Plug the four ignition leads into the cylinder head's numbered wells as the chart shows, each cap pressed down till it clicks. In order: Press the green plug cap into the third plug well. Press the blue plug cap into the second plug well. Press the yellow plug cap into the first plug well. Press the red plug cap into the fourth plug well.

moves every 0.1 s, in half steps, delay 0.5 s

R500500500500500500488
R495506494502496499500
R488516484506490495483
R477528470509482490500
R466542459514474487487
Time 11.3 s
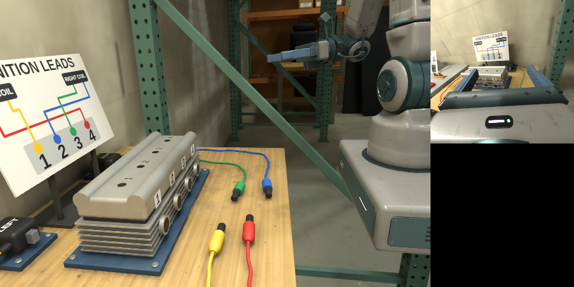C518 R539515468401507486487511599110e598435430

R462550451517472486500
R462554451515470484488
R463556449515470484500
R462556451517470486487
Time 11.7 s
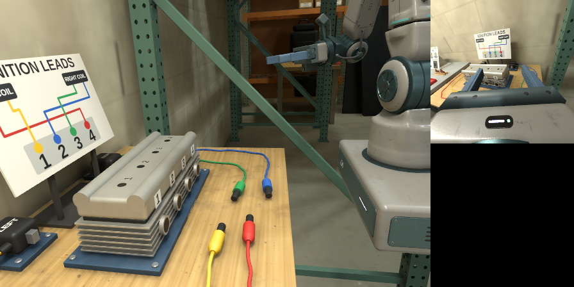C518 R537518465403511480480508598085e597435431

R464558452517470486500
R465558454517472484500
R467560455517472484500
R469560457515470484500
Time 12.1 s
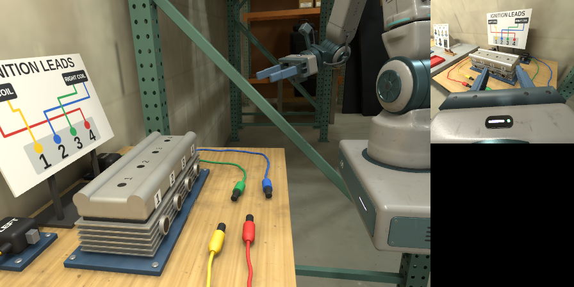C518 R527531453413526459457499590048e592437436

R470562460515470484500
R470564460517472484500
R473566463517472486500
R475568465517470486500
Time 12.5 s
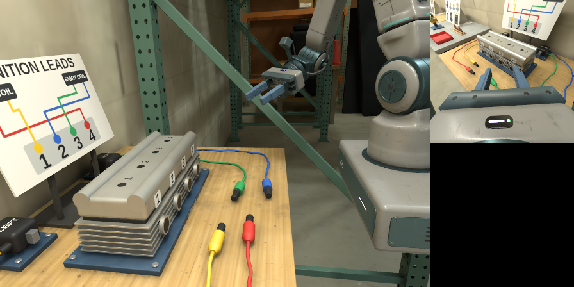C518 R520543444425539446440494580047e585440442

R477570470517470484500
R481572473517472484500
R487568480517472486500
R493562488517472486500
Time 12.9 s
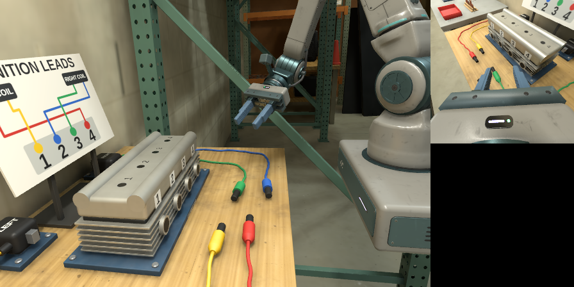C518 R514557435443553437423494564047e575445447

R498550493514476487500
R501534496509484490500
R502518501506492495500
R502506501502496499500
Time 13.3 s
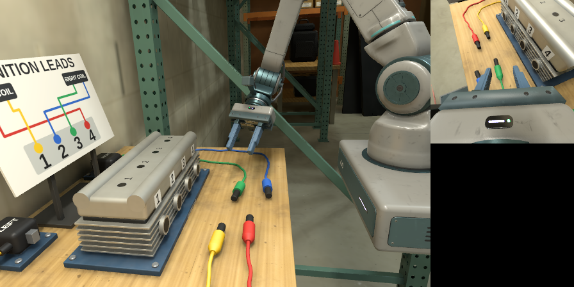C518 R510572429465566434410496544047e562452451

hold
hold
hold
R500504494
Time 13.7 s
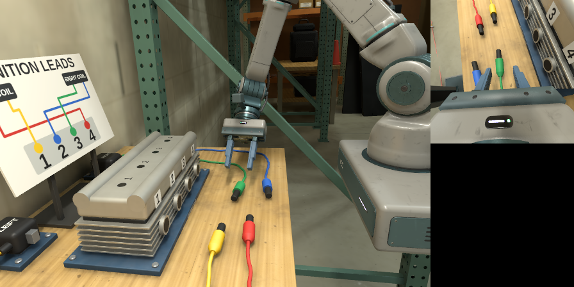C518 R510580428478573435405500532047e554456450

R500510487
R499518481
R498522479
R496526478
R498526479
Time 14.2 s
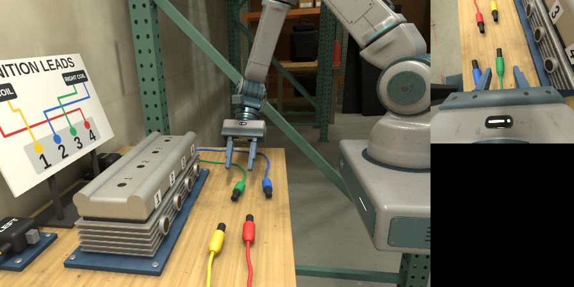C518 R510581428479573435405500531047e554456450

R498524485
R498522491
R499518496
R501512498
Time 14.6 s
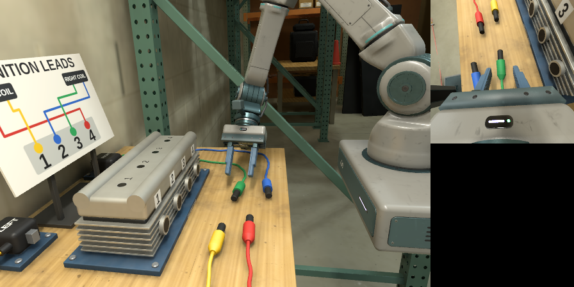C518 R509585424479573435405500531047e551459452

hold
hold
R500500500500500500460
R500500500500500500460
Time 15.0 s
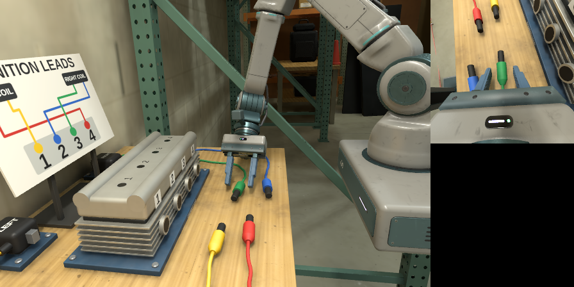C518 R509590421479573435405500531047e548462454

R500500500500500500467
hold
hold
hold
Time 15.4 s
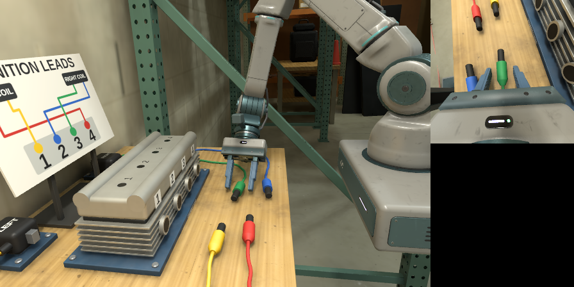C518 R509591421479573435405500531047e548463454

R500490500502498501500
R500478500506496502500
R500466500513490506500
R498456499520484510500
R497452497526480512500
R495450496530480513500
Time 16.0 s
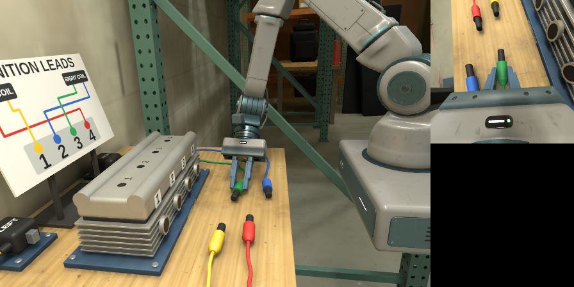C518 R509590421479573435405500531022e548462454

R493450494530478513500
R492450493530478513500
R488452492528478512500
R486452492527478514500
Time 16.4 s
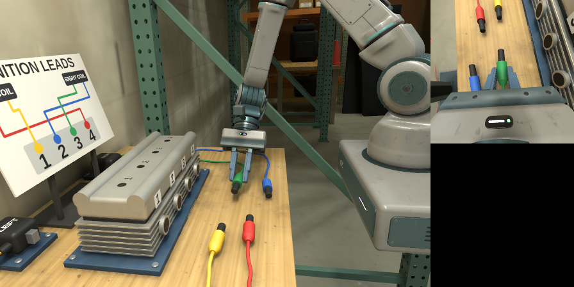C518 R509581421480580444402490520022e554452444

R484452491529480515500
R482452491529480515500
R480454490530478513500
R476454491530478513500
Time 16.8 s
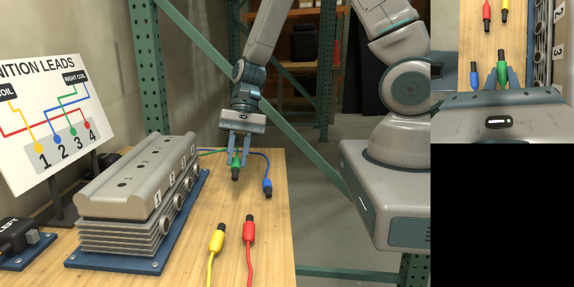C518 R507572420480589458402479503022e562442429

R474454490529480515500
R472456490529480515500
R467458490530478513500
R465458490530478513500
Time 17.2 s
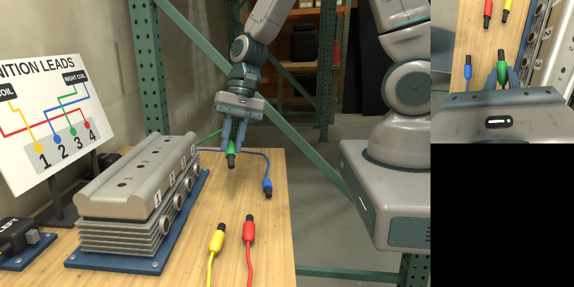C518 R503562418476594474406471482022e572437417

R463460491527478514500
R460462493527480514500
R456466493530480513500
R452468494529478515500
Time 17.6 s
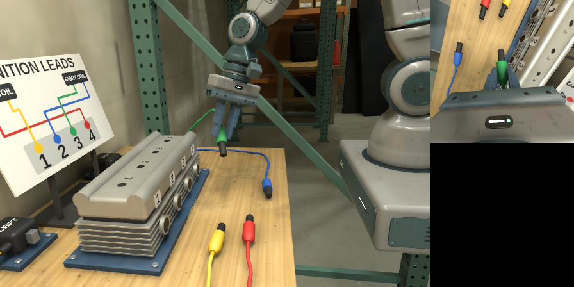C518 R497552416469595491414468460022e579434410

R451472498529478515500
R448474499529478515500
R445480503530478513500
R444486505530480513500
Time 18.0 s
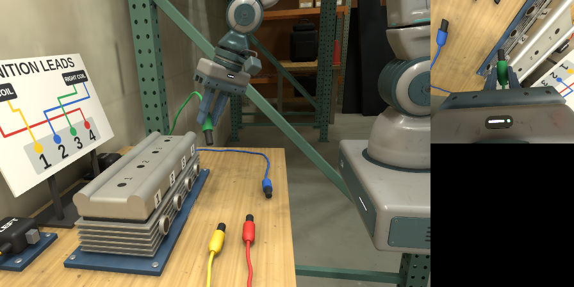C518 R489544414461592505425471441022e581434407

R445494509529480515500
R445500511529478515500
R451510511527480514500
R459516511526482512500
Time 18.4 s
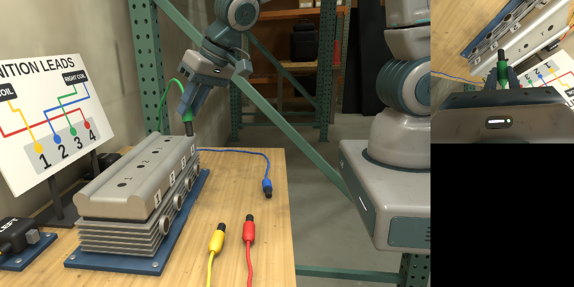C518 R478538414450585517439479424022e577434405

R471520508519486508500
R479522506511492505500
R488518505505496504500
R496512501
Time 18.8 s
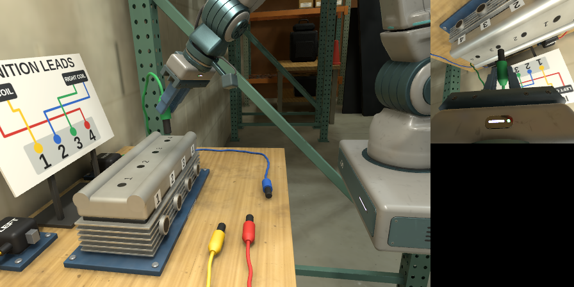C518 R466538416439575526453492412022e569437400

R500506500
hold
hold
hold
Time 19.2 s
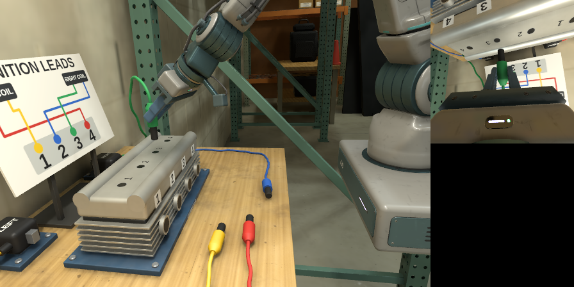C518 R460543417432568528461500408022e562440398

R500500500
hold
hold
R500508506
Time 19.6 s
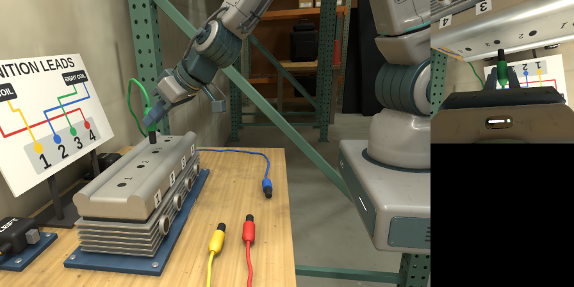C518 R459544417432568528462500408022e561440398

R501518511501500502500
R501522511
R500522506
R501520504
R499520502
R500522500
R500526500
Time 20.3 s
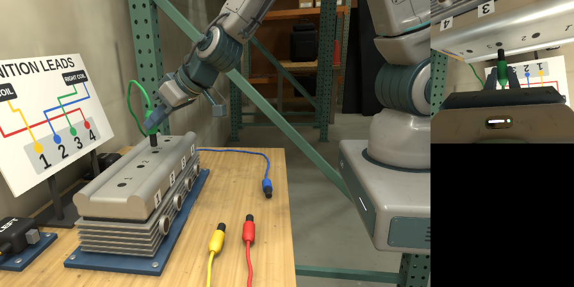C518 R460547419431567529462500408022e559441400

R500528500
R499530502
R499530502
R499530502e475514520
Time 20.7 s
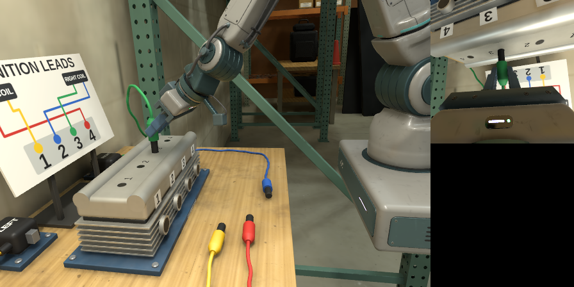C518 R460553419431567528462500408022e555442401

R499526502e481512523
R499528502e482512520
Re483512514
hold
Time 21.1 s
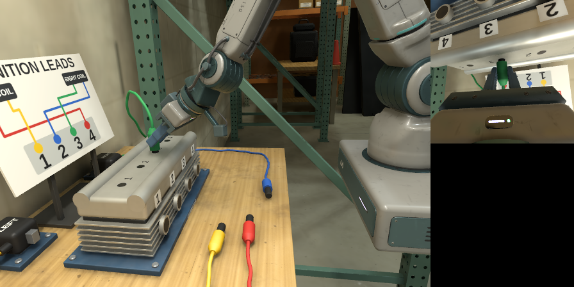C518 R460558419431566529462500408022e550445403

R499518502
R499510502
R499508502
hold
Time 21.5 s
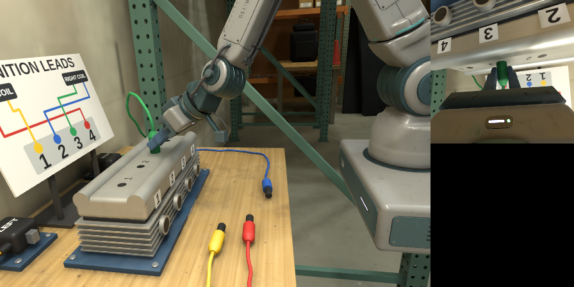C518 R460558419429564530462500408022e549446406

hold
R499500502500500500500
hold
hold
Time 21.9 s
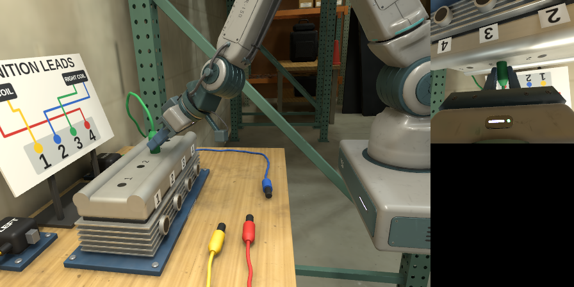C518 R460558419430566529462500407022e550445406

hold
R500500500500500500500
hold
hold
hold
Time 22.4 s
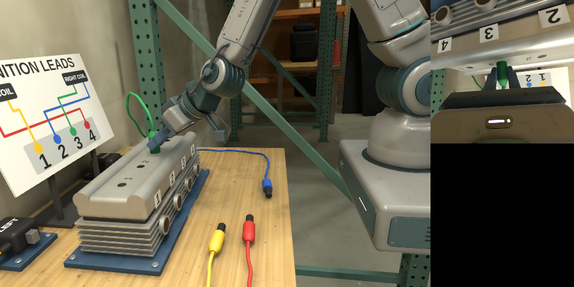C518 R460558419430566529462501407022e550445406

R500500500500500500526
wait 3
R502498501
R506496500498500499500
R511490497497502497500
R522478496493504496500
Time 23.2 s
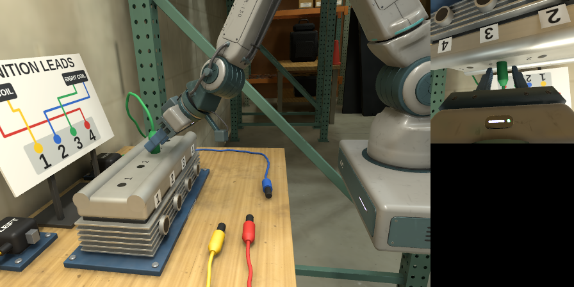C518 R460558419430566529462501408048e550445406

R535468496490506493500
R546470499484512489500
R548476500477516485500
R546486501475516484500
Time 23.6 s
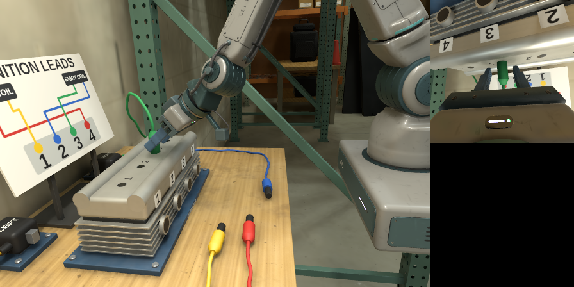C518 R461557419431567529461500408048e552444405

R541490504477514487500
R541496508479514487500e533488524
R545500509479514487500e533490537
R551504511477516485500
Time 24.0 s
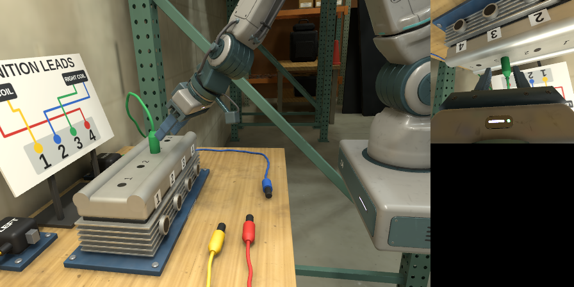C518 R471550418440576525452491413048e563439403

R554506509474518482500
R555510512472518481500
R557514512472518481500
R555516512472518481500
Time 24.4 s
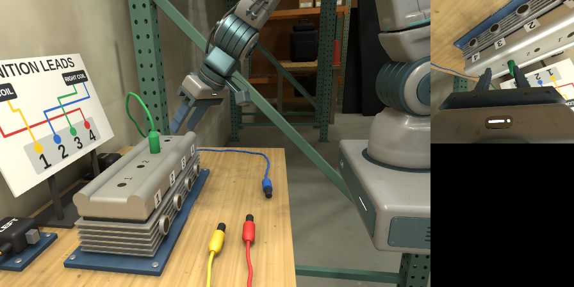C518 R479549420449584519443483419048e571436407

R553518511472518481500
R553522511472520483500
R553522511472520483500
R551522511472518481500
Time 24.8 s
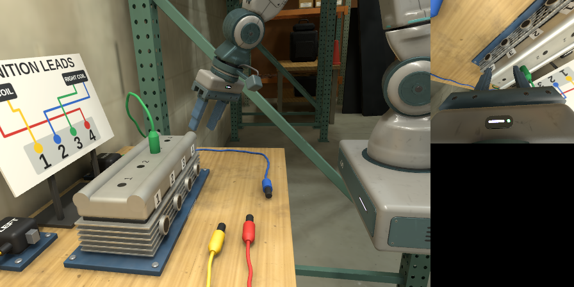C518 R491551422462592507430476432048e577435414

R549524512472518481500e498508541
R549528510472520483500
R547530510472520483500
R545532509472518481500
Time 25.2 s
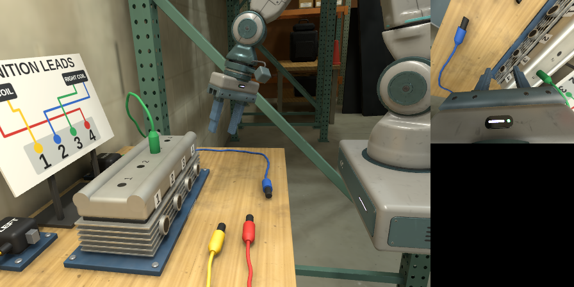C518 R503555424473596492419473449048e579435419

R541534510472518481500
R539536509472518481500
R538538505472518483500
R532542503472520483500
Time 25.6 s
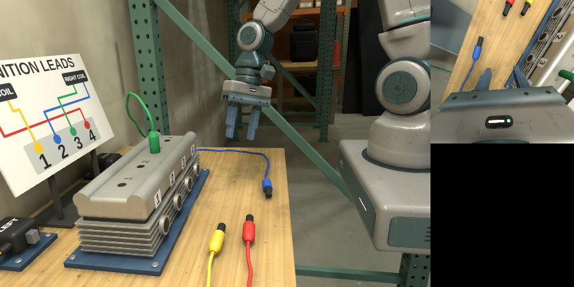C518 R513561426483595474409475467048e579437428

R527544502472520481500
R521544500474518482500
R516540496473518484500
R510534495475516484500
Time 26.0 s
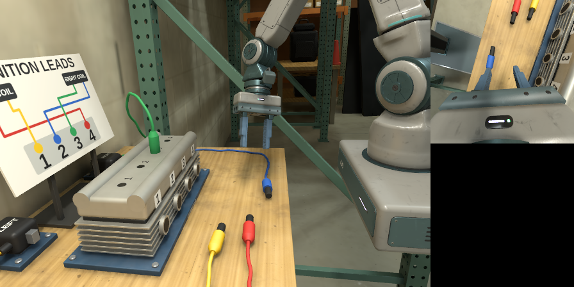C518 R522568428490589456403482484048e576442441

R504524495481514488500
R501516496488508492500
R501506498495504496500
R500502500
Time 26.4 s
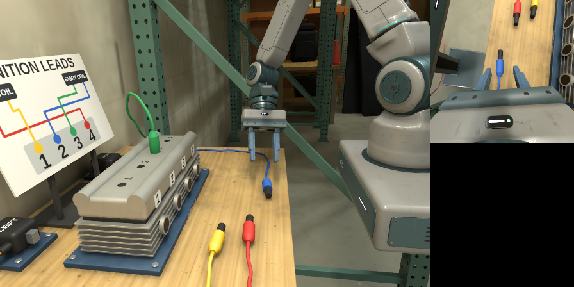C518 R527577427494579440400493501048e571452457

hold
hold
hold
R498512491
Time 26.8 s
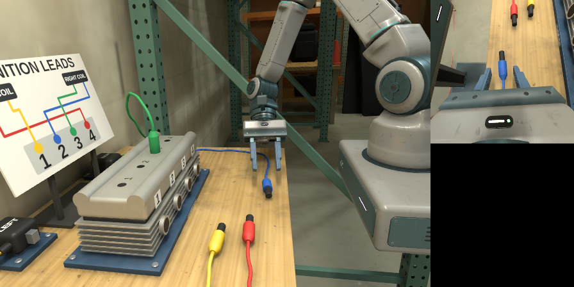C518 R527581427495573432400500508048e568458464

R498524485
R497532482
R498536485
R499532489
R499520496
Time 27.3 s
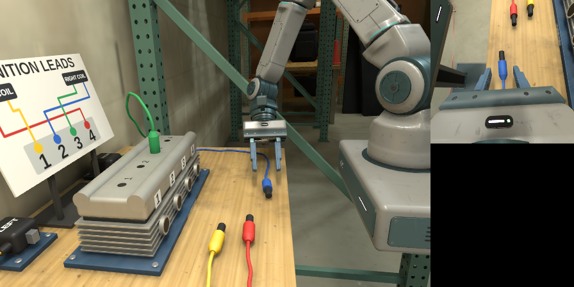C518 R527582426494573432400500509048e568459464

R500510500
hold
R500500500
R500498500500500500460
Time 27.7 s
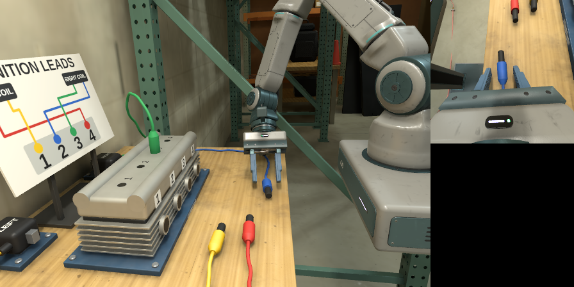C518 R527590423495573432400500508048e564465468

R500498500500500500460
R500500500500500500469
hold
hold
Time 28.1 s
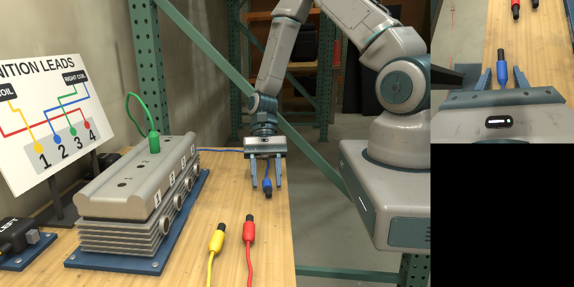C518 R527591423495573432400500508048e563466469

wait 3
R500488500501498502500
R498476499505496504500e517476486
R497460497512492510500e521456464
R493448494519486514500e523440442
R488444490522480517500e523434428
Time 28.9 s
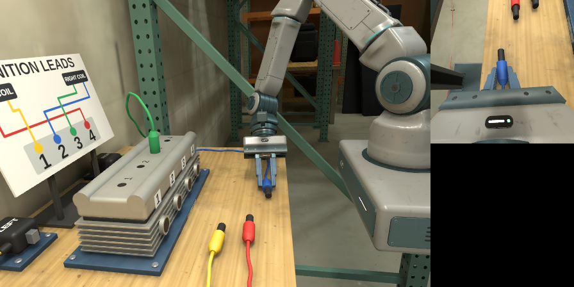C518 R527591422495573432400500508022e563466469

R483446487524478517500e525438422
R479446486525478520500
R476448483525478520500
R472450481523480519500
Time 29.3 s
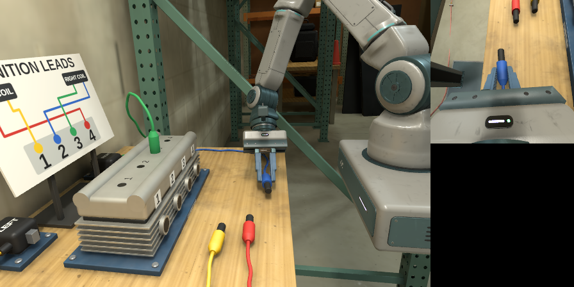C518 R526584422494577437400495504022e567456461

R468452480523480519500
R465454477525478520500
R463456477525478520500
R461458476525478520500
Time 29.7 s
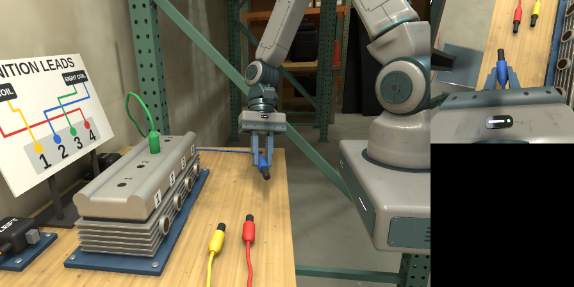C518 R522572420491587451403482485022e573444444

R459458477525480520500
R455460476525480520500
R452462478525478520500
R450464477525478520500
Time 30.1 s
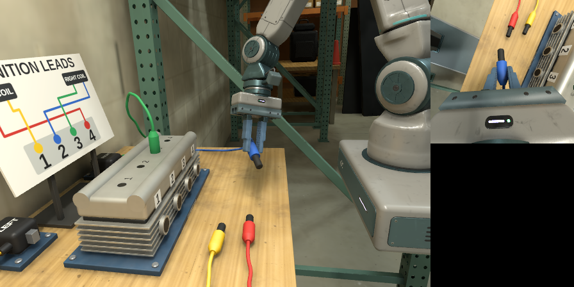C518 R515562415485593466410473466022e578437427

R449464477525480520500
R447468476525480520500
R446470478525478520500
R444472479525478520500
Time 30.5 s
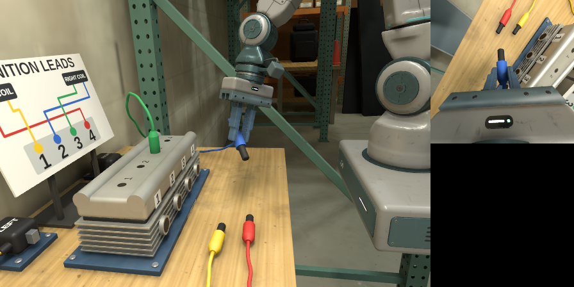C518 R506553410475595481421469447022e583434416

R441472481525480520500
R439476482525480520500
R439478482525478520500
R438482484525478520500
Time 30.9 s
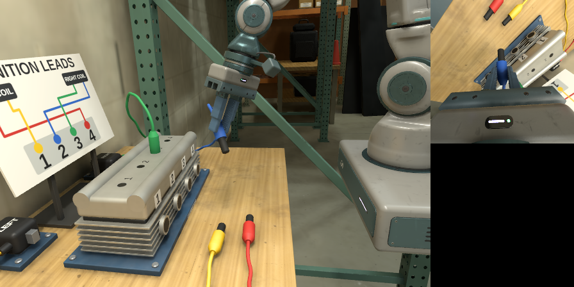C518 R495547405463593495436470429022e583433411

R435486487525478522500
R434492489525478520500
R435498494525480520500
R438506497525482520500
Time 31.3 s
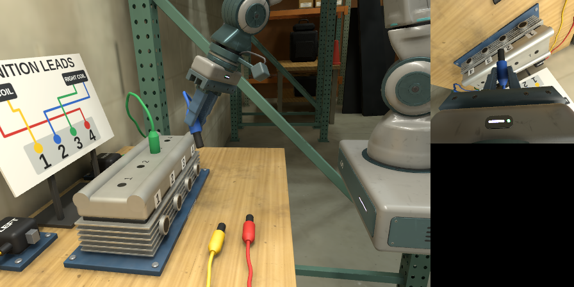C518 R482541401451587505452477415022e578434409

R444514498522482517500
R458522502515486513500
R472526502508492509500
R487520502
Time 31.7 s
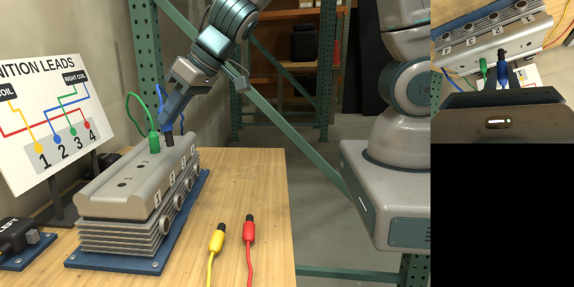C518 R466540399436576512471490405022e569437407

R495514503502500501500
R499506502502500501500
hold
hold
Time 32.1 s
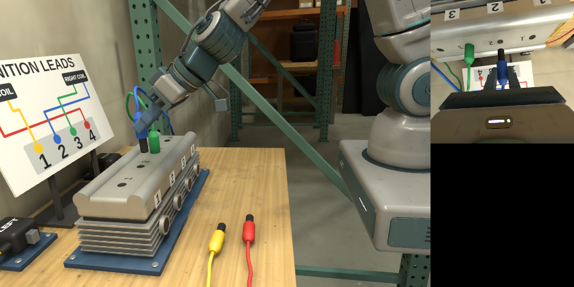C518 R457544398428568513481499402022e559441407

hold
hold
R500510500
R500520500501500502500
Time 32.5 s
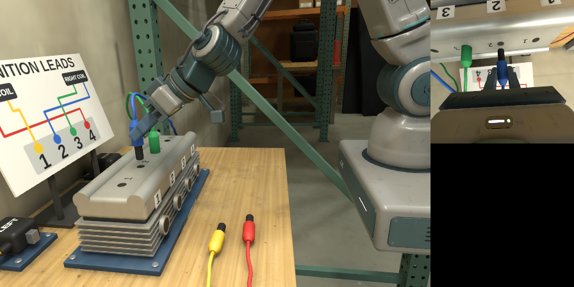C518 R455546399427567514481500402022e557442408

R498524499
R498522499
R500522500
R502526501
R500528500
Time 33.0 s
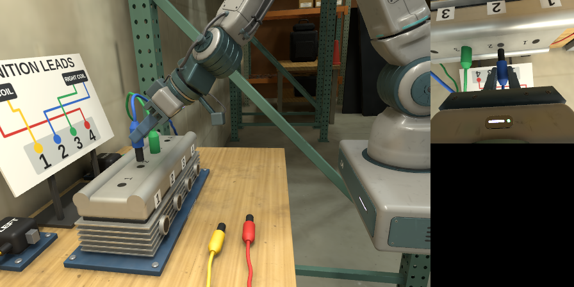C518 R456548398427566514481500402022e555443408

R500530500
R500528500
R499528502
R499526502
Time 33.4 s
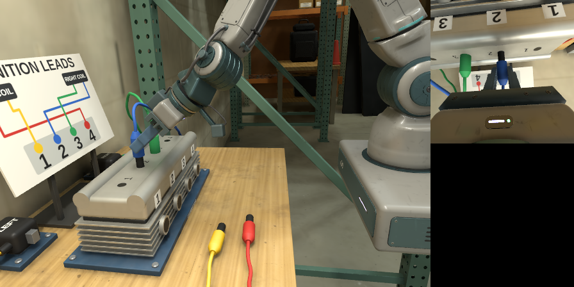C518 R455553398426566514481500402022e551445410

R499530502
R499530502
R499528502
R499520502e495502494
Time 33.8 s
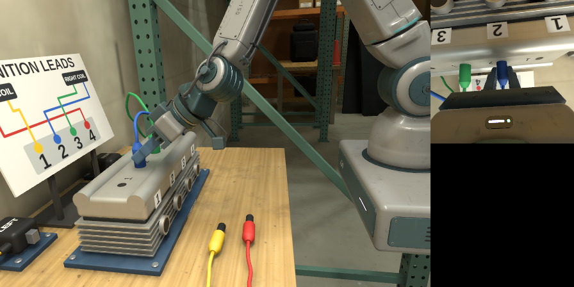C518 R455558398425565514481500402022e546448411

R499512502
R499510502
hold
hold
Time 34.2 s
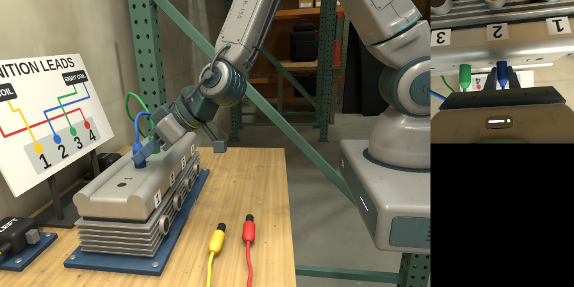C518 R456558398424563515481501402022e546448412

R498500499500500500500
hold
hold
hold
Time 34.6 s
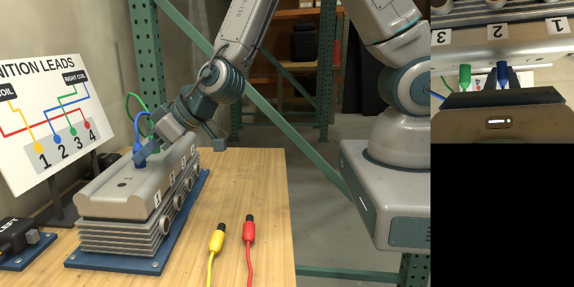C518 R456558398425565515482501402022e546448410

R498500501500500500526
hold
hold
hold
R502500499
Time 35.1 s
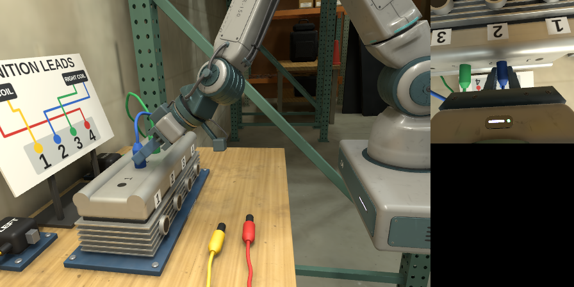C518 R456558398425565515482501402022e546447410

R506498500499500498500
R513490498499500496500
R520480495502498494500
R525472493505492489500
R530474490511486482500
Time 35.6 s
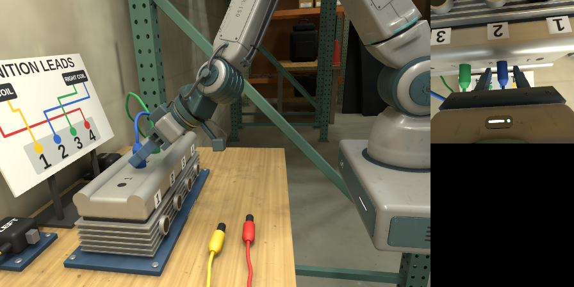C518 R455558398425565515482501402048e546448411

R532476484515482477500
R531482478516480475500
R531486474515480477500
R531490474515480477500
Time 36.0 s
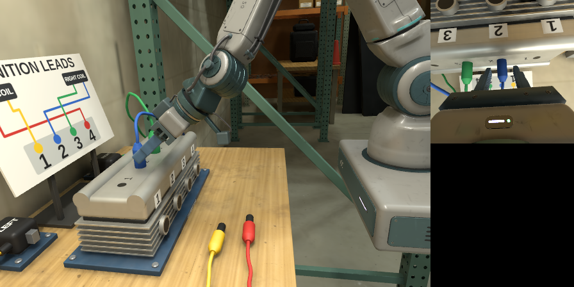C518 R459554397428568514484503401048e552444408

R532496470518480474500
R534504468519478472500
R533508466516478473500
R530510467516478473500
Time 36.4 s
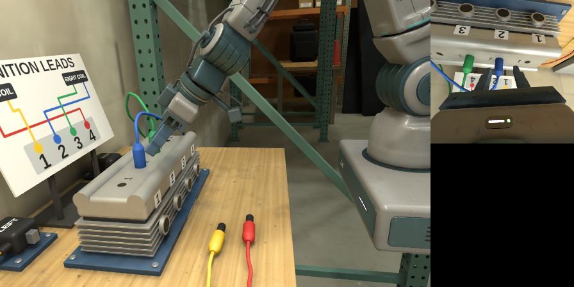C518 R466550393439578512500516401048e561440402

R529512467518478474500
R528516469518478474500
R528518469518478474500
R527520471518480474500
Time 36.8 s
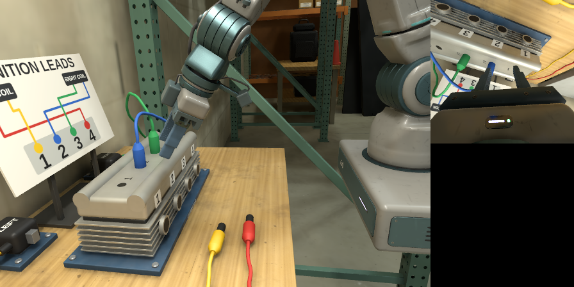C518 R473550386453587514519526405048e562439404

R525520470518480474500
R523522471516478473500
R522526473516478473500
R522528475517480476500
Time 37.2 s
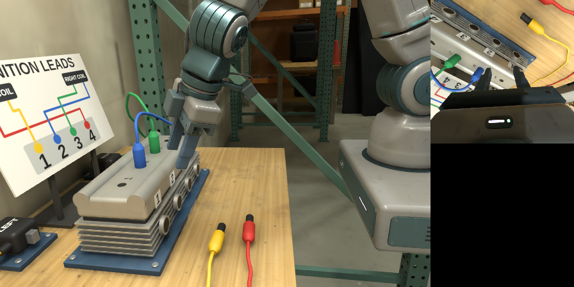C518 R479553379468593519540532414048e557442403

R521528477517480476500
R521530479518478474500
R518532480518478474500
R516534482516480473500
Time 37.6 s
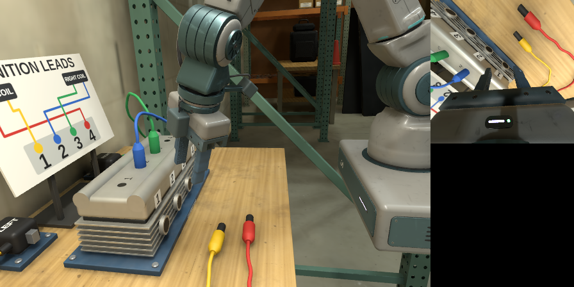C518 R485558373483595527560532426048e548446401

R515536484516480475500
R514538489517478476500
R513538491518478474500
R510538493518480474500
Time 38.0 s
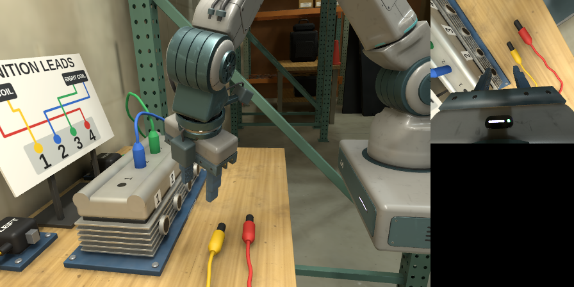C518 R489564368496593538576527441048e539454396

R509538498517480476500
R506534502516480475500e466550480
R503528503515480477500e470548483
R503520505511484482500
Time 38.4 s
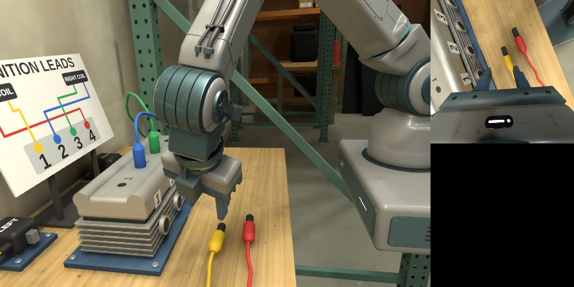C518 R492572365506587549589517458048e530463390

R501510502507490490500
R501504502504496495500
hold
hold
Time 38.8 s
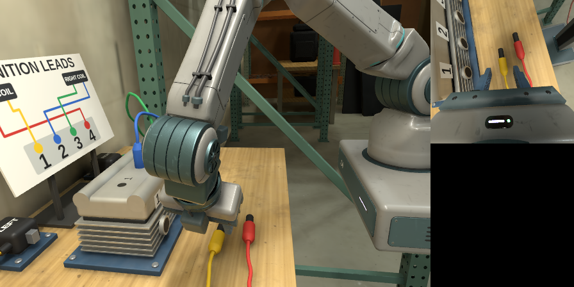C518 R494580365514578562597503475048e522474384

hold
hold
R501508504
R501516511
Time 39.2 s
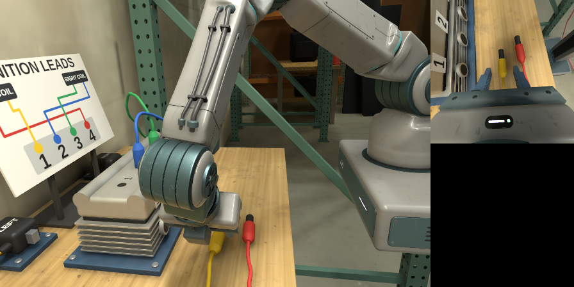C518 R494581366515576564597500477048e521477383

R503526518
R504530522
R503532518
R501528511
R501522504
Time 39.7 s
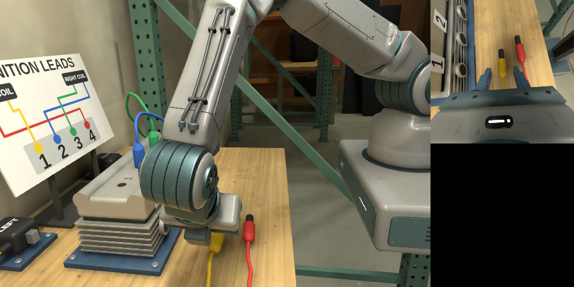C518 R494583366515576564597500477048e520478383

R499514502
hold
hold
R500500500500500500460
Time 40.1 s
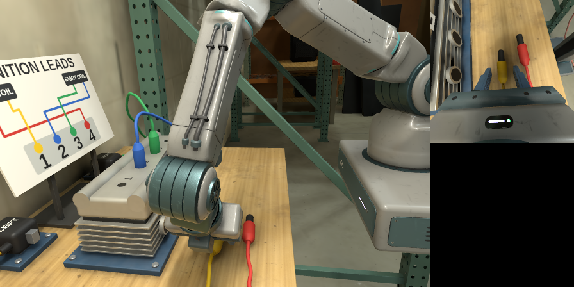C518 R495589370515576564597500477048e518480384

R500500500500500500460
R500500500500500500466
hold
hold
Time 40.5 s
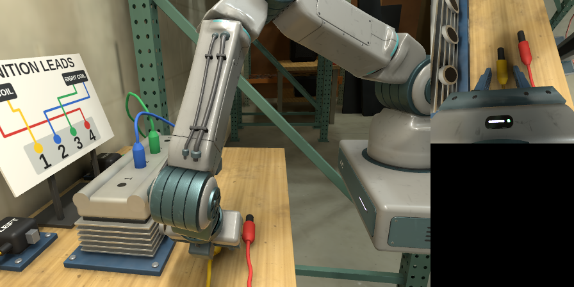C518 R495591370515576564597500477048e518482384

hold
R500490500499502502500
R500478500496504505500
R500466500490510512500
R500458500484516518500
R498452499481518523500
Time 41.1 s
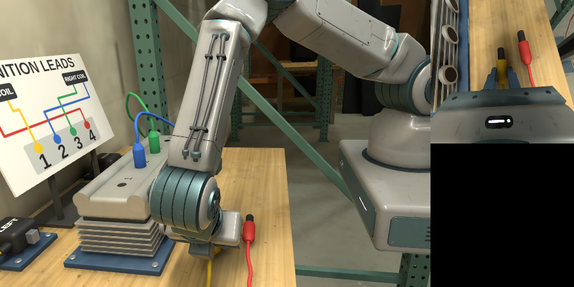C518 R495591370515576564597500477022e518482384

R496450499478520525500
R496450501478520525500
R493450502478520525500
R491450502478520525500e549446537
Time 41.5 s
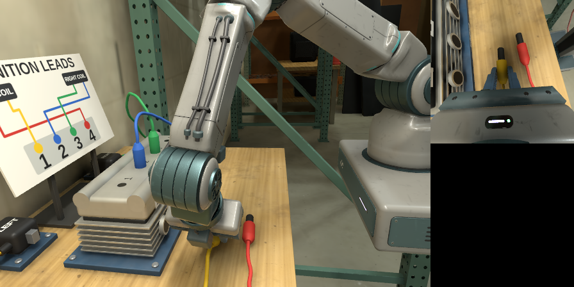C518 R494585370512581558595507470022e522474387

R491448504478522525500e552448536
R488450507478522525500e556450531
R486450504478520527500e559454526
R484450506479520527500
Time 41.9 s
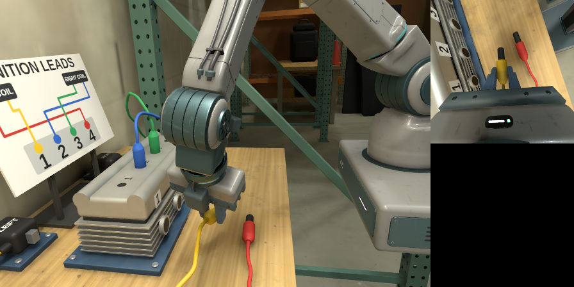C518 R493574370503590543587518455022e532460395

R481450509478520525500
R476452510478520525500
R472454509478520527500
R469454507479520527500
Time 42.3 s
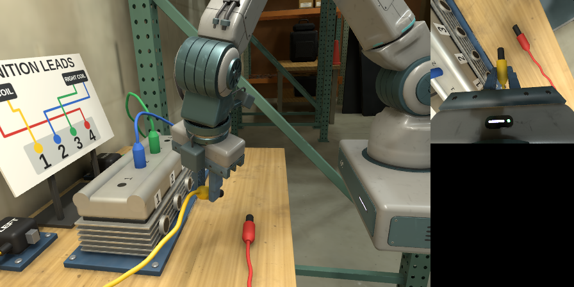C518 R490563371491596528574525438022e544449402

R466456509480520525500
R462458510478520527500
R457462510478520527500
R454468509478520527500
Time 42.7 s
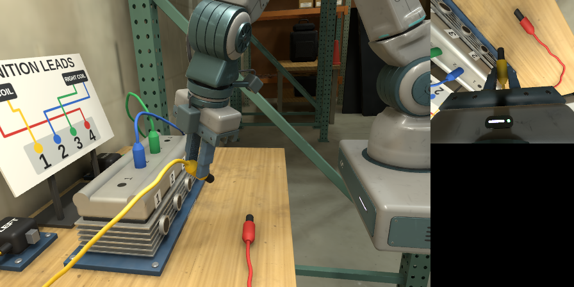C518 R485553373475596515558527423022e556442405

R448474508478520527500
R446480507478520527500
R444484506478520525500
R448492506481520523500
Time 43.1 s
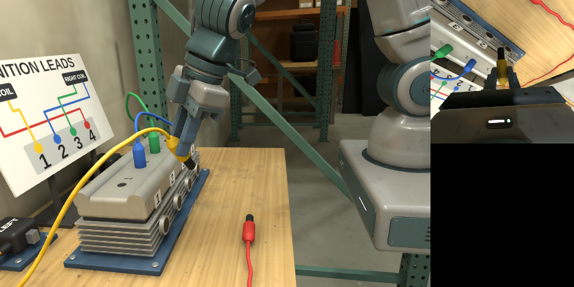C518 R477544375458591506540524412022e565438406

R453498505483518524500
R460502503484516520500
R468506501487512515500
R474512503490510514500
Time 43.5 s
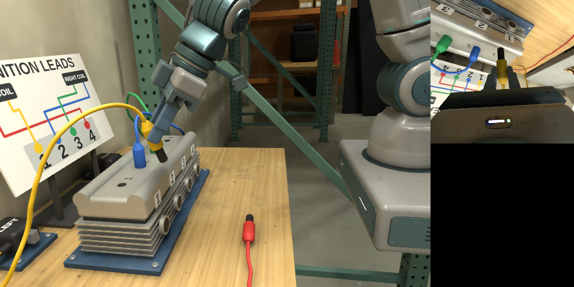C518 R465540376442581499522515404022e565438404

R477514501490510514500
R477516500490508512500
R482518499493506508500
R490516499
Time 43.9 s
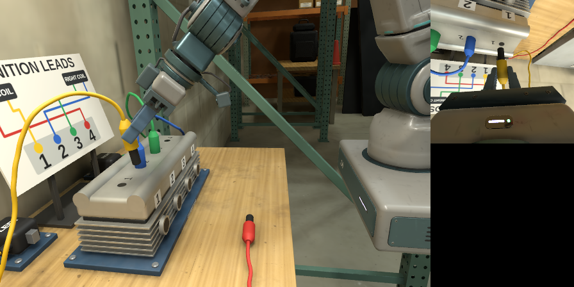C518 R456541377430572498509506401022e562440397

R496512499498502501500
hold
R500502500500500500500
hold
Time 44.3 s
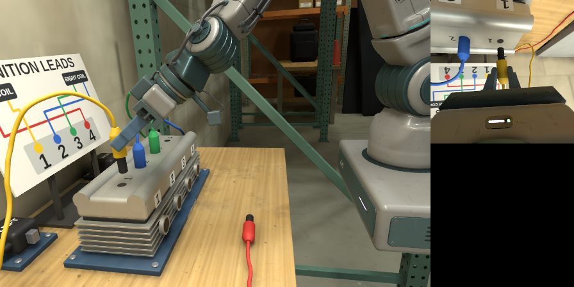C518 R452544377425566498503501400022e555443400

hold
hold
R503506503
R505512504499500502500
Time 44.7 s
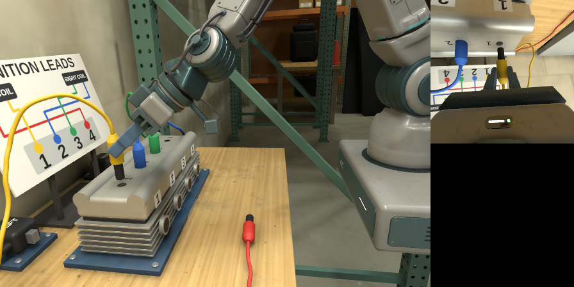C518 R451546377424566498502500400022e553444401

R503516503
R500518500
R500524500
R500528500
R500530500
R502532501
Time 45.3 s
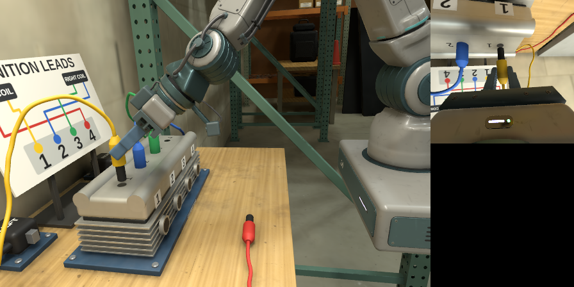C518 R452548377424565498502500400022e552444402

R502530501
R502528501
R502522501
R504526501
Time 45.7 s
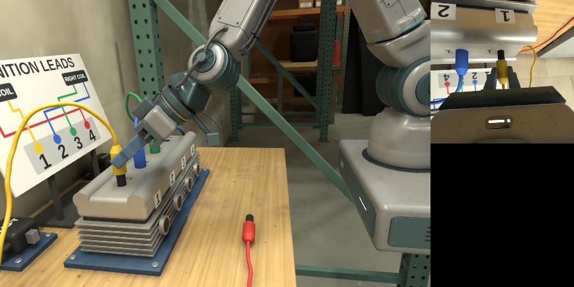C518 R452554377424565498502500400022e547447404

hold
R504524501
R504516501
R504508501
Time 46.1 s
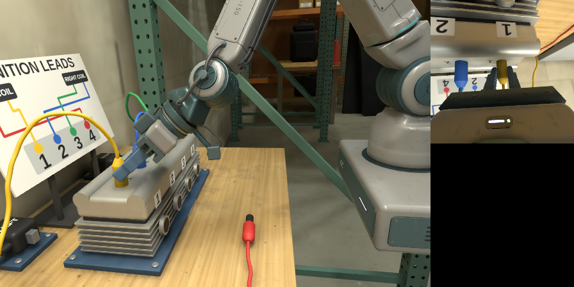C518 R451557377423564498502500400022e543449405

R504506501
hold
hold
R500500500500500500500
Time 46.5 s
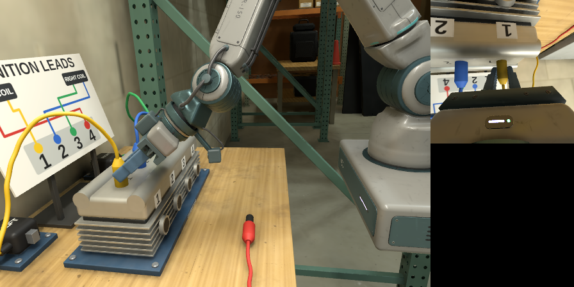C518 R451557377422562498502500400022e543450405

hold
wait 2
R500500500500500500526
hold
hold
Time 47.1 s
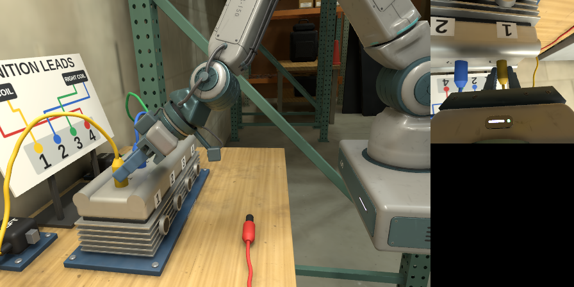C518 R451557377423564498503500400022e544449405

hold
R502498501
R508494502499500498500
R518486503499500496500
R527476502502498494500
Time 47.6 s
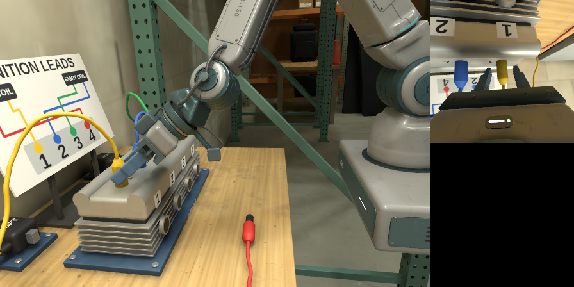C518 R451558377423564498503501400048e544449405

R532472499507492490500
R538474499516486482500
R539478495518484480500
R534484491515486484500
R526492495513488485500
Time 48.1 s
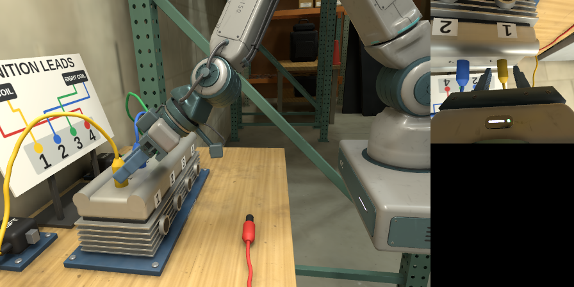C518 R454555378424565498503500400048e548446404

R522494496512490487500
R528496496512488487500
R539498495518484480500
R548502493522480475500
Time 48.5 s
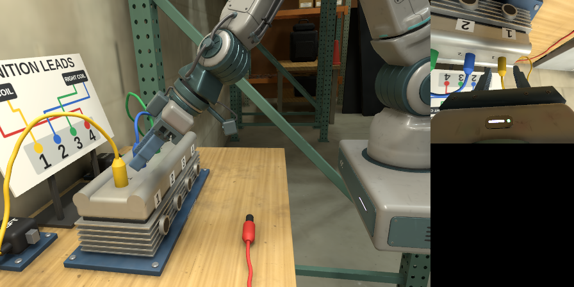C518 R463550377434575499514511402048e559441396

R553508490522480473500
R553512489522478475500
R551514490524478476500
R548518491524480474500
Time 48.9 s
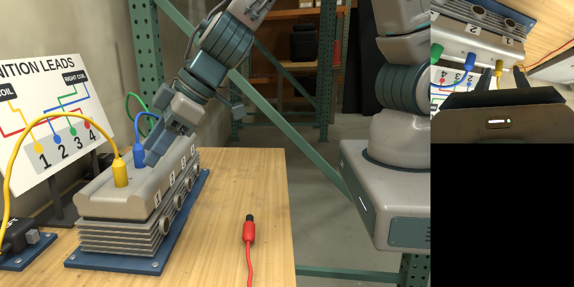C518 R468549376441581500523517404048e563439397

R548520491522480473500
R546522491522480473500
R546526493524480476500
R544528492524478476500
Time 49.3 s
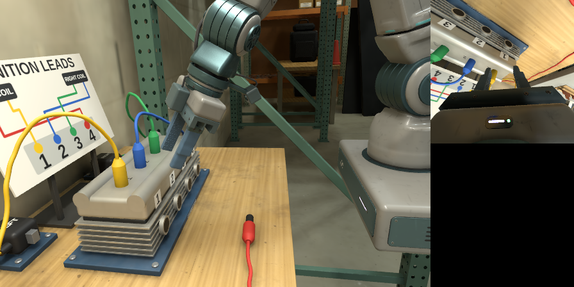C518 R479550373457590506542526413048e564439401

R542530493522478473500
R539530495522480473500
R537532496522480475500
R536534498524480476500
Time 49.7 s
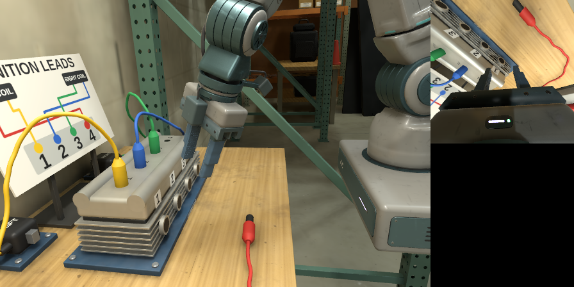C518 R489554371473595517560530426048e560440399

R534536499524480476500
R530538498522480475500
R525540499522480475500
R522540502522480475500
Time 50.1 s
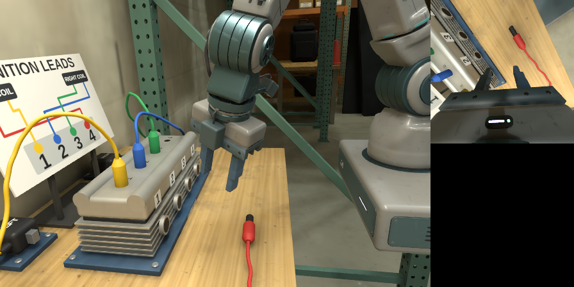C518 R498561370488595530576528442048e552445396

R520542504524480476500
R515540506524480476500
R508536507522480475500
R507528506519482478500
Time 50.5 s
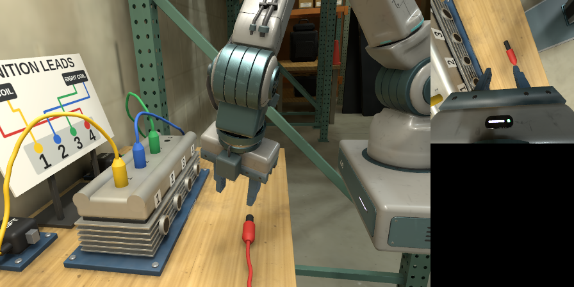C518 R505569370499590544589521459048e542452390

R505518506515486486500
R501510502509492490500
R499504502
hold
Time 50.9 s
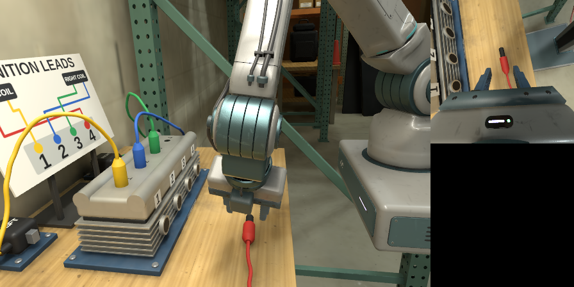C518 R509578371508579561597507478048e532463383

hold
hold
hold
R500508506
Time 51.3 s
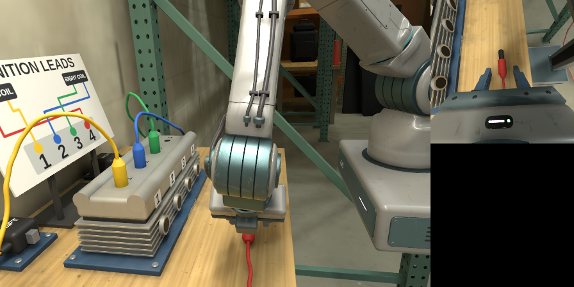C518 R510581371510573567599500485048e529467380

R503516511
R503524518
R503530520
R501530517
R501528511
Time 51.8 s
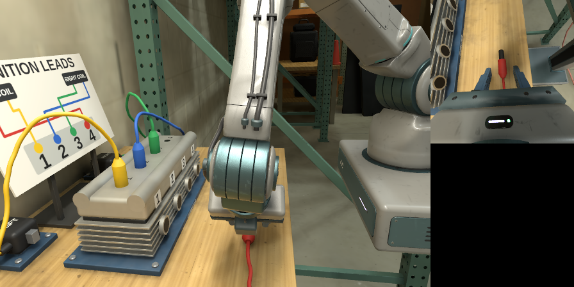C518 R510582372510573567599500485048e529468380

R501520504
R499514502
hold
hold
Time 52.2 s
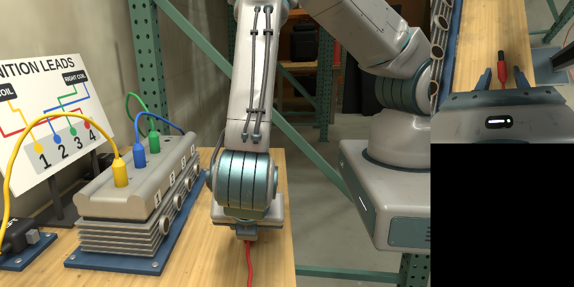C518 R510588376510573567599500485048e527470380

R500500500500500500460
R500500500500500500460
R500500500500500500460
hold
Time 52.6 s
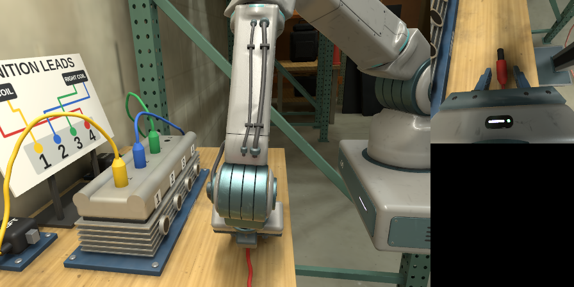C518 R510591376510573567599500485048e525473379

hold
hold
hold
hold
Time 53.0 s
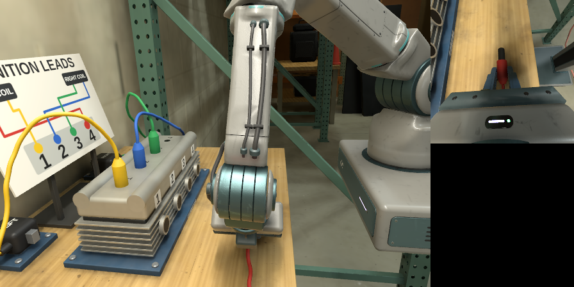C518 R510591376510573567599500485022e525473379

R500488500499502502500
R499474502497504503500
R500458508491508510500
R498446514485514516500
R498442522481518522500
R494444527479520523500e558432557
R492446533479520523500e562436558
R491448537479520523500
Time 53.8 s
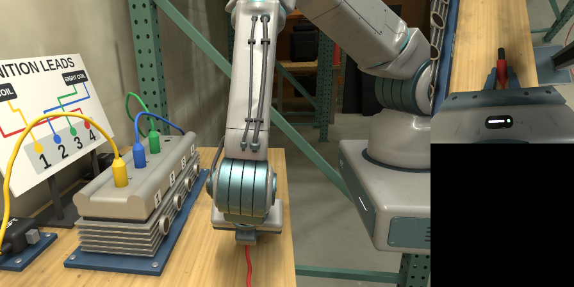C518 R510587377510575566598502483022e528467382

R489452538481520523500
R488454542481520523500
R485456545479520523500
R482458547478520525500
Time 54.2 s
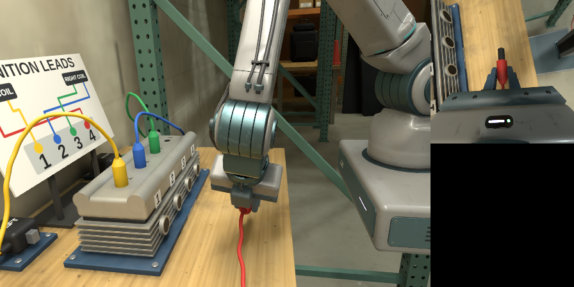C518 R509575382505585553594514468022e541452393

R482460547478520525500
R482460549481520523500
R479462550481520523500
R475464549478520525500
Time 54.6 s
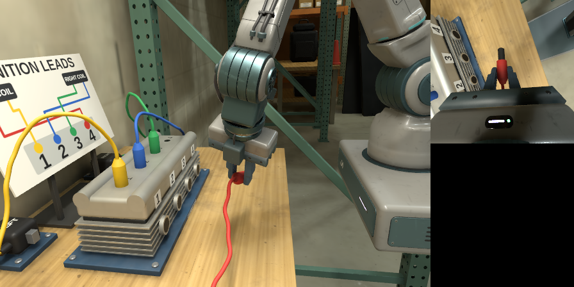C518 R507565390496592540584524452022e557442402

R475464551478518525500
R472466552481518523500
R470468552481520523500
R466470551479520523500
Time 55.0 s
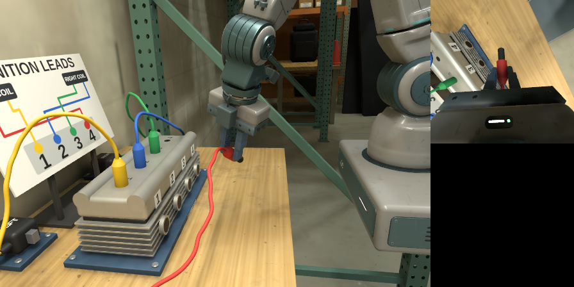C518 R503556401484595526571530436022e571436407

R466470551478520525500
R462472551480520525500
R460474551481520523500
R456478550481520523500
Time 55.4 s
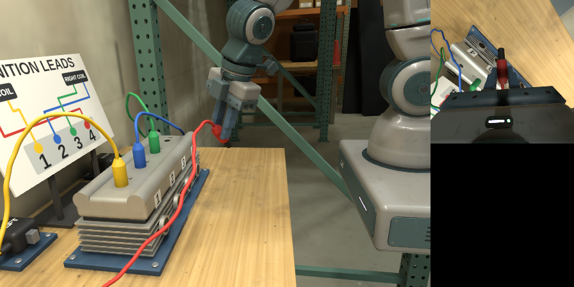C518 R497549412470594515555530422022e581434408

R452482549480520525500
R449486547478520525500
R445490544479520523500
R441496539481518523500
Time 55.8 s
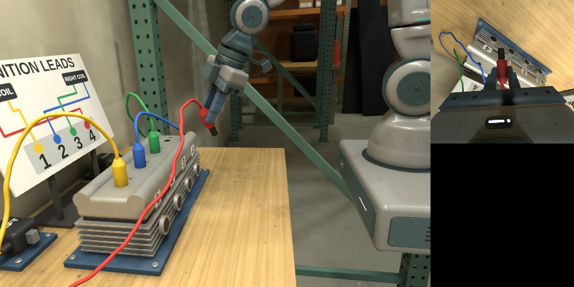C518 R488542424453588505535524409022e583433411

R439506530481518523500
R443514523481518522500
R457522512487512517500e476540589
R472526504491506510500e476534560
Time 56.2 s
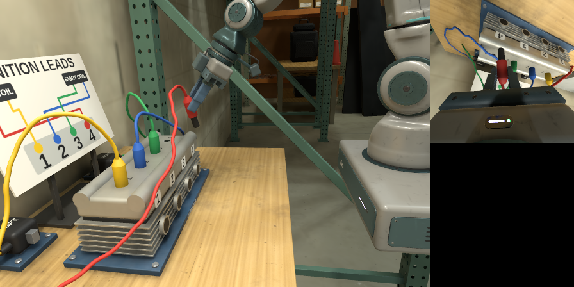C518 R477539434439579501517514402022e580435421

R484522497e481524536
R494516498e487514521
R500508500
hold
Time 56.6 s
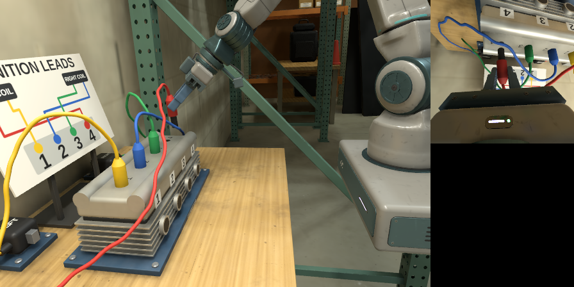C518 R466541440428570500504504400022e574443442

hold
R500500500
hold
hold
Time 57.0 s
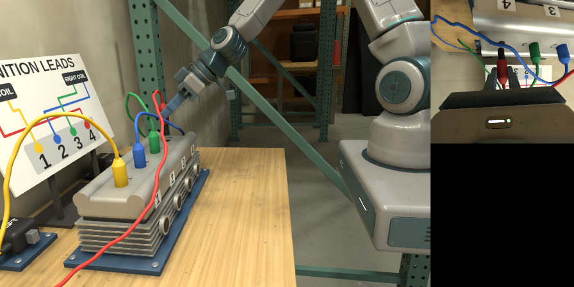C518 R464546440426568499503502400022e572446448

R501506498
R504512495499500498500
R503516497
R501518498
R500522500
R500526500
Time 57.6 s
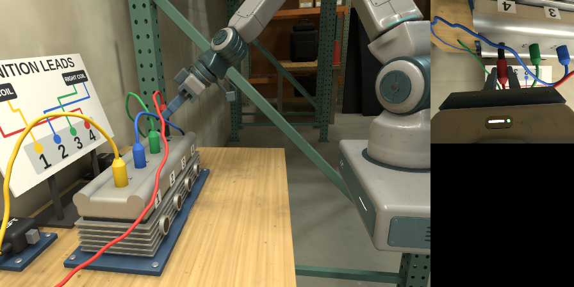C518 R464546440426568499503502400022e571447448

R500530500
R502530499
R502530499
R502528501
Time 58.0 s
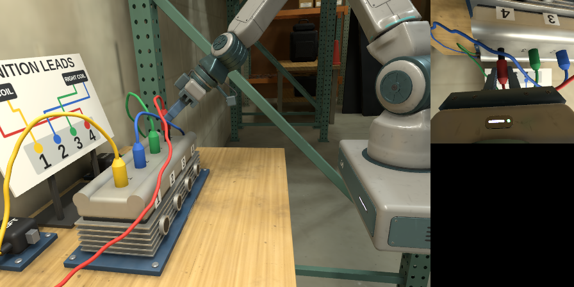C518 R464550439427569499503501400022e569449451

R502524501
R500526500
R501528498
R501526498
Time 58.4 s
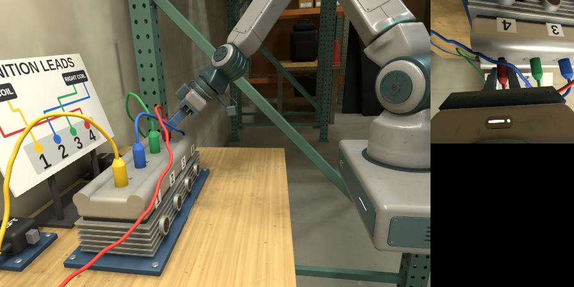C518 R464557439427568499503501400022e566453456

R501516498
R501508498
R501506498
hold
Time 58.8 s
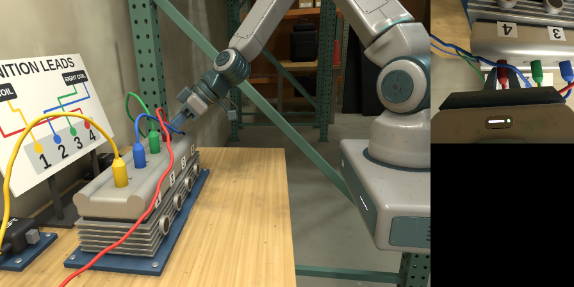C518 R464557439425566499502501400023e566455459

R501504498
hold
R500500500500500500500
hold
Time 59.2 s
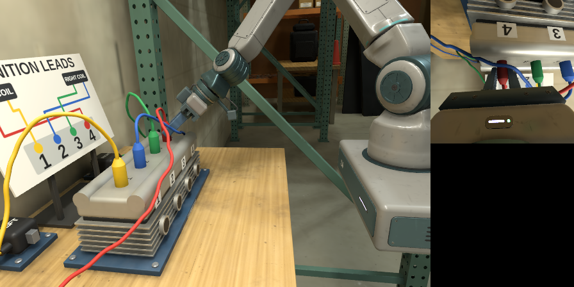C518 R464557439426567499502501400023e566454457

hold
hold
R498500499500500500525
hold
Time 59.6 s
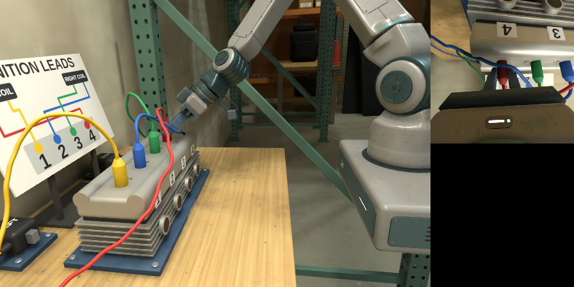C518 R464557439426567499502501400023e566454457

hold
hold
R502500501500500500503
R509492498501498498500
R517480499501498496500
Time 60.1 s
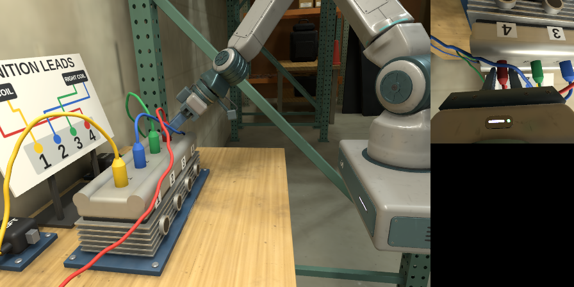C518 R464557439426567499502501400048e566454457

R532458499499500496500
R546442501499500496505
R556436502500500492500
R558438500500500487500
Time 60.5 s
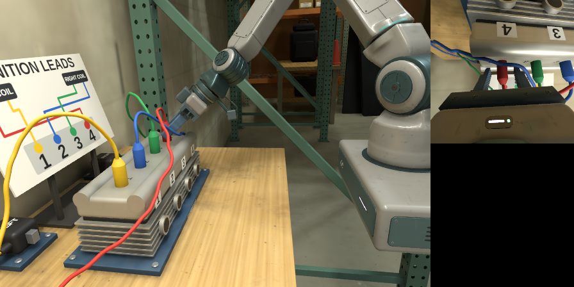C518 R465556439427568499503501400050e567453456

R561438499500500485500
R564440502500500485504
R556452502500502485500e541470387
R545468503500502485500e510480374
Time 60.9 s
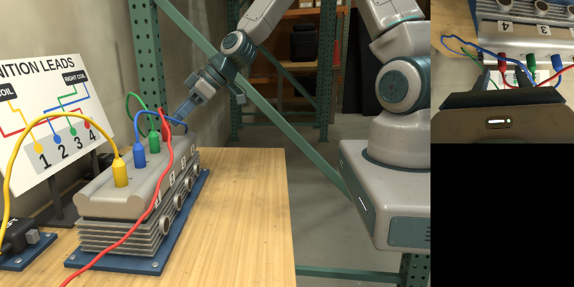C518 R473545440429571499503501400055e578442444

R534476499500500487500e482492355
R527480500498500491500e474502376
R517482499499500496500e481506415
R508488500
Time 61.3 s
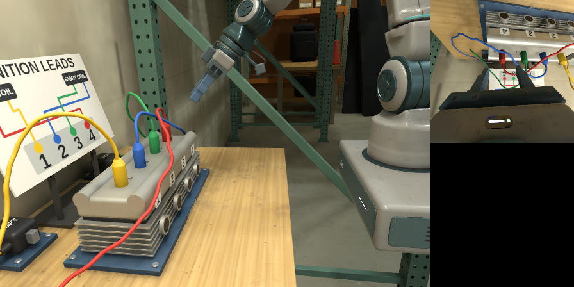C518 R486532440437578499502501400059e591433421

R504496501
hold
hold
hold
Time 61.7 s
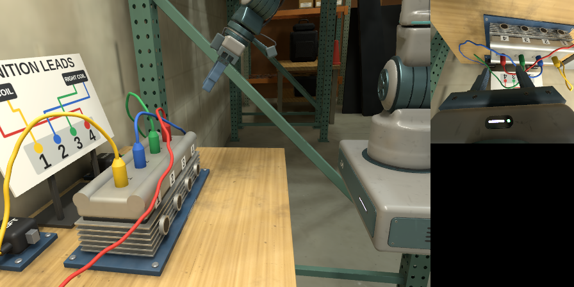C518 R492528439442582499502500400059e587433396

hold
hold
hold
hold
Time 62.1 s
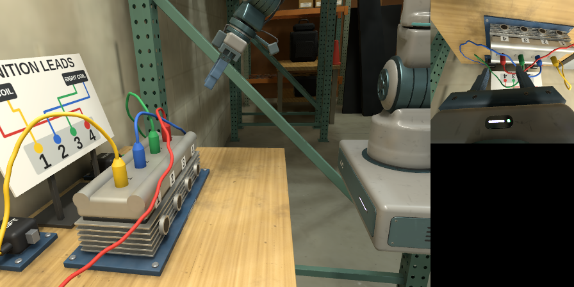C518 R493527440442582499502500400059e587433394

hold
hold
hold
hold
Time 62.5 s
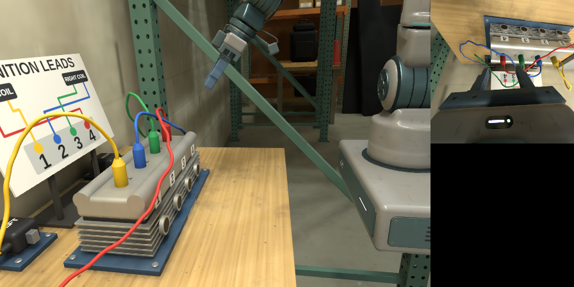C518 R493527440442582499502500400059e587433394

hold
hold
hold
hold
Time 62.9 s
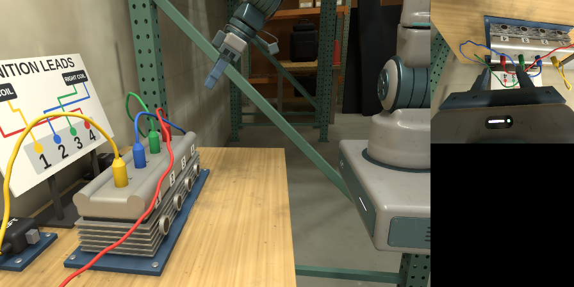C518 R493527440442582499502500400059e587433394

done
